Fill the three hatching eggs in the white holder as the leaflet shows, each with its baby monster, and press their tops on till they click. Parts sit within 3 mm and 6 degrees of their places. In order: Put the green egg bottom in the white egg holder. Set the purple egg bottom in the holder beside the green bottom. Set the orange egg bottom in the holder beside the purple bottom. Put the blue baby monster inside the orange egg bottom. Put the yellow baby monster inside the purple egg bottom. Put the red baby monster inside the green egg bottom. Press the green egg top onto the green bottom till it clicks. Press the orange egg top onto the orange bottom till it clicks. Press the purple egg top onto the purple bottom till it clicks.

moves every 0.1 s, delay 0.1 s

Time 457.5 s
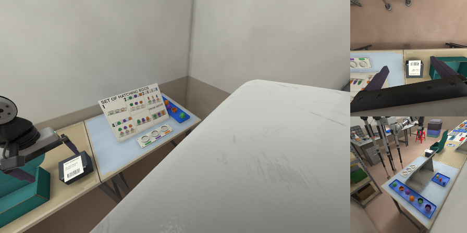C540 R401595299500600501436500423110e409550209

hold
B503498497
B509494490
B519489479
B529483468
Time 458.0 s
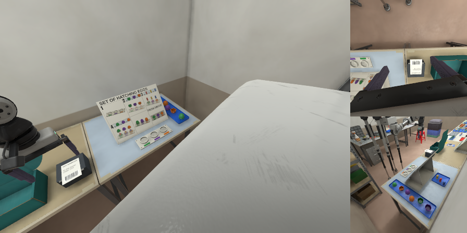C540 R401595299500600501436501423110e409551207

B538477458
B546471450
B551467443
B555464438
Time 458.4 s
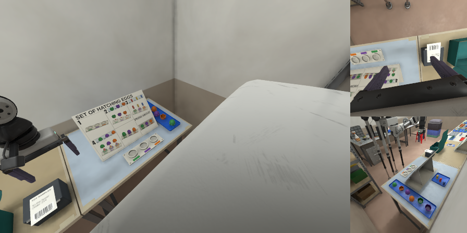C540 R401595299500600501436501423110e409551210

B558462435
B559462434
B558462435
B556463437
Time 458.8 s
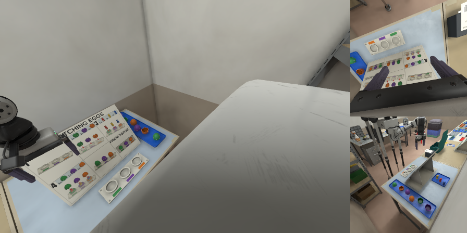C540 R401595299500600501436500423110e409550209

B553466441
B547470447
B540475455
B532480464
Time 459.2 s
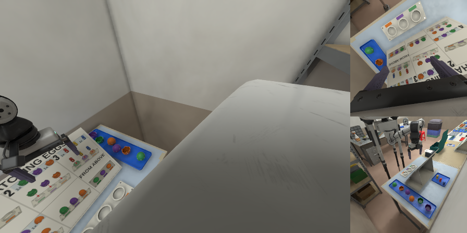C540 R401595299500600501436500423110e409550206

B524486474
B514492485
hold
hold
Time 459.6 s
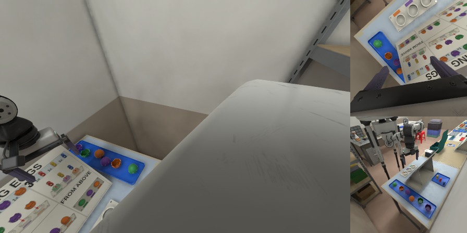C540 R401595299500600501436500423110e409550209

hold
hold
hold
hold
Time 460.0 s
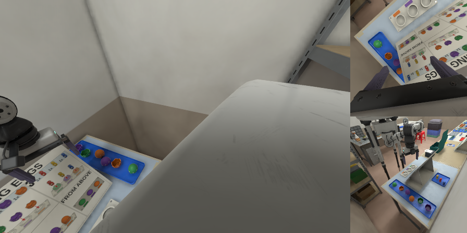C540 R401595299500600501436500423110e409550209

hold
R493497509499498500500
R485493520499496500460
R474488535499493500460
R465486546500491500460
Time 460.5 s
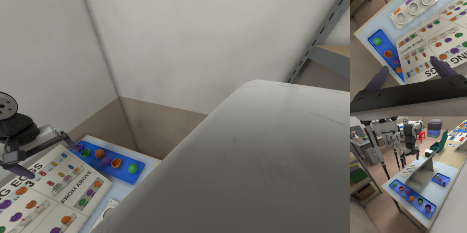C540 R397593304500600500439500421110e406549218

R460491554500490500500
R458501556500489501470
R460519553500490502500
R464536549501491502500
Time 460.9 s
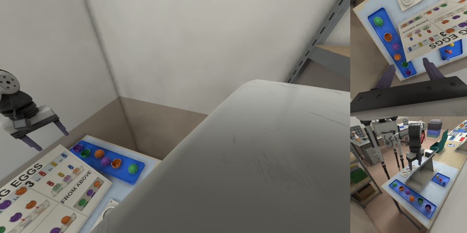C540 R379593328501600499453500412070e403550243

R469549544501492501500
R474555541501492501500
R480560535501493501500
R485561528501495501500
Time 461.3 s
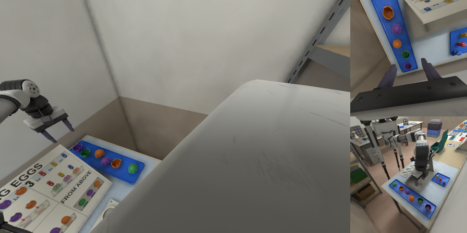C540 R368614345501600500463500407065e402562262

R490556519500497501500
R494547511
R497534505501499501500
R498523502
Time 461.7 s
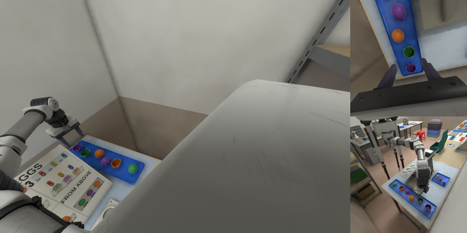C540 R365633350501600499466499406065e402573268

R499511500
hold
hold
hold
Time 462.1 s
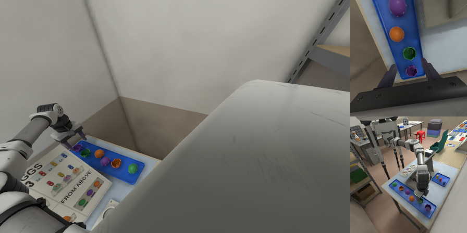C540 R365637351500600500466500406065e402574268

hold
Re500496502
Re502486502
Re504477504
Re506473505
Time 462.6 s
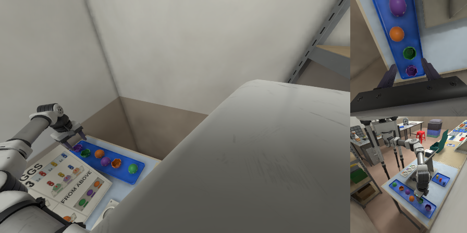C540 R365637351500600500466500406065e403569269

Re507474507
Re508476509
Re509477510
Re510478511
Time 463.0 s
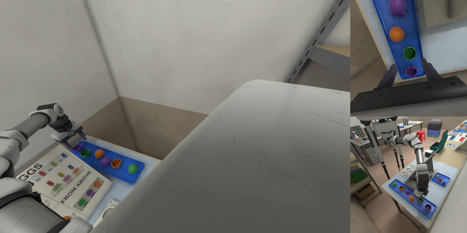C540 R365637351500600500466500406065e406559272

Re511479512
R499500499e512481513
R499499499e513482513
Re513485514
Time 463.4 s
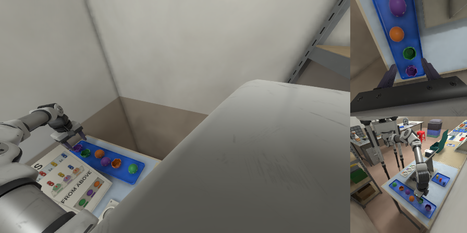C540 R365637351500600500466500406065e411551278

hold
hold
hold
R500511499
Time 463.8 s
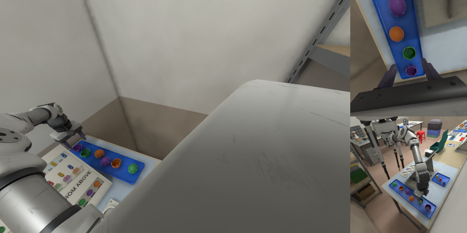C540 R365637351500600500466500406065e413549280

R501522498e493513498
R502532497e489521495
R502535497e488524493
R502530499e489525494
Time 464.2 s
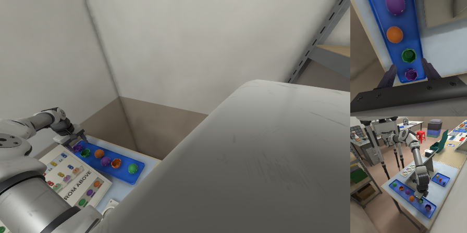C540 R365648350500600500466500406065e409556278

R501522500e492520495
R500517500e494517497
R500515499500500500470e496513498
R500511500e497511498
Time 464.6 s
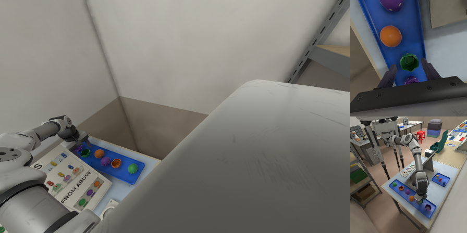C540 R366655350500600500466500406065e407563277

R500505500e497508498
R500502500
hold
hold
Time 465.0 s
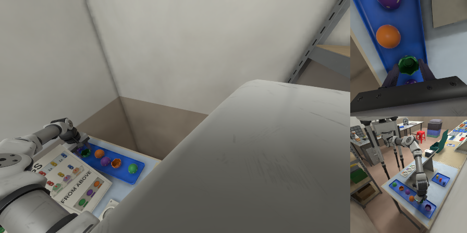C540 R365657350500600500466500406050e406565276

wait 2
R505492501e499495496
R511482503e498492492
R523469506500498500500e498485488
R536462507499496500500e501477488
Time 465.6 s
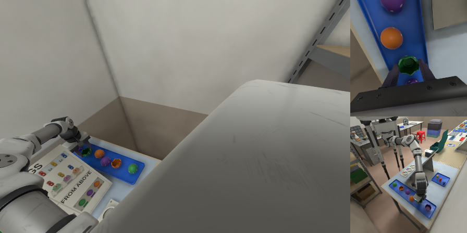C540 R369653350500600500466500406050e406562273

R547460505499495500500e502473485
R553462501500495500500e502473482
R557467492500494499500e497483475
R559472484500494499500e492496469
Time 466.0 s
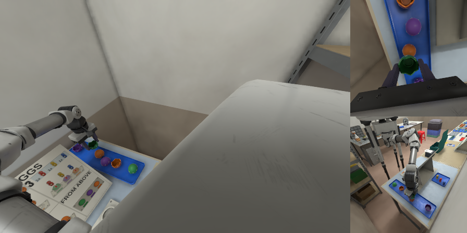C540 R388637352499600500473500404050e406552265

R558478475499493499500e490504465
R555482467499493499500e492502465
R547489456499493499500e494500459
R538496446500494499500e494504451
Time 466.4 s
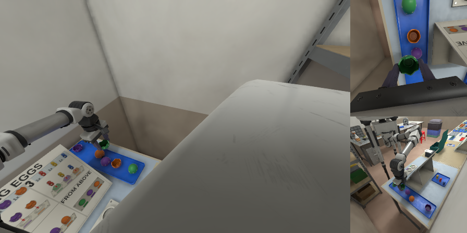C540 R411628341499600500482500402050e403552250

R527503438500493499500e497503444
R518507435500493499500e502499440
R510510433499493499500
R505512432499493499500
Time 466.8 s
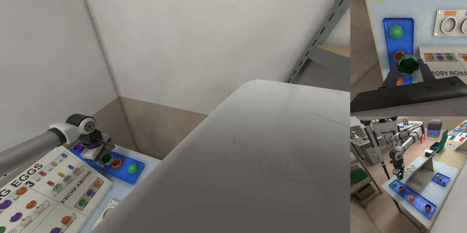C540 R422629316499600501491501400050e404552226

R501514433499493499500
R498515433499493499500
R497516434499494499500
R496517434500494500500
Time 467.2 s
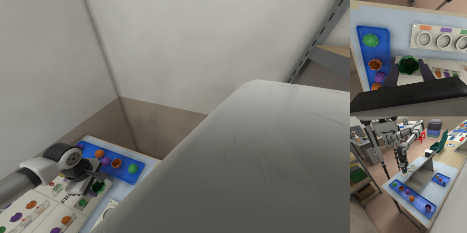C540 R422635288500600500501500400050e413552198

R495517434500493500500
R495517435500493499500
R495517438499494499500
R496518443499494500500
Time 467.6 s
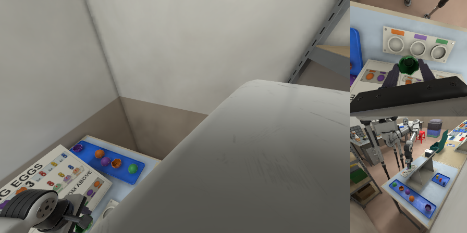C540 R419643258500600500511500401050e433555174

R496517452499495500500
R497515461500496500500
R497512474
R499509485
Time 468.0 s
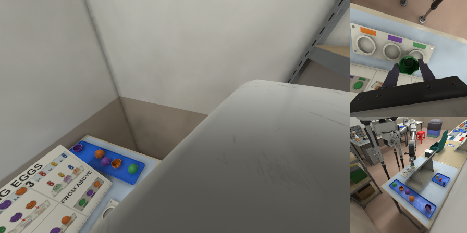C540 R418649242500600500517500401050e448556163

R499505493
hold
R500500500
hold
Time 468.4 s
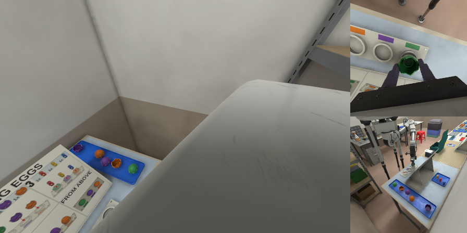C540 R418651240500600500517500401050e449557163

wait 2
R499507500
R498513499
R498514499
R499510499
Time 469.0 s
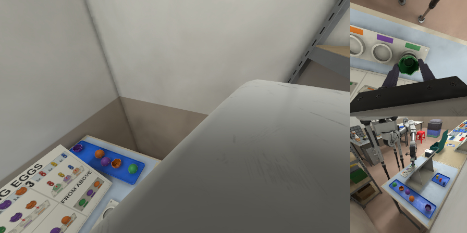C540 R417654240500600500517500401050e448559163

R500507500
R500505500
R500503500
hold
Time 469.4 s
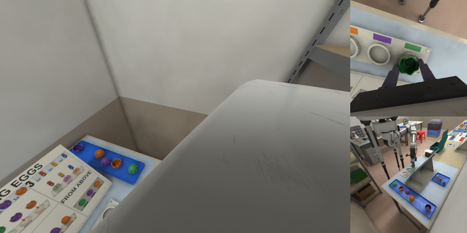C540 R417657240500600500517500401050e447561163

hold
R500501500500500500510
hold
hold
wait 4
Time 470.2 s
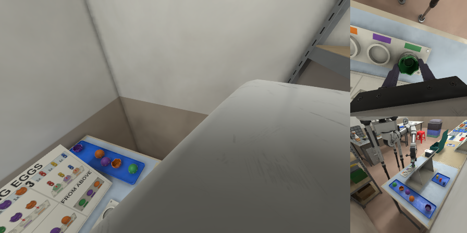C540 R417657240500600500517500401060e447561163

hold
R500494501
R500483504
R499472514500500500505
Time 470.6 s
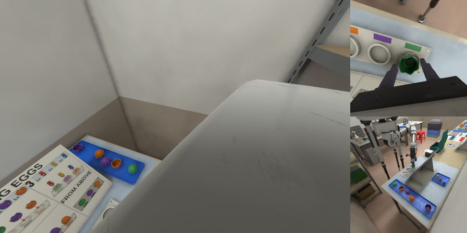C540 R417654240500600500517500401060e447559163

R498463531
R497461549500502500500
R496465560500506500500
R496470565500508500500e446504545
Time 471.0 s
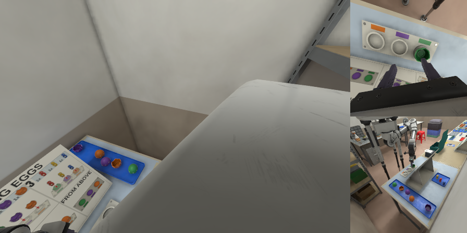C540 R416639258500600500513500401065e434552174

R496471567500508500500e446511550
R496471567500508500500e452504556
R495471566500508500500
R494471566500509500500
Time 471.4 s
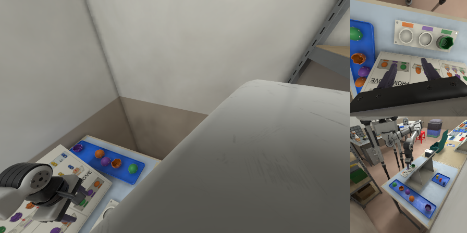C540 R414625288500600499500499400065e414553196

R494471566501509500500
R493471567501509500500e476503563
R490472567500508501500e479510564
R485475566500508501500e486506564
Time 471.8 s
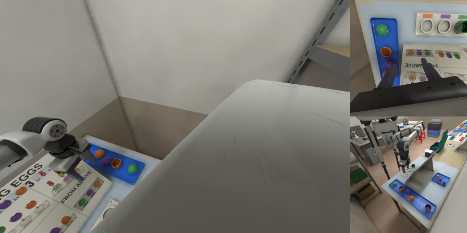C540 R411614313500600499489499401065e404553223

R479478565500509500500
R470483561501509500500
R461491555501508501500
R457499545501508501500
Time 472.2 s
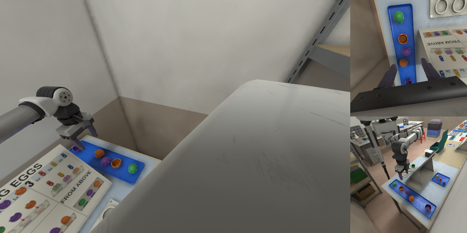C540 R400607338501600499477500403065e402554248

R460505535500507501500
R469508523500505501500
R479511513
R488509506501501501500
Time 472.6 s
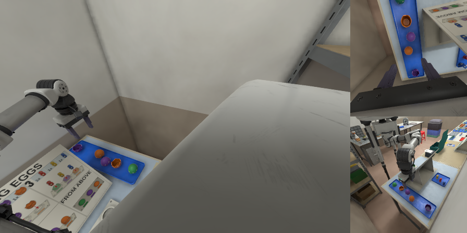C540 R387609349501600499470499405065e403558261

hold
hold
R500501499
hold
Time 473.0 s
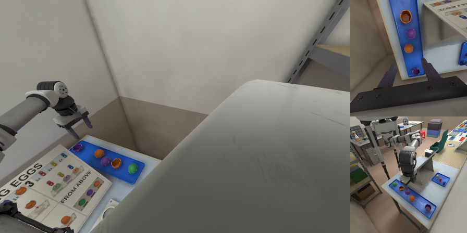C540 R386611349500600500470500405065e403559261

B502503503
B508510509
B516520518
B522528524
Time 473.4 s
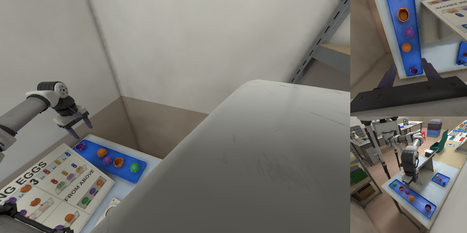C540 R386610349499600500470499405065e402559261

B523529526
B519524521
B510513512
hold
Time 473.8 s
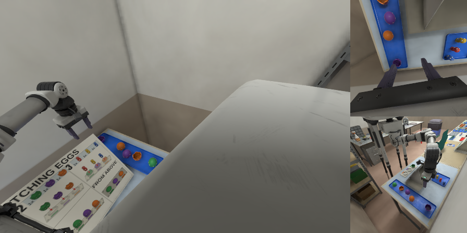C540 R386611349500600500470500405065e403559261

hold
hold
hold
hold
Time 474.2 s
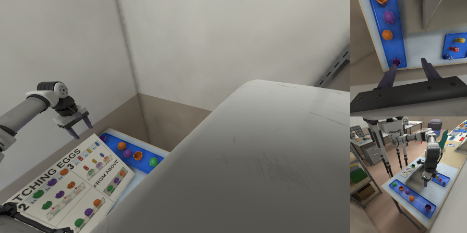C540 R386611349500600500470500405065e403559261

hold
R500500502
R497500510500501500500
R493501522500503500500
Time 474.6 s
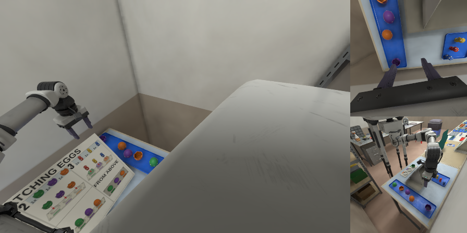C540 R386611351500600500469500405065e403559263

R489503538500505500500
R486508549501506500500
R486519551501507500500
R487529544500506501500
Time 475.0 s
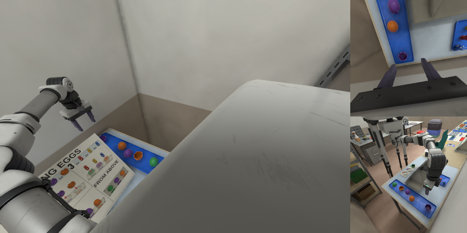C540 R380615368501600500462500408065e410564283

R491535530500504501500
R495536516
R497529506501501501500
R499520502
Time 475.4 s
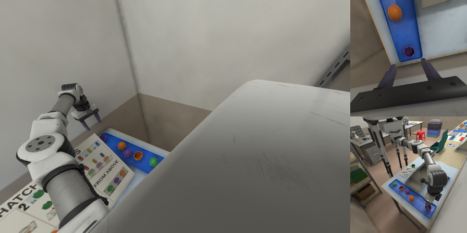C540 R378628376501600500458500409065e416572295

R500509501
hold
R500500500
hold
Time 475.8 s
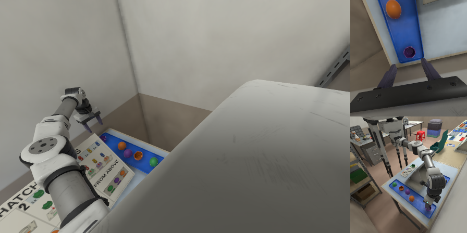C540 R378631377500600500458500409065e416573294

hold
hold
Re501493501
Re503486501
Re504484502
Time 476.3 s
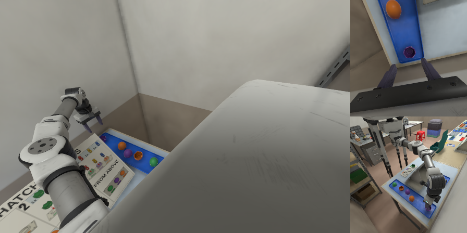C540 R378631377500600500458500409065e416571295

Re505484503
Re505486504
R499500500e506487504
R499500499e506487504
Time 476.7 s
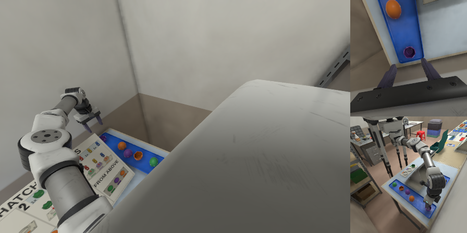C540 R378631377500600500458500409065e418565296

Re508485505
Re508487506
Re508490506
hold
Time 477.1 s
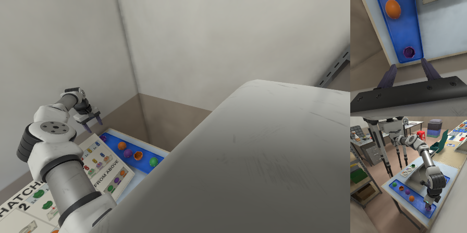C540 R378631377500600500458500409065e421560298

hold
hold
R499508500
R499518499
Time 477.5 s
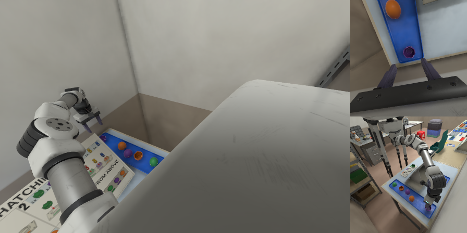C540 R378632377500600500458500409065e421560299

R500530499e493518498
R500536499e490526497
R500537499e491527497
R499533499e494524499
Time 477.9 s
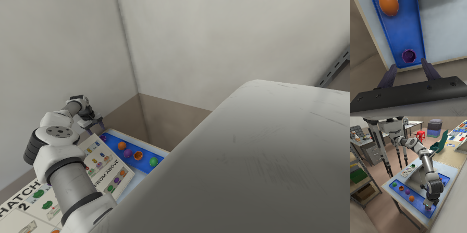C540 R378647376500600500458500409065e419569297

R500527500e497520499
R500521500
R500517500
R500515500500500500470
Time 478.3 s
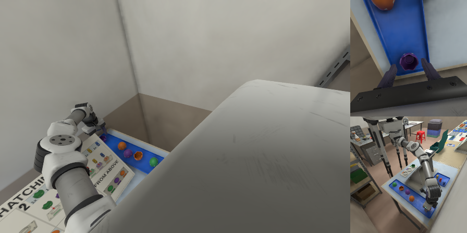C540 R378656376500600500458500409065e418576298

R500510500
R500505500
R500502500
hold
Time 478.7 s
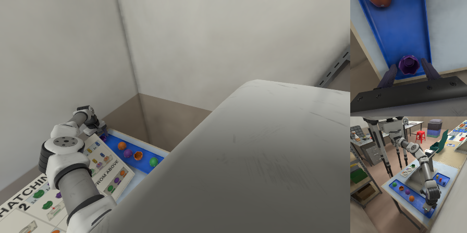C540 R378658376500600500458500409052e418578298

hold
hold
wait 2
R505491499
R512481497
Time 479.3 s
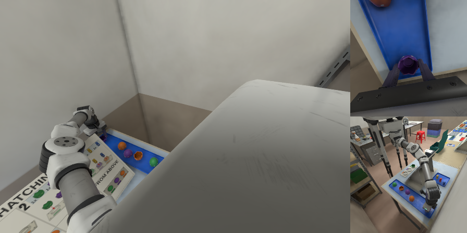C540 R378658376500600500458500409049e418576298

R528471493
R544469489
R556469486e491457473
R562472485e495463476
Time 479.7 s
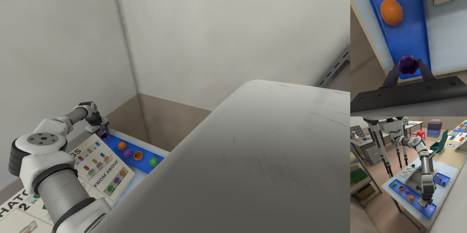C540 R391646373499600500458500409049e414560288

R565475485499501499500e495475478
R566477484e494486481
R566480482e492496482
R564482478500501499500e491502483
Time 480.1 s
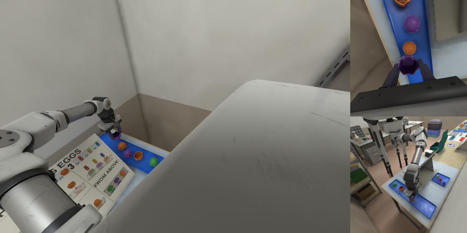C540 R418636367499600500457500410049e411552279

R560486468e490501480
R554490458e488505476
R546494451e488503472
R538498448499501499500e491499472
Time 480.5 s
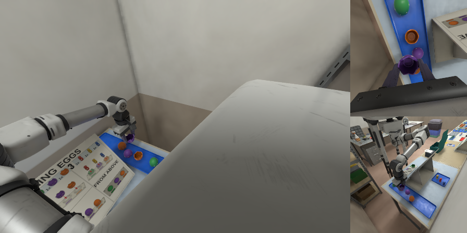C540 R443630350500600501456500410049e407552269

R530502453e490506475
R524506462e490513481
R516508475e494511490
R509509486e497505495
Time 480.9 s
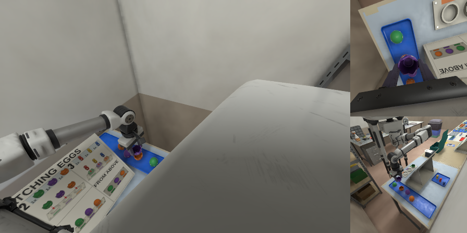C540 R453632335500600500456500410049e404555261

R504506494e499503499
hold
hold
hold
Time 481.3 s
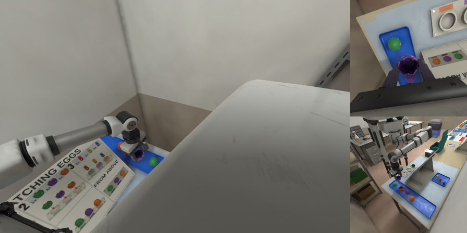C540 R455634333500600500456500410049e403556261

B498502504
B492507517
B485514535
B477521551
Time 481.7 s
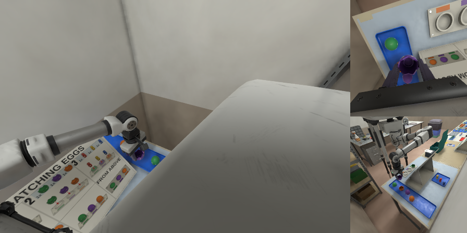C540 R455634332500600499456500410049e404555264

B473525560
B472526562
B474524558
B479519546
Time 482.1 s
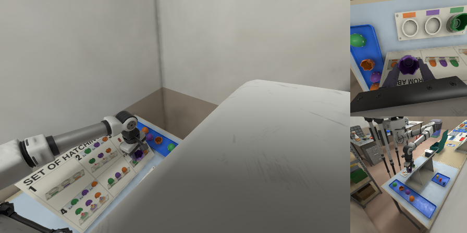C540 R455634333500600500456500410049e404556265

B487512530
hold
hold
hold
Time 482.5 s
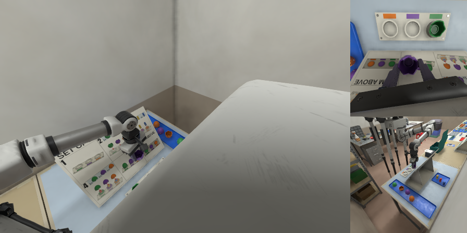C540 R455634333500600500456500410049e403556261

hold
hold
hold
hold
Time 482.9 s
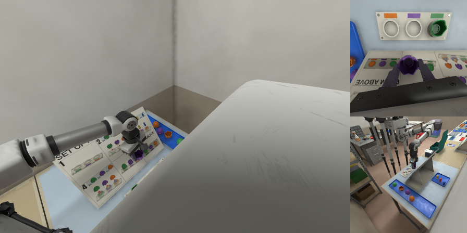C540 R455634333500600500456500410049e403556261

R507500490
R516502478
R525509466500501501500
R530518460500501500500
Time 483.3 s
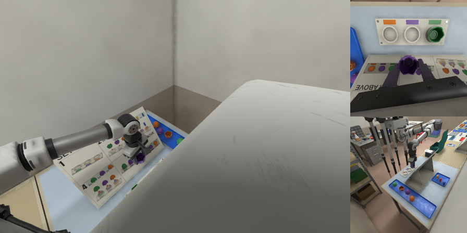C540 R462636323499600500455500411049e403555259

R525529466
R516536479
R507532491
R502522497500501500500
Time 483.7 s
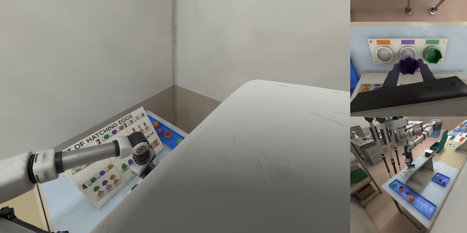C540 R468649315500600500455500411049e402560260

R500510499
hold
R500500500
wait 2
R501505500
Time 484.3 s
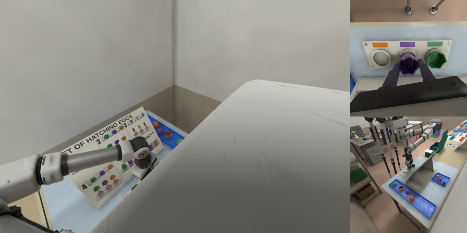C540 R468651315500600500454500411049e402561261

R502511500
R502512500
R501510500
R501508499500499500500
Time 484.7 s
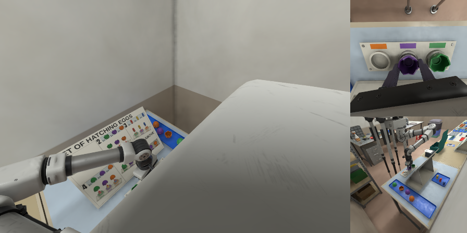C540 R469655315500600500454500411049e402564263

R500506500
hold
hold
hold
R500501500500500500511
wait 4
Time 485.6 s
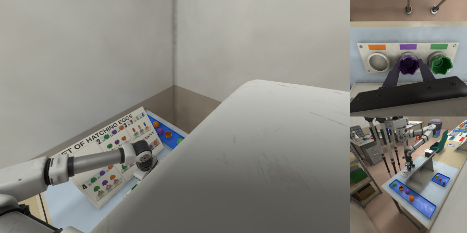C540 R469656315500600500455500411049e402565264

hold
hold
hold
R500494501
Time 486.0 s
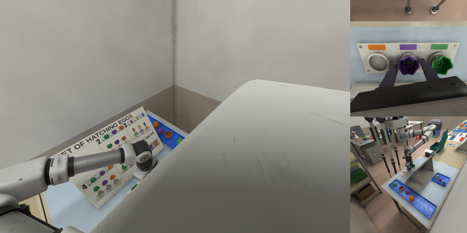C540 R469657315500600500455500411060e402565264

R500483502
R503473513500497500505
R508469530500492500500
R513473546500488501500
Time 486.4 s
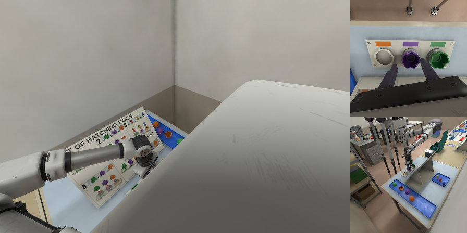C540 R470647321500600500459500409060e404560266

R516481556500486501500
R518489563500484500500
R519494566500483500500
R519498567500483500500
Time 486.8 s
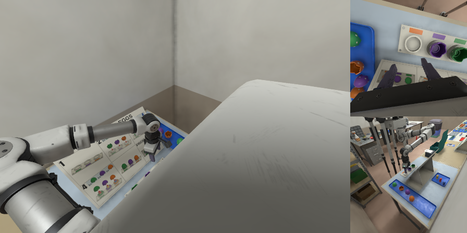C540 R477641345500600499481499402065e413560287

R519501566501483500500
R518503565501484500500
R518505563501484501500
R516508557501486501500
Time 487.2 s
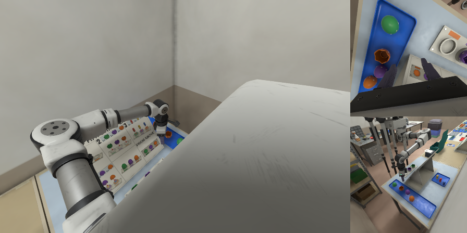C540 R486642375500600499507499400065e427565306

R513512548502488501500
R508514534502491500500
R504515519501495500500
R501512507
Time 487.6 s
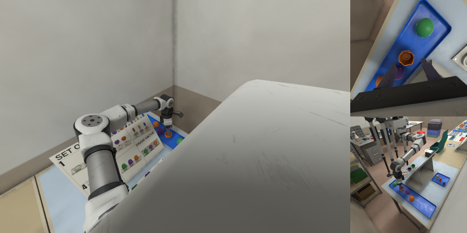C540 R489647387500600499517499402065e437570315

R500507502
hold
hold
hold
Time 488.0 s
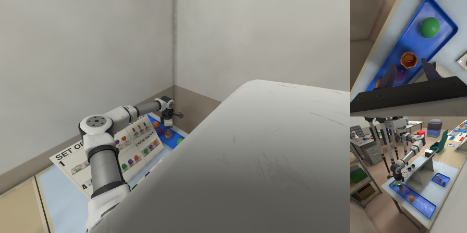C540 R489649387500600500517500402065e438571315

hold
R499508500
R499516500
R499521499
R500518500501500500470
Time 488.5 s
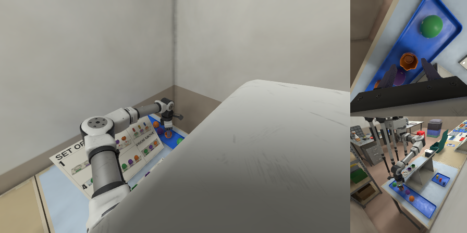C540 R488655387500600500517500402065e438574316

R500512500
R500506500500500500500
hold
hold
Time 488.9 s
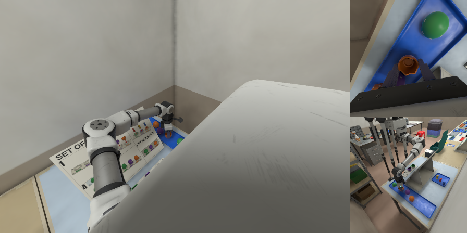C540 R488657387500600500517500402050e438576316

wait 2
R501493496
R503484489500499500500
R507475474500498500500
R510471459500497500500
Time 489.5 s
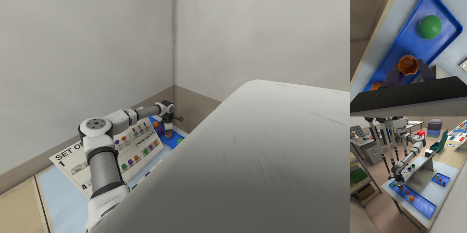C540 R490652382500600500519500402050e435572313

R508474447500496500500
R503480441499495500500
R494491437499494500500
R486500436499494500500
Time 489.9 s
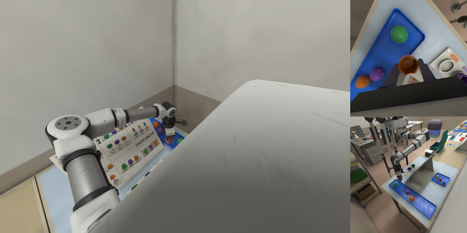C540 R491643359499600501525501403050e424562302

R482506439499495500500
R480508445499496500500
R483510454499496499500
R486511464499497499500
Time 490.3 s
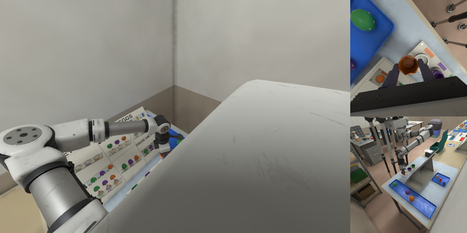C540 R484646337500600501531501405050e414559288

R491512477499498500500
R495511488
R498506495
hold
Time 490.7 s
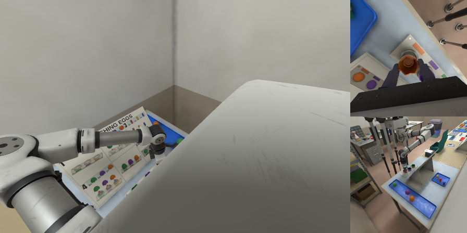C540 R481651330500600500533500406050e411560283

R500500500
hold
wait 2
R501506500500499500500
R501511499
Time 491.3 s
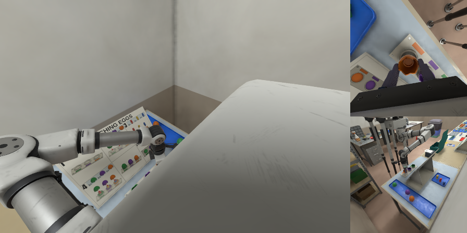C540 R481651330500600500533500406050e411560284

R501512499
R500510500
R500508500
R500506500
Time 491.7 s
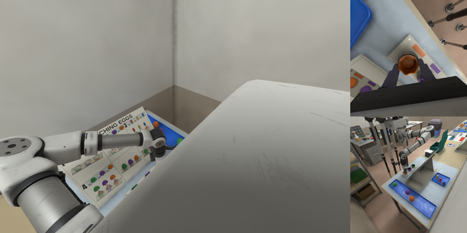C540 R482656330500600500534500406050e411563285

hold
hold
R500501500500500500510
hold
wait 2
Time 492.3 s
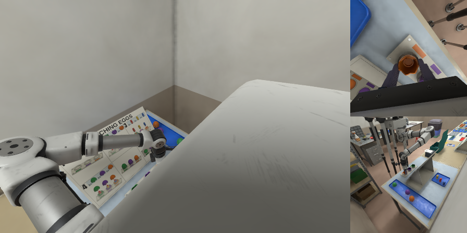C540 R482656330500600500534500406056e411563285

hold
hold
R499498501
R497490501500501500500
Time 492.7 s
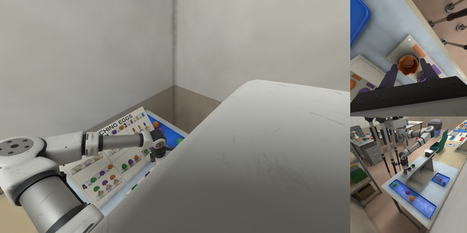C540 R482656330500600500534500406060e411563285

R494479502500502500478
R486465505500504500500
R477453508500507500500
R470446510500509500500
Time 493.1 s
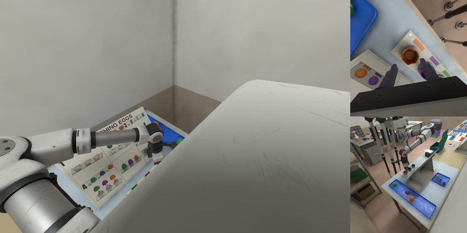C540 R476643332500600500528500404047e409556278

R467444511500510500500e488495468
R465444512499511500500e489501472
R463446512499511499500
R462446513499512500500
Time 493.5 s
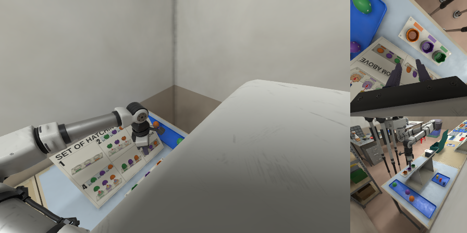C540 R460617337500600500511500401038e406552266

R461446514500512500500
R459448516500513500500
R456451517500513500500
R453456520500515501500
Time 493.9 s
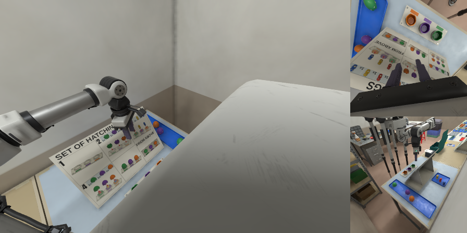C540 R445598342501600500495500400038e406548261

R451463524500516501500
R447479528499517500500
R445498530499518500500e503506518
R445518531500518501500e502510519
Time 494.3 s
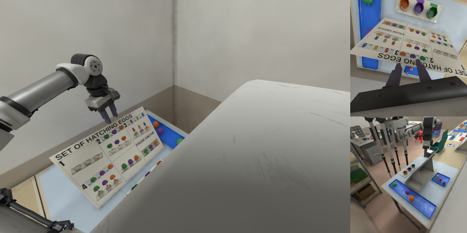C540 R424588353501600500472500404038e407549266

R448531530501517501500
R452540528500516501500
R454545527500515501500
R457548526500515501500
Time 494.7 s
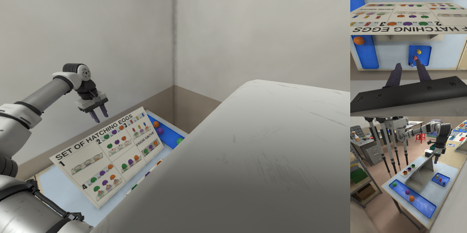C540 R404603364501600499450500413038e408558275

R458550525501514501500
R461550523501513501500
R464548521501511501500
R471542517
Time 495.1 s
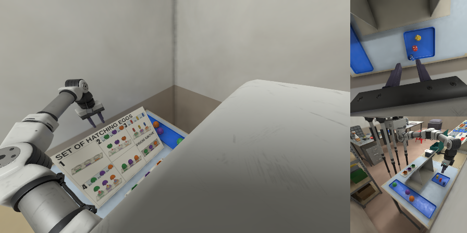C540 R388622373501600500435501424038e411569286

R478536513500502501500
R486527509
R493519505
R497509502
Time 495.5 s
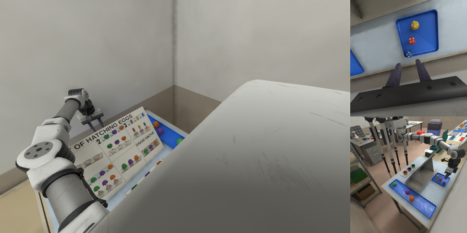C540 R381634377501600500434500425038e415576293

hold
R500501500
hold
hold
hold
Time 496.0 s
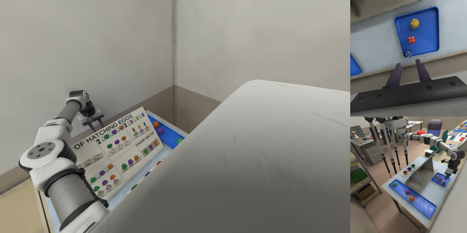C540 R381635377500600500434500425038e414576293

hold
Re501492501
Re502485502
Re503483502
Re504483503
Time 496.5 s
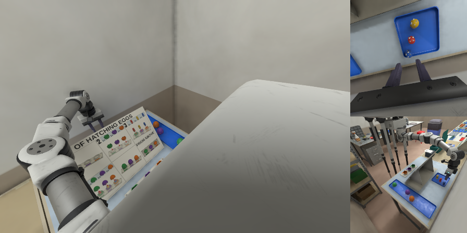C540 R381635377500600500434500425038e415572294

Re505483504
Re506483504
Re507484505
Re509483506
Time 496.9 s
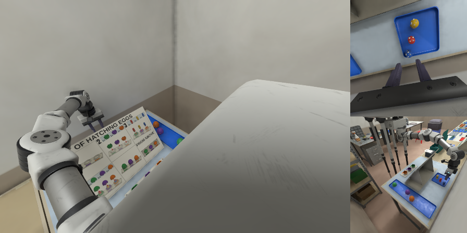C540 R381635377500600500434500425038e418565295

R499499500e509485506
R499499500e509488507
Re509489506
hold
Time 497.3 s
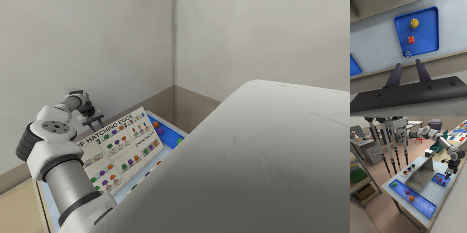C540 R381635377500600500434500425038e421560298

hold
hold
R500509499
R500519499e495512498
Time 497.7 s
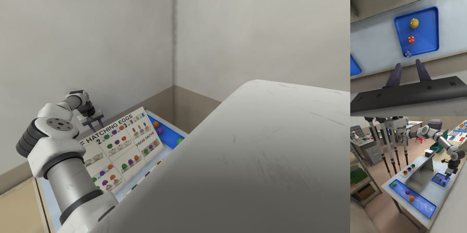C540 R381636377500600500434500425038e422559298

R501529499e492520497
R500531499e491523496
R500527499e493521497
R500520500e495518498
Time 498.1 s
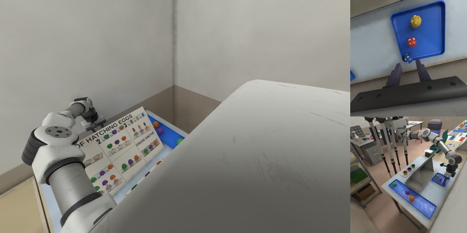C540 R381647377500600500434500425038e419568297

R500516500e496516499
R500514500500500500462
R500510500
R500505500
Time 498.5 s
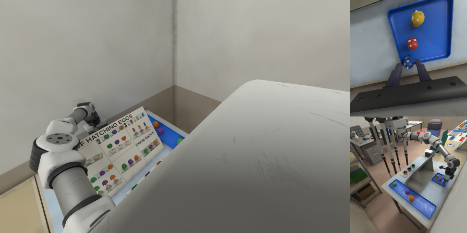C540 R381653377500600500434500425038e418573297

hold
R500500500
hold
hold
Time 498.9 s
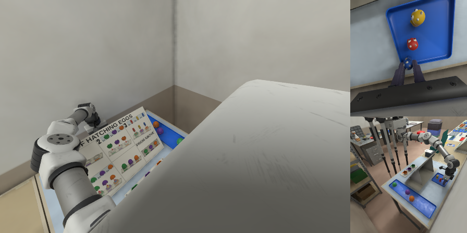C540 R381653377500600500434500425021e418573297

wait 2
R503490499
R508478498500501500500
R515460496500502500500
R522449494500504500500
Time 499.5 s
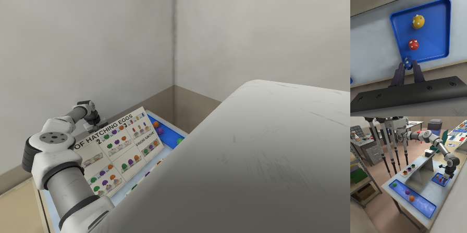C540 R384645376500600500433500426021e416566294

R527441492500504499500e494463477
R530439491499505499500e495469477
R531438491499505499500e496474479
R532438492500505500500e496481481
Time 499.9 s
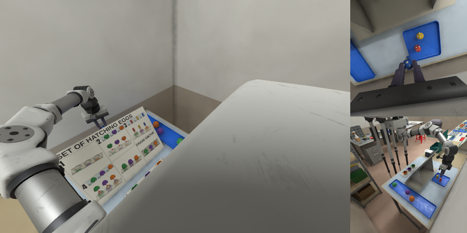C540 R396620373500600500428500431021e414552285

R534439491500505500500e495488483
R536441489499506499500e497491487
R539443487499506499500e501484488
R543447484499507499500e502485489
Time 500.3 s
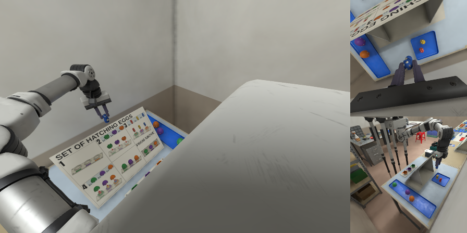C540 R411596368500600500423500437021e413546278

R549454481500508499500e500487488
R553465477500509499500e500487486
R557484473499510500500e497494486
R559504470499510500500e492508490
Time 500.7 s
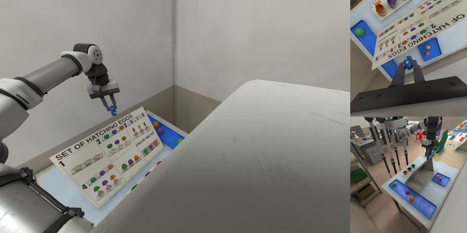C540 R432581359499600500415500447021e413540272

R556523470499510499500e489516492
R552535471499509498500
R548544472499509499500
R545549474500508499500
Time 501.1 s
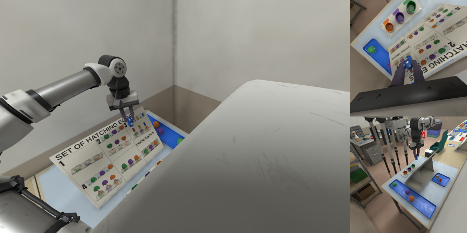C540 R454594347499600500409499458021e410546270

R541552476500507499500
R539554477500507499500
R536556478500507499500
R534557479500506499500
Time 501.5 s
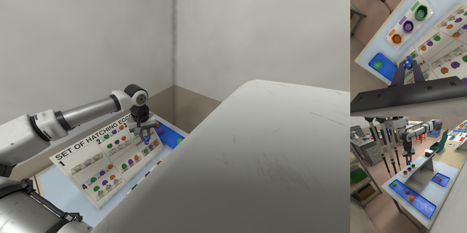C540 R472619337500600500405500469021e408554273

R530557481500505499500
R525556484500504500500
R518550489500503500500
R512541493
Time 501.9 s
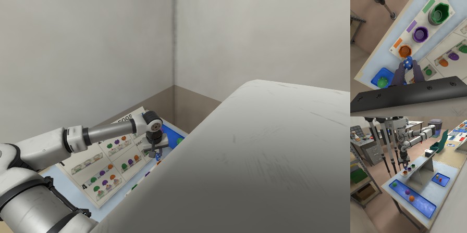C540 R480639332500600500404500474021e408564280

R506529497
R502519498
R500509499
R500503500
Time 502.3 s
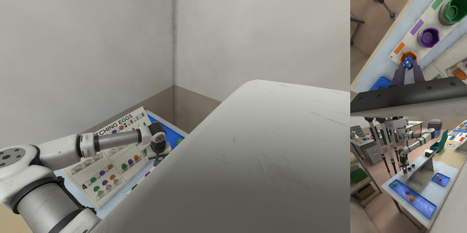C540 R482648331500600500404500474021e409568282

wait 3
R500501500500501500500
R500504499
R500507499
R500509499
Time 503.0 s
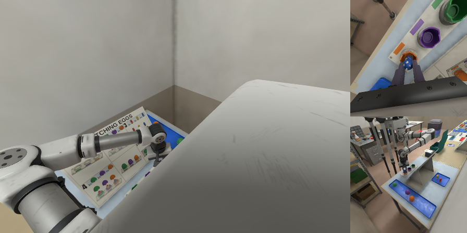C540 R482649331500600500403500475021e409569283

R500506500
hold
hold
R500501500500500500512
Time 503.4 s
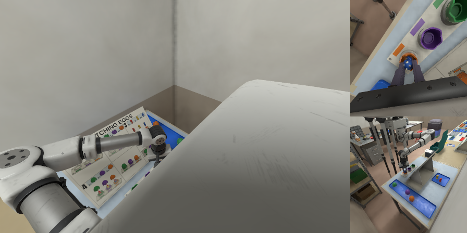C540 R482651331500600500403500475021e409570283

hold
hold
hold
R500498501500499500500
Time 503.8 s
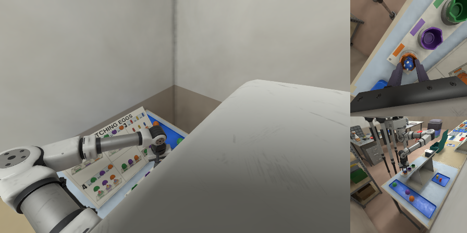C540 R482651330500600500403500475033e409570283

R498489501500497500500
R494477502500492500505
R484461505500480500500
R474449509500467500500
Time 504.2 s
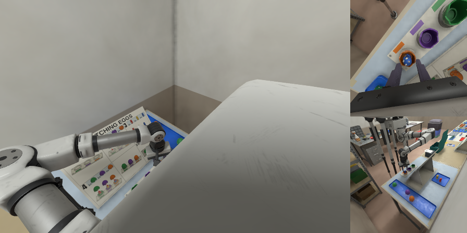C540 R479642331500600500408500462038e408565279

R465444511500457500500
R461444512500451500500
R458445513500447500500
R457446514499446501500e499482479
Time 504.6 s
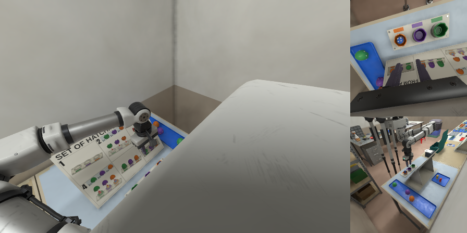C540 R464619336500600501451501413038e406552267

R457449514499446501500e497495485
R457452514500446500500e499495489
R456454514500446501500e504482489
R457455515500446501500e506482494
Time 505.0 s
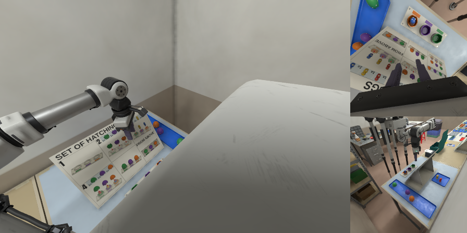C540 R446599342500600500526500403038e406548261

R458458515500446501500e505487499
R458464515500446501500e507485501
R458474515500447501500e508485504
R459486515500448501500e503498507
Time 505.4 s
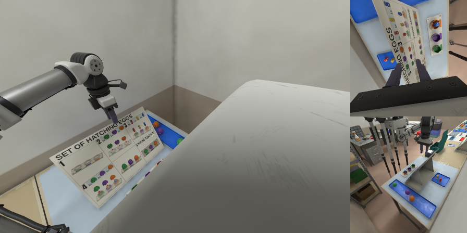C540 R428584347501600500586499449038e409542261

R459505514500448501500e499506507
R457523512500447501500e497508504
R456539509500447501500
R457549506500448501500
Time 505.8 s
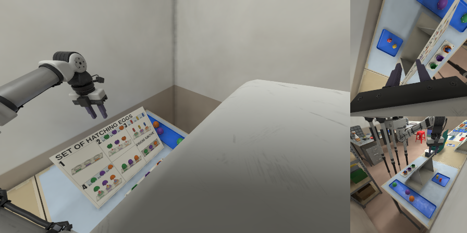C540 R411591352501600500598499522038e408545263

R460558504500451501500
R464562504500456501500
R471564503500464501500
R478563502500472501500
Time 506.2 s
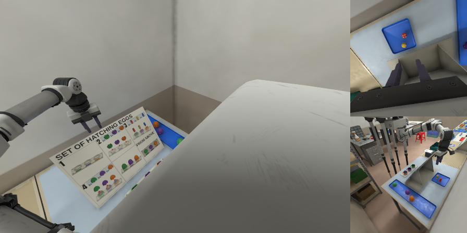C540 R396615354501600499566500575038e405554264

R486556501501482501500
R492546501501491501500
R497533500500497501500
R499522500500499501500
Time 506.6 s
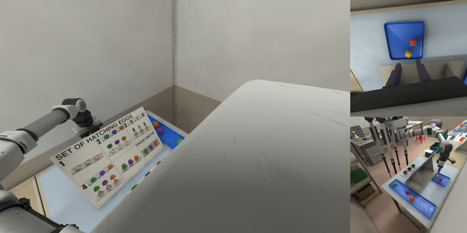C540 R392635354500600499551500586038e403563266

R500511500
hold
hold
hold
hold
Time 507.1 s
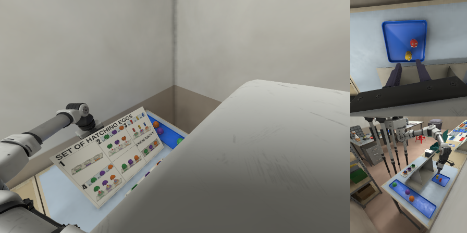C540 R392638354500600500551500586038e403564266

Re502493501
Re506480505
Re510470508
Re512468510
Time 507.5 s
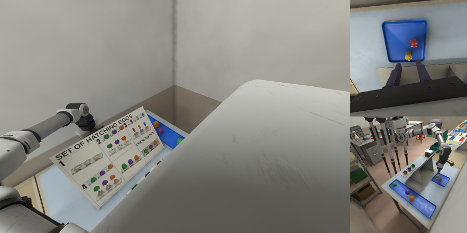C540 R392638354500600500551500586038e405557268

Re514470511
R499500500e515472512
R499499500e516474513
Re516476513
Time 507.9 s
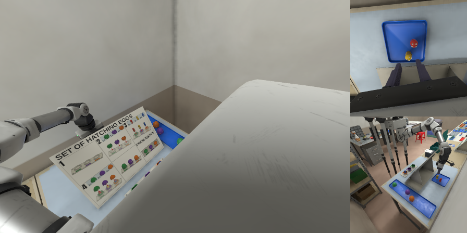C540 R392638354500600500551500586038e411546273

hold
hold
hold
R500506499
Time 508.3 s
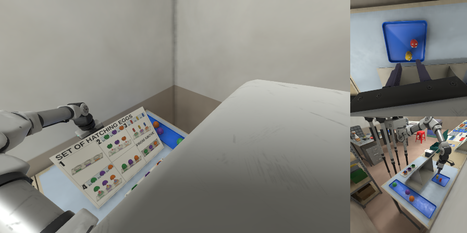C540 R392638354500600500551500586038e413543275

R501513499500500499500e493513497
R501521499e489521495
R501524499e488524495
R501522500e489524496
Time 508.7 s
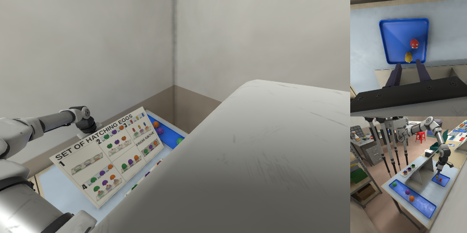C540 R392645354501600500551500586038e410550273

R501518500e491521496
R500516500e493518497
R500514500500500500462e495515499
R500510500e497510500
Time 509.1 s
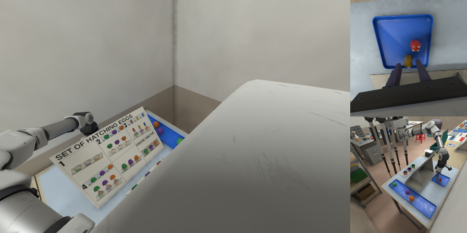C540 R392652354501600500551500586038e406557272

R500505500
hold
hold
hold
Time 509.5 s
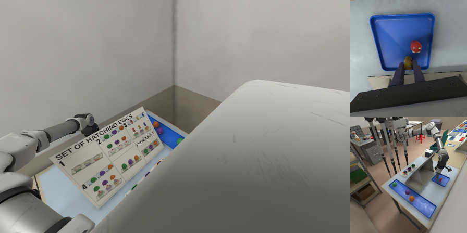C540 R392653354501600500551500586021e406559272

hold
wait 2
R500488500
R501473500
R501456500e500485488
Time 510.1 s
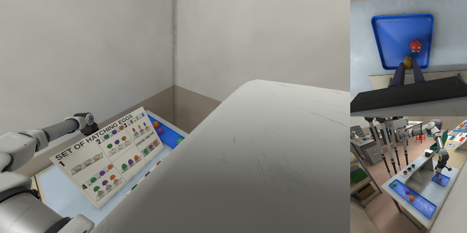C540 R392648354501600500551500586021e407556271

R503444500500501500500e500484485
R505436499e498489483
R508431499500502500500e498492485
R511430498500503500500e499493488
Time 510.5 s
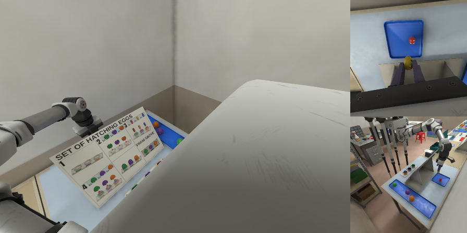C540 R394623354500600500553499585021e406551265

R515430498500504500500e500494493
R521432496499505500500e504487496
R527435494499507499500e508479497
R537442491499510499500e506484496
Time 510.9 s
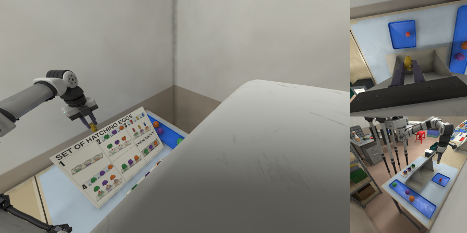C540 R402594352500600500559500581021e408545262

R546451487500512499500e504487494
R555471482500515500500e502490489
R561492478500517500500
R559516474499517499500
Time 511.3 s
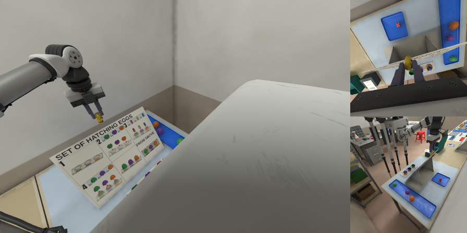C540 R427582344499600501576500565021e409540257

R554534473499515499500
R547547472499514499500
R543552472500513499500
R540556473500512498500
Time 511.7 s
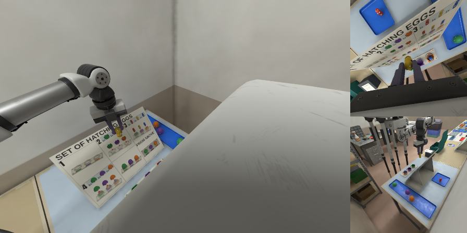C540 R444598334499600500586500551021e406545252

R536557474500511499500
R534559474500510499500
R533559475500510499500
R531558476500510499500e494526510
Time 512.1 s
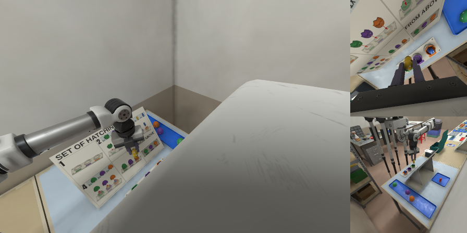C540 R460625322500600500594500535021e402554253

R528555478500509500500e495525513
R523548482500507500500e497524515
R517540486500505500500e498519513
R510529492500503500500
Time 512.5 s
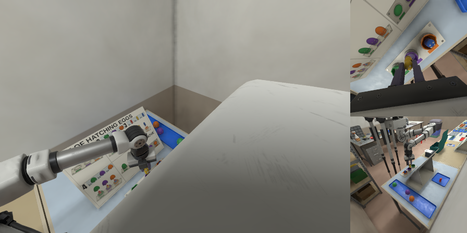C540 R469644315500600500596500527021e401564259

R505519496500502500500
R502509499
hold
hold
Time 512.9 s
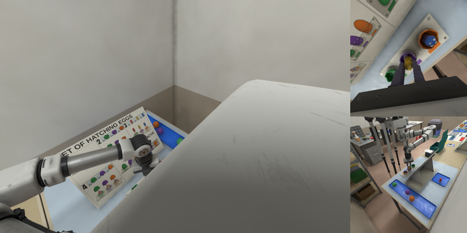C540 R469648315500600500597500525021e401566260

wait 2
R500503498
R499506497
R499509498
R500509500
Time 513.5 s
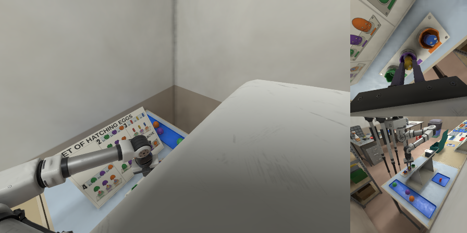C540 R469649314500600500597500526021e401567260

R501506500
hold
hold
R500502500500500500512
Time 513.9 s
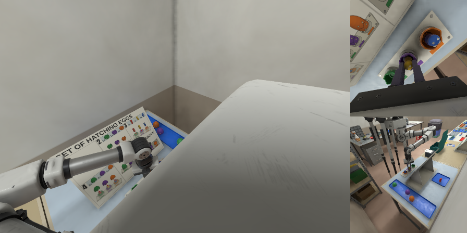C540 R469651315500600500597500526021e401568261

hold
hold
hold
hold
hold
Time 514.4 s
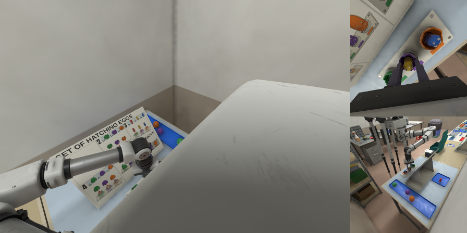C540 R469652314500600500597500526033e401568261

R500497500
R498489501500501500500
R494479503500504500505
R486465507500510500500
R478453512500518500500
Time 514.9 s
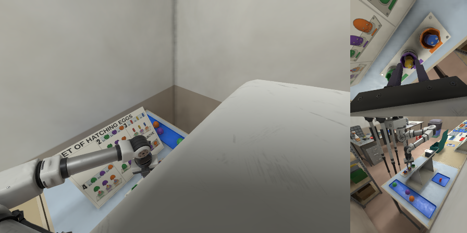C540 R468646315500600500598500522033e401563257

R472446515500524500500
R467445517500528500500e501486479
R464445519500531499500e500493482
R463446520499532499500e500496490
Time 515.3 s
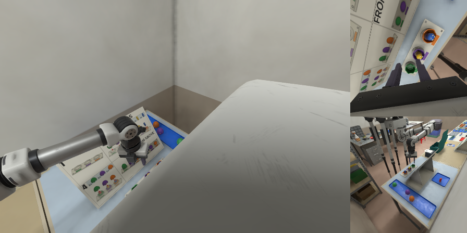C540 R455624321500600501599500487038e401556248

R461447521499534500500e501495497
R459449522500535500500
R456452523500538500500
R453457524500540500500
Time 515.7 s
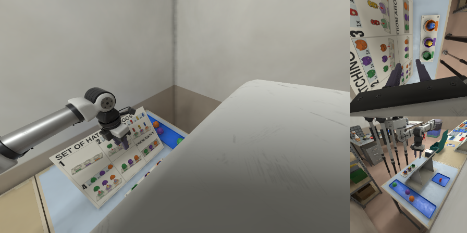C540 R439602330501600500582500442038e402555248

R449464526500544500500
R446474527500547500500e502502519
R444493530500549501500e504497520
R446512533500548501500e504501522
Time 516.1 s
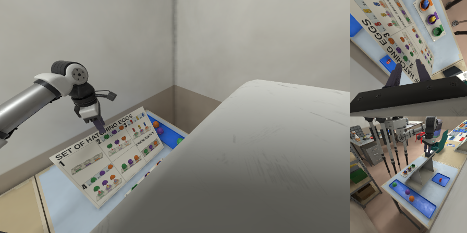C540 R418588340501600500531500405038e403555255

R451531533500544501500e503506523
R458544532500540500500e502515524
R465552530501536501500e500526524
R470556529501532501500e501531525
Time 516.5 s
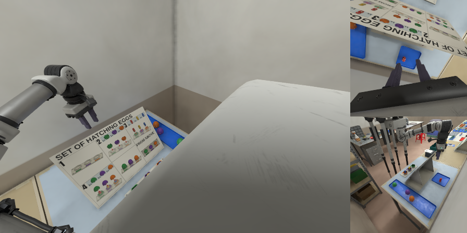C540 R398604354501600500466500406038e403561266

R474558526501528501500e502531524
R477556523500525501500
R482549518500519501500
R488541512500513501500
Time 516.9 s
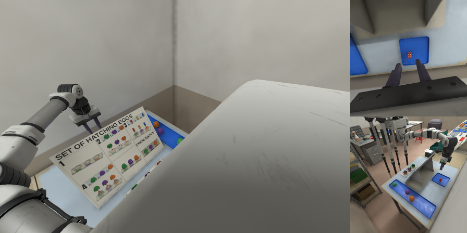C540 R389623363501600500438500422038e405572275

R493530507501508501500
R496520504
R498510501
R500504500500500500500
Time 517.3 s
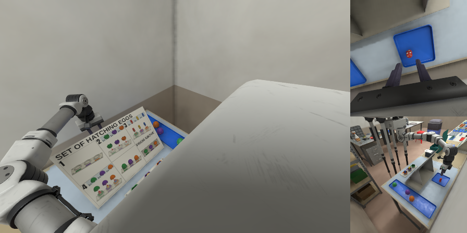C540 R386634365500600500430500428038e405577277

hold
R500500500
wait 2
Re500496501
Re501485502
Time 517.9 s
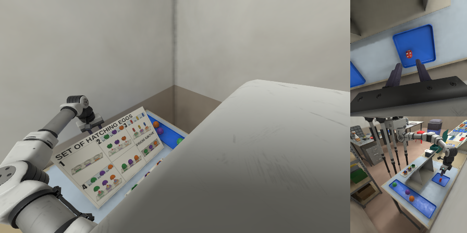C540 R387635365500600500430500428038e405577277

Re503473502
Re505470503
Re506471504
Re507474505
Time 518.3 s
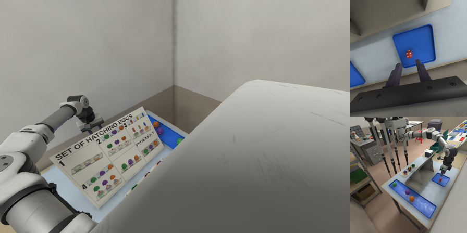C540 R387635365500600500430500428038e407566278

R499500500e509474506
R499500499e508479505
hold
hold
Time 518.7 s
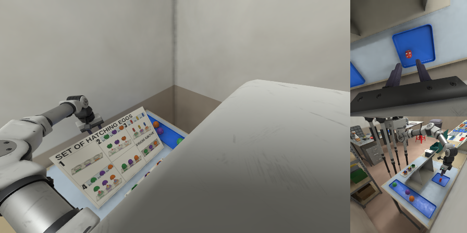C540 R386635365500600500430500428038e410557280

hold
R500508500
R500518500499500500500
R500527500
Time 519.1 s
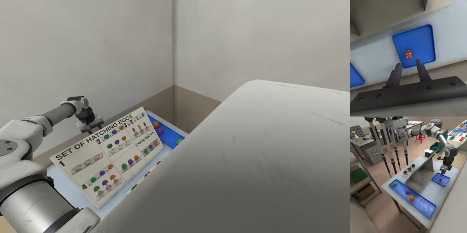C540 R386638365500600500430500428038e409559280

R499530500
R499527500
R500521500
R501516500
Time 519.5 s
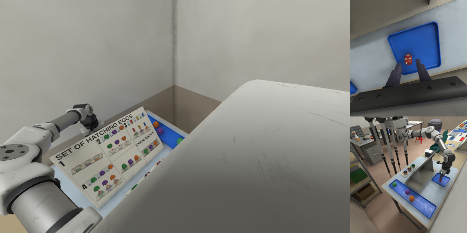C540 R386650365500600499430500428038e409565282

R500513500500500500462
R500509500
R500505500
R500502500
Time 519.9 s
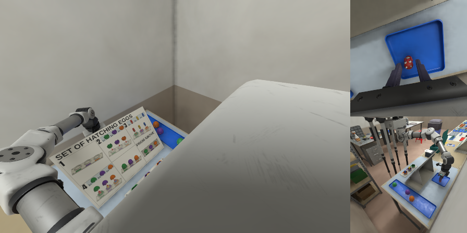C540 R386653365500600499430500428022e409568282

hold
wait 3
R500491500
R500480500
R500465500
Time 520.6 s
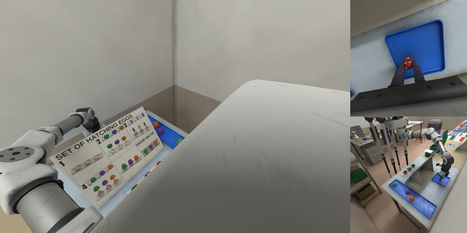C540 R386651365500600499430500428021e409566282

R500455500
R500449501500500500500
R500450501e507473497
R500455501
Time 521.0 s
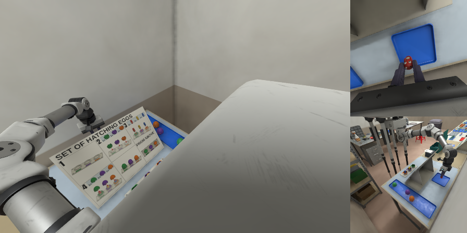C540 R386630366500600500430500428021e410556280

R500462500
R500473500
R499483500e500498498
R500492500
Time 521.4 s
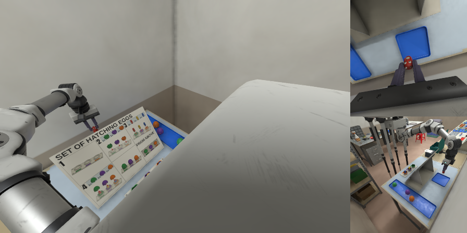C540 R386618366500600500430500429021e412551280

hold
hold
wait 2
B500499499
B499496493
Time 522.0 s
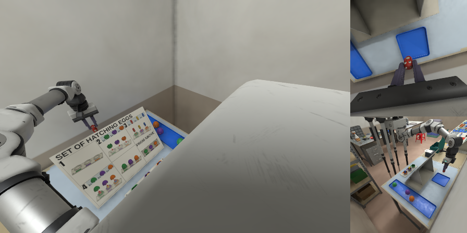C540 R386617365500600499430500428021e412551279

B496490481
B492483466
B488476452
B485471441
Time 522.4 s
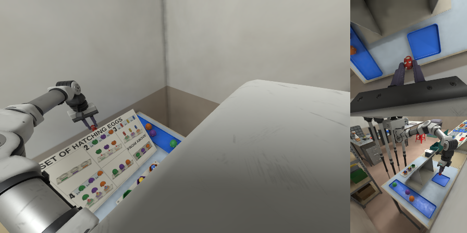C540 R386617366501600500430500429021e412551279

B482467433
B481464428
B480462426
B481463426
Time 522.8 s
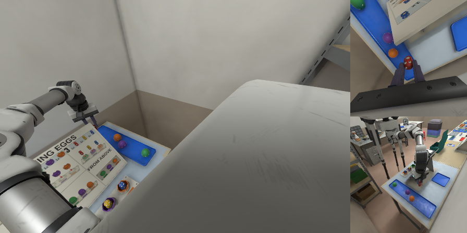C540 R386617365500600499430500429021e412551279

R500500500 B481465429
B483469435
B486473445
B489478456
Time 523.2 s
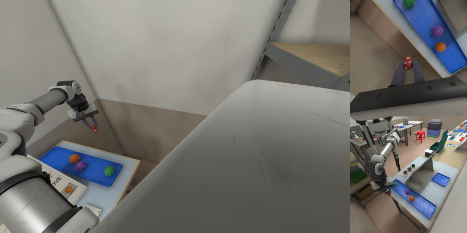C540 R386617366500600499430499429021e411551279

B493484469
B496492484
hold
hold
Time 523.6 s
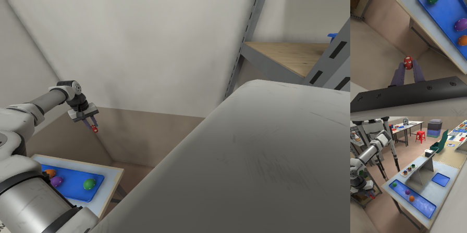C540 R386617365500600499430499428021e411551279

hold
hold
hold
hold
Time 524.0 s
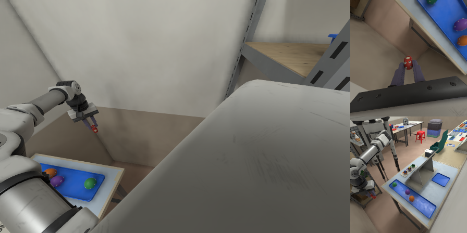C540 R386617366500600499430500428021e412551279

hold
R500500489500499500500e494500486
R500500475500497500500e487499471
R499500456501495500500e480500451
R499500442500493500500e480500438
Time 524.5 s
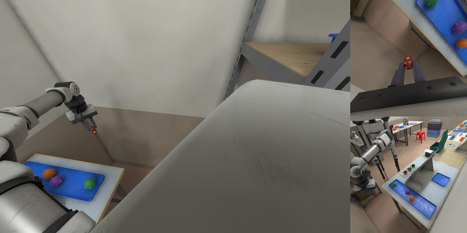C540 R386617359500600500432500427021e407551268

R499501433500492499500e483503430
R500500430500492499500e490500429
R500500428499492499500e496500429
R499500428499492499500e500505430
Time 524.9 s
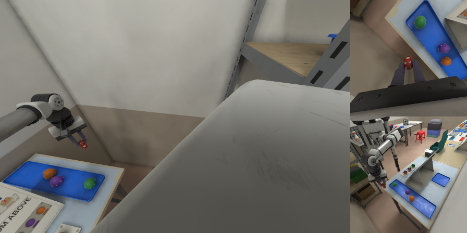C540 R386617332499600501440500420021e403551239

R499501429499492499500e506505431
R499501429499491499500
R500501428499491499500
R500502428500492499500
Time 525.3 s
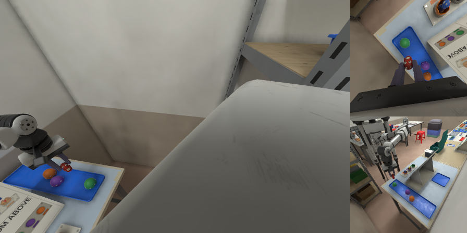C540 R386617302500600500451500413021e408551211

R499503428500492500500
R499505429499492499500
R499506429499492499500
R499508430499492499500
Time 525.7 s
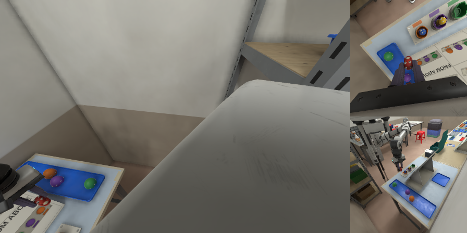C540 R386619273500600500461500408021e421552187

R499510430500491500500
R500513430500491500500
R500517431500492500500
R500522434499493499500
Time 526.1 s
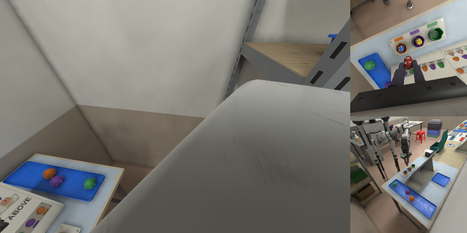C540 R385624241500600501474501403021e440556168

R499530440499493499500e534512476
R499536448499494500500
R500540465500496500500
R500539481500498500500
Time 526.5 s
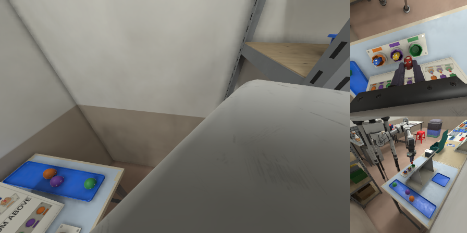C540 R385636221500600500481500402021e451562160

R500531493
R500520498
R500509500
R500503500
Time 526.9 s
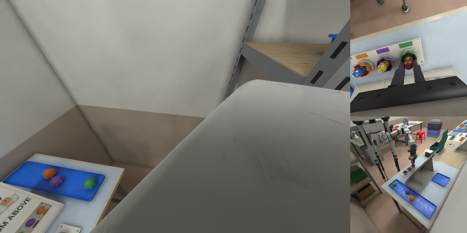C540 R385648217501600500483500402021e451567159

hold
hold
hold
R500502500500499501500
R500504500
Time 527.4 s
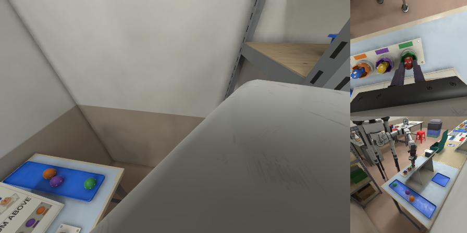C540 R385648217500600500483500401021e451567159

R500507500
R500508500
R500506500
R500503500
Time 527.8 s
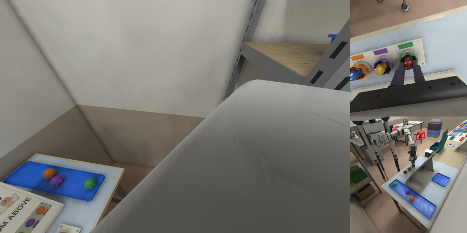C540 R385651217500600500483500401021e451569159

hold
hold
R500501500500500500512
hold
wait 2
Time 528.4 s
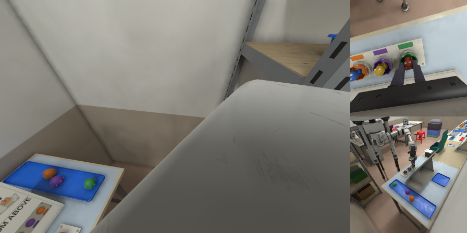C540 R385651217500600500483500401033e451569159

R500494501
R500484504
R501475516500500500532
R503472534
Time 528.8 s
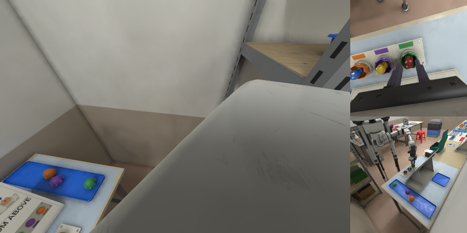C540 R385647219499600500484500401040e450566160

R505476551
R507484561
R507491566
R507496569500500500500
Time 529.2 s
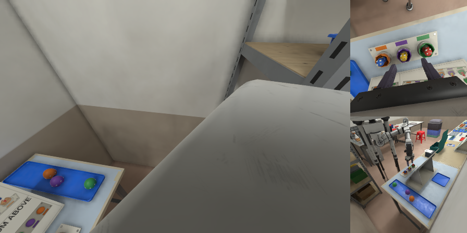C540 R388638240500600500483500401065e436561169

R507498570
R507499571
R507500570500500500500
R507502569
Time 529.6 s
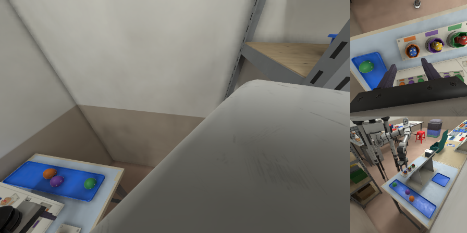C540 R390637269500600500483500401065e417561188

R507505567
R507507564
R506511557
R505516547
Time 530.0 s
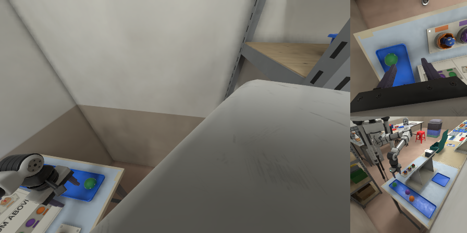C540 R393640299500600499483500401065e404564212

R503518533
R502517516
R500512505
R500506500500500501500
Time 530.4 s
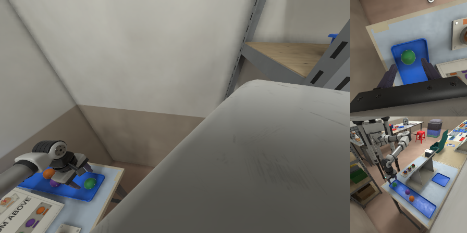C540 R394647308500600500484500401065e401568220

hold
hold
hold
hold
R499510501
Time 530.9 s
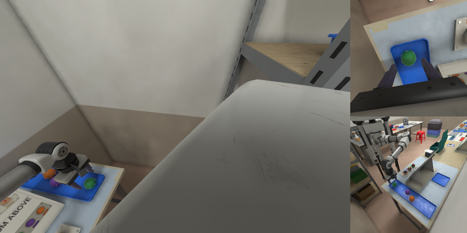C540 R394648308500600500484500401065e401568221

R499520501
R499525501
R499522500500500500470
R500514500
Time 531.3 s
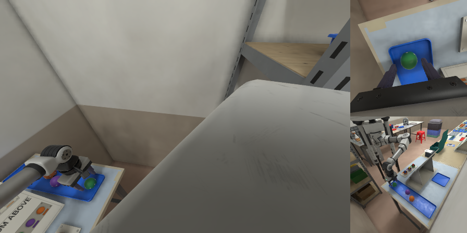C540 R394656308500600500484500401065e400573222

R500507500
hold
hold
hold
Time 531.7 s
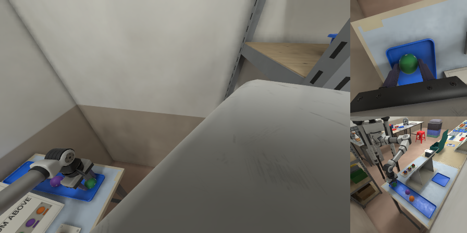C540 R394658308500600500484500401048e400573222

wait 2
R500490500
R500478498
R499465488500498500500
R497460475500495500500
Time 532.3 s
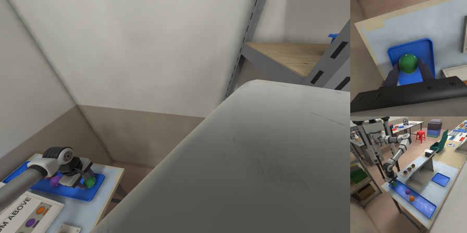C540 R394652308500600500484500401048e401569219

R496464460500493500500
R495473449500492499500
R494483441500491499500
R494489438500490499500
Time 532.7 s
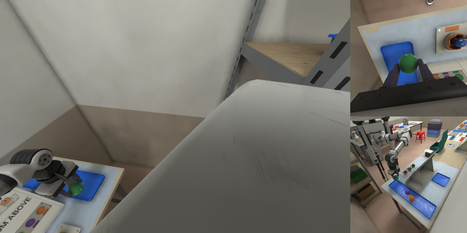C540 R392639290500600500494500400048e410561200

R494495435500489500500e535497446
R493498434499489500500
R493500433499489500500
R494500433500489499500
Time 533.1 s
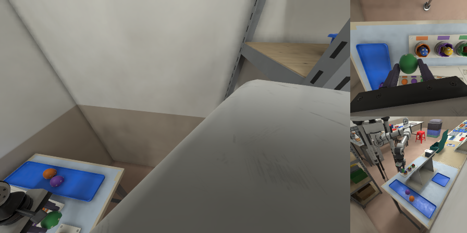C540 R389636263499600500509500400048e425559179

R493500433500489500500
R493500433500489500500
R493502435499489500500
R494506439499490500500
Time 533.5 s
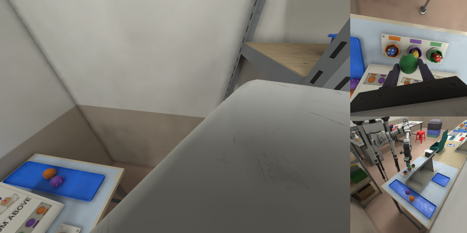C540 R387636235500600501525501403048e444559165

R495514453499492500500
R497522469500495500500
R499523485500497500500
R499517495
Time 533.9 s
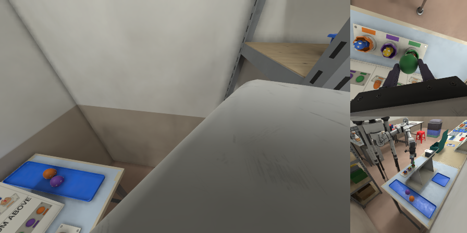C540 R385643218500600500534500406048e451563160

R500509499
R500503500
hold
hold
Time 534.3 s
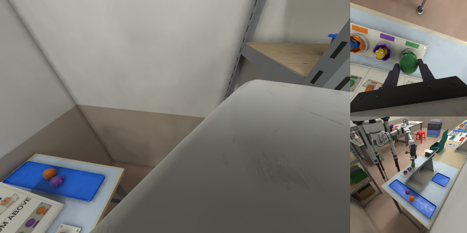C540 R385646217500600500535500406048e451564160

hold
R500504500
R501509500500501500500
R501511500
R500510500
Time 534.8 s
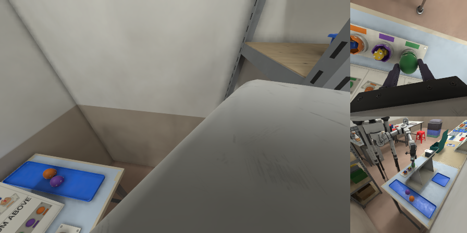C540 R385649217500600500534500406048e451566160

R500511499
R500511500
R500512500
R500510500
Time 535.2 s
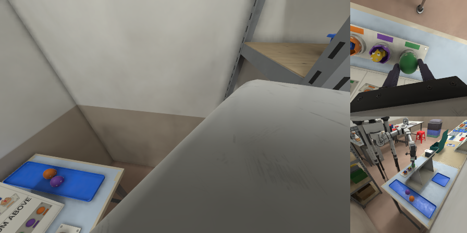C540 R385651217499600500534500406048e450567160

R500503500
R500496500
R500495500
R501495500
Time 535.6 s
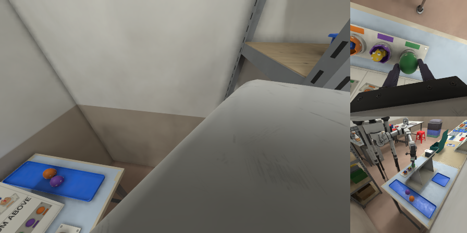C540 R385649217500600500534500406048e451566160

hold
hold
hold
R500503500
R500505500
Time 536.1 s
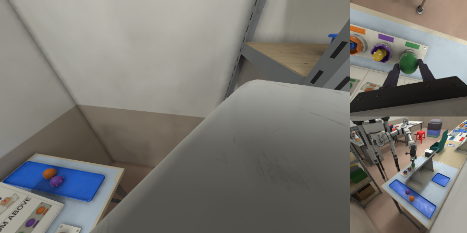C540 R385649217500600500534500406048e451566160

R500505500
R500502500500500500512
hold
hold
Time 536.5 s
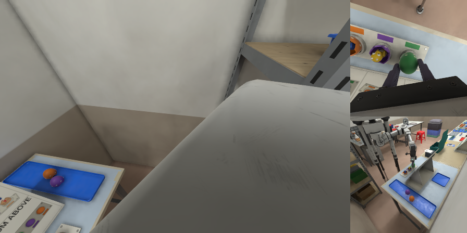C540 R385651217500600500534500406048e450566160

hold
hold
hold
R499499500
R499490502
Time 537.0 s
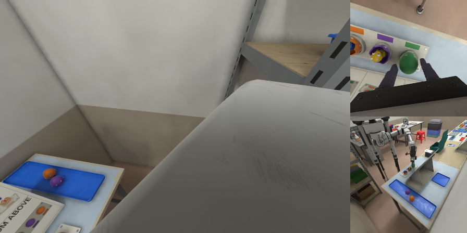C540 R385651217500600500534500406060e450566160

R499479508500500500505
R497469523500502500500
R494465539500503500500
R492470554500504500500
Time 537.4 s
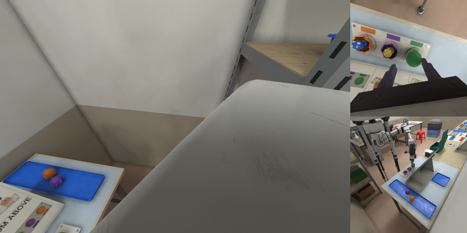C540 R384639226500600500532500405065e446561163

R491478562500505500500
R490486567500505500500
R490490568500505500500
R490494569500505500500
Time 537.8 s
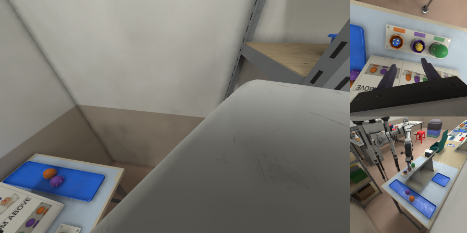C540 R380632253500600500525500403065e427558178

R490496569500505500500
R489497569500505500500
R488498568500506500500
R486498568500506500500
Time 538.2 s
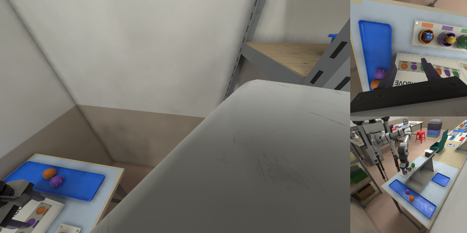C540 R375631281500600499518499402065e410559200

R483499568501505501500
R478500567501505501500
R472502563501505501500
R461508553500506501500
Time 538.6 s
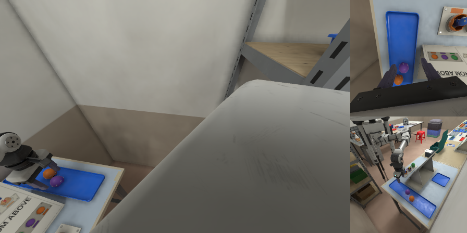C540 R367631309501600500511500401065e401562226

R450514541500505501500
R443520524501505501500
R442524510501505501500
R450526501500504501500
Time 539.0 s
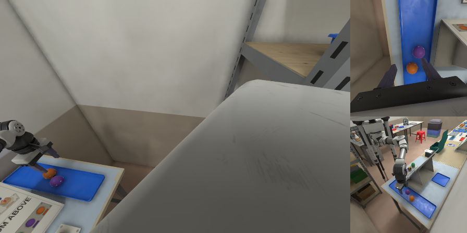C540 R346638321501600500503500400065e398572248

R461525498
R475521497
R486516497
R494508497500501501500
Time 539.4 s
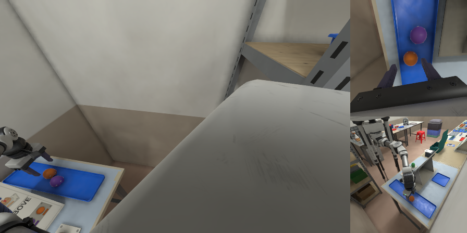C540 R335647321501600500502500400065e399579259

R497503498
hold
hold
hold
hold
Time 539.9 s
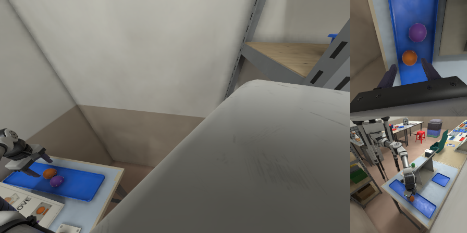C540 R334647320500600499501499400065e399580259

R499511499
R498521498
R499526499
R499522499501500501470
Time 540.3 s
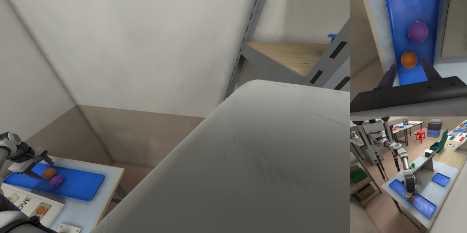C540 R334654320500600499501499400065e400583260

R500515500
R500507499
R500502500
hold
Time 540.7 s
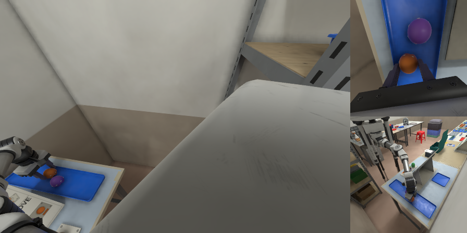C540 R333658320499600500501500400047e400585259

hold
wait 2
R505493501
R512484502500501499500
R526472505500502500500
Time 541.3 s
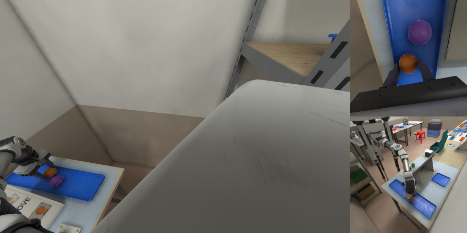C540 R337654320500600500500500400047e399583257

R541467506500504500500
R552467500500505499500
R557470492500505499500
R557476479500505499500
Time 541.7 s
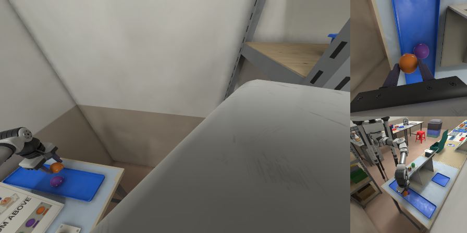C540 R355642320499600501494500400047e398572241

R555481467499506499500
R549486456499506498500
R543490449500506498500
R536494443500506498500
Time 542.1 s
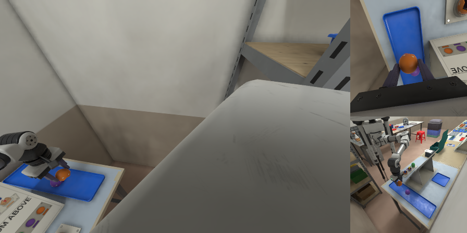C540 R375636304499600500486500401047e402564218

R531496439500506499500
R525498437499506499500
R520500436500506499500
R517506437500506499500
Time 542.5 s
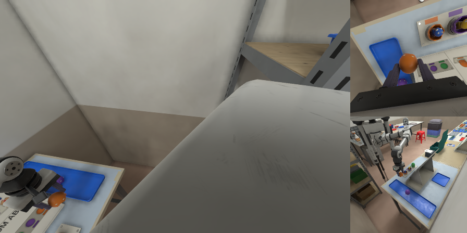C540 R387635279499600500477500403047e413561194

R515512442500505499500
R511519455499504499500
R507523469
R504521484
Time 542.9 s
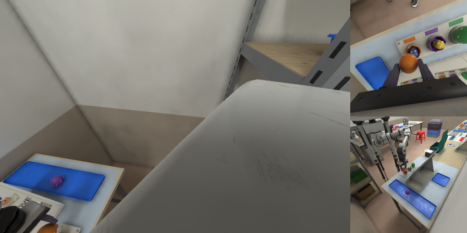C540 R391642260500600500472500404047e425564178

R502516493
R501509498
hold
hold
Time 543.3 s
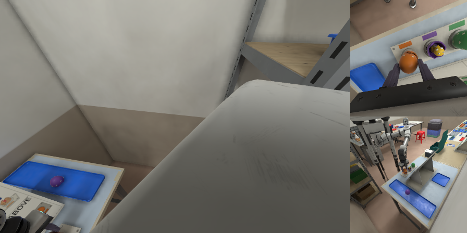C540 R392646258500600500472500404047e426565177

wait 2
R499504499500501500500
R498508497
R498510497500501500500
R499510498
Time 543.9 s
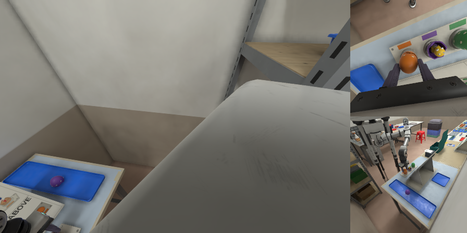C540 R392649257500600500471500404047e426567177

R500511500
R500511500
R500512500
R500510500
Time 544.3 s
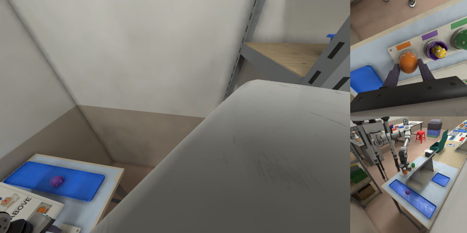C540 R391650257500600500470500404047e424568177

R500503500
R500496500
R500495500
R500495500
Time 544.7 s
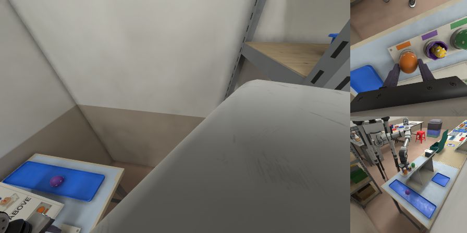C540 R392649257500600500471500404047e426567177

hold
hold
R500500500
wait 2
R500503500
R500505500
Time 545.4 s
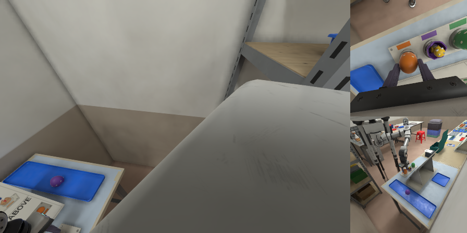C540 R391649257500600500471500404047e425567177

R500505500
R500502500500500500512
R500501500
hold
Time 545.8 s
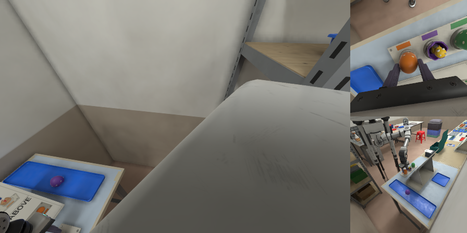C540 R391650257500600500471500404047e425567177

hold
hold
hold
R500499501
R499491502
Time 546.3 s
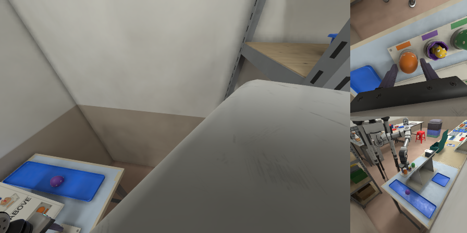C540 R391650257500600500471500404059e425567177

R497481507500498500506
R492472521500489500500
R486469537500478500500
R480474551500466501500
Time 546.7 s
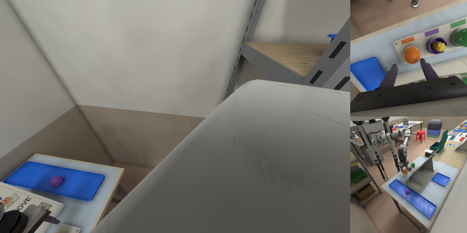C540 R387639268500600500491500400065e421563183

R477482558500457501500
R475489561500453501500
R473494561500451501500
R468500558500451501500
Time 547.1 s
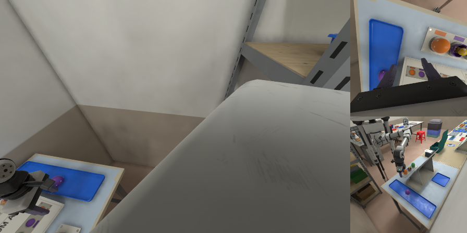C540 R378635290500600500548500412065e407560206

R462506553500451501500
R456514541500454501500
R452520528500458501500
R457523516501466501500
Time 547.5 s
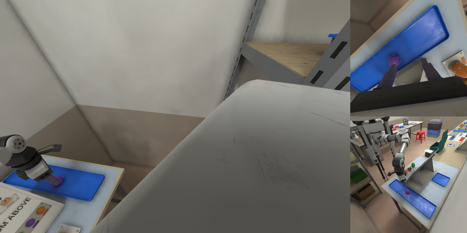C540 R361639308501600499591499460065e400564228

R466522510501474501500
R478519504500485501500
R488515501
R495509499500499501500
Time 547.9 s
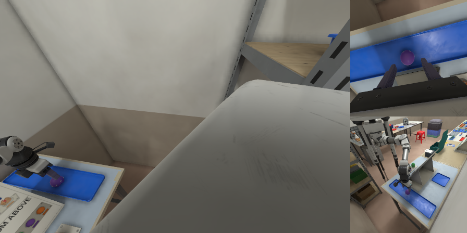C540 R351647311501600500599499484065e398570236

hold
hold
hold
hold
R500510500
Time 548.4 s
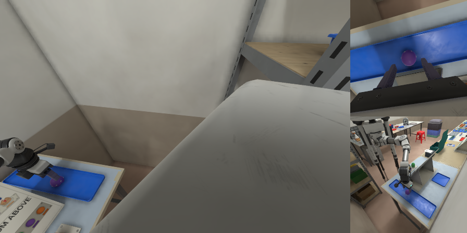C540 R351647310500600500599500484065e398571236

R499520499
R500525499
R499522499500500500470
R500514500
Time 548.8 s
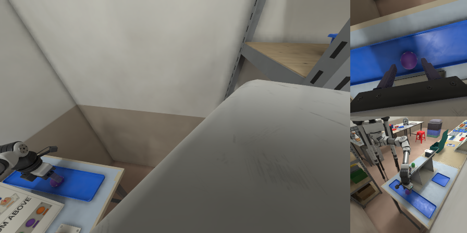C540 R351655310500600500599500484065e398575237

R500507500
R500502500
hold
hold
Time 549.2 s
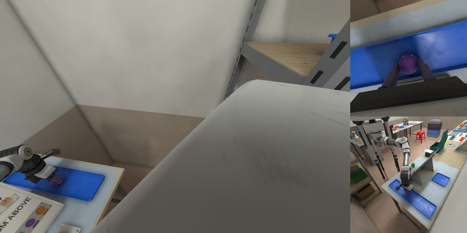C540 R350658310500600500599500484048e398576237

hold
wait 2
R506490499500501500500
R514479498
R530467496500503500500
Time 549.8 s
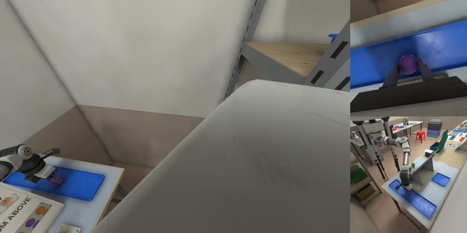C540 R354652309500600500598500483047e398573234

R545462492500505500500
R553462483500506500500
R554466471500506499500
R547474455500507498500
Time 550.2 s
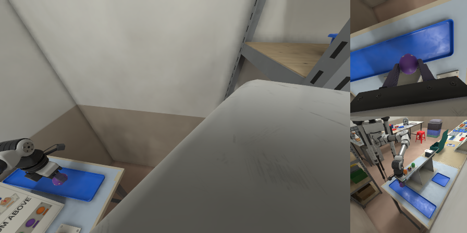C540 R375637301499600501597501474047e402560220

R537483442499508498500
R526491432499508499500
R518495428500507499500
R512498427500507499500
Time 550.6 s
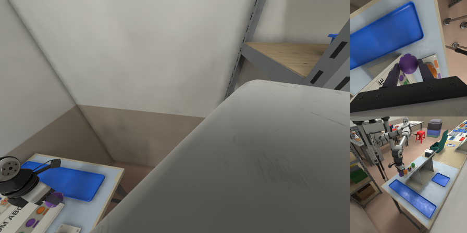C540 R385634274499600500593501464047e415553195

R509501427500508499500
R507507428500508499500
R507513433500507499500
R505520446499505499500
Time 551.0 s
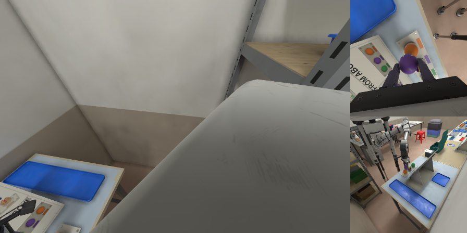C540 R389637245500600501589500454047e434554173

R503525462499504500500
R502524479
R501519491
R500510497
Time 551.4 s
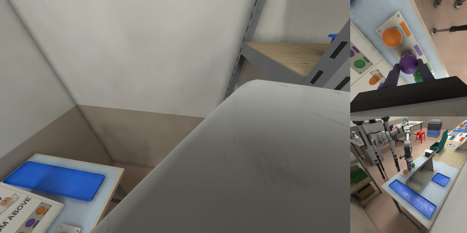C540 R389646237500600500588500452047e440558168

hold
R500500500
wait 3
R499504499
R498508498500499500500
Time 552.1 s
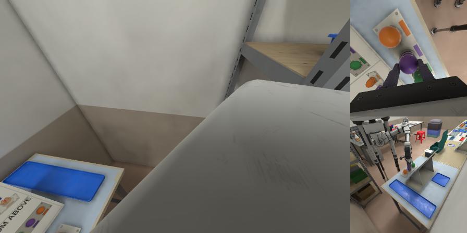C540 R389646237500600500588500452047e439559168

R498510499
R499510500
R500511500
R500511500
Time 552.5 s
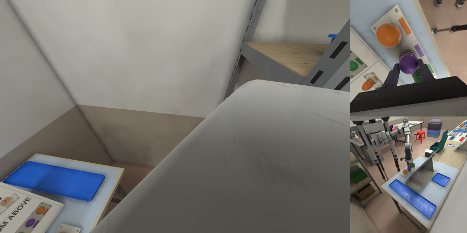C540 R388650237500600500588500453047e438561168

R500512500
R500510500
R500503500
R501496500
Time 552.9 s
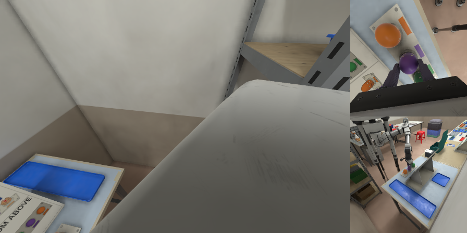C540 R388651237499600500588500453047e438561168

R501494500
hold
hold
hold
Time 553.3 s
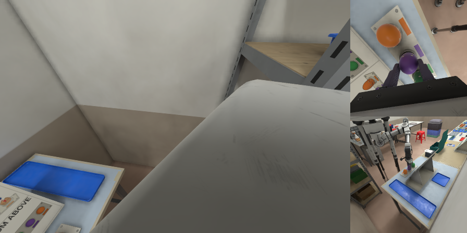C540 R389649237500600500588500453047e439560168

hold
R500502500
R500505500
R500505500
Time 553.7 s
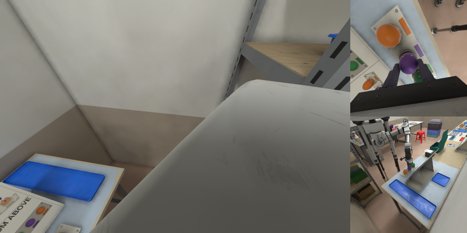C540 R389650237500600500588500453047e438561168

R499503500500500500513
hold
hold
R500501500
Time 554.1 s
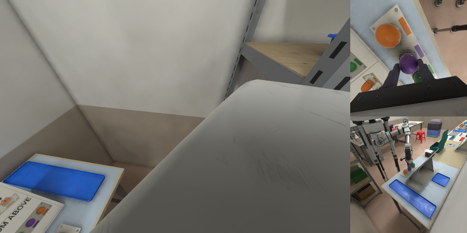C540 R389650237500600500588500453049e438561168

hold
hold
R500498500
R500491500
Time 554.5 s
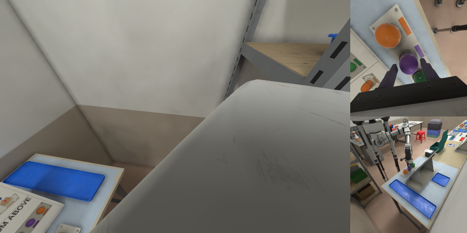C540 R389650237500600500588500453060e438561168

R500482500500500500520
R501470499
R502461500
R504461499
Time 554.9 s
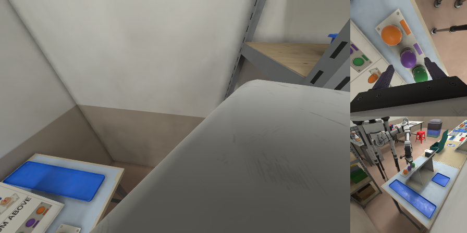C540 R389639237500600500588500453080e442555168

R506467499
R506477499e509496496
R505486499e506504495
R503494500
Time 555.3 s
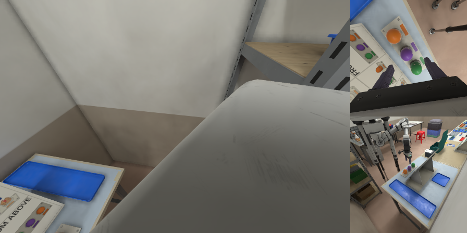C540 R391629236500600500588500453080e446552166

hold
hold
hold
hold
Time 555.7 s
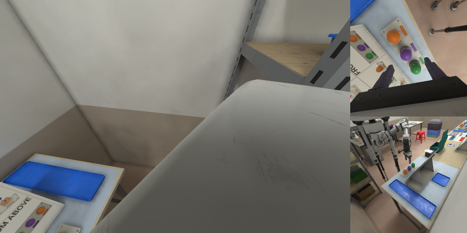C540 R392628236500600500588500453080e446552166

hold
hold
hold
hold
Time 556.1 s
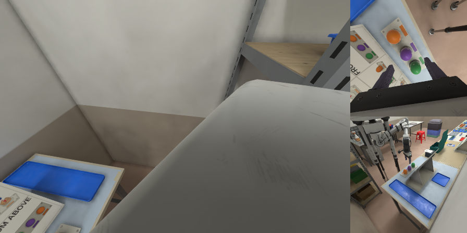C540 R392628236500600500588500453080e446552166

hold
hold
hold
hold
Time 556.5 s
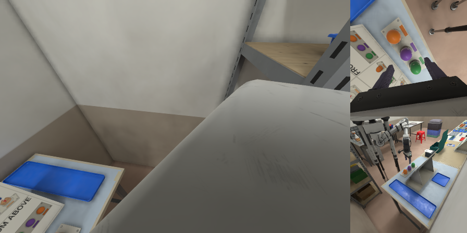C540 R392628236500600500588500453080e446552166

done
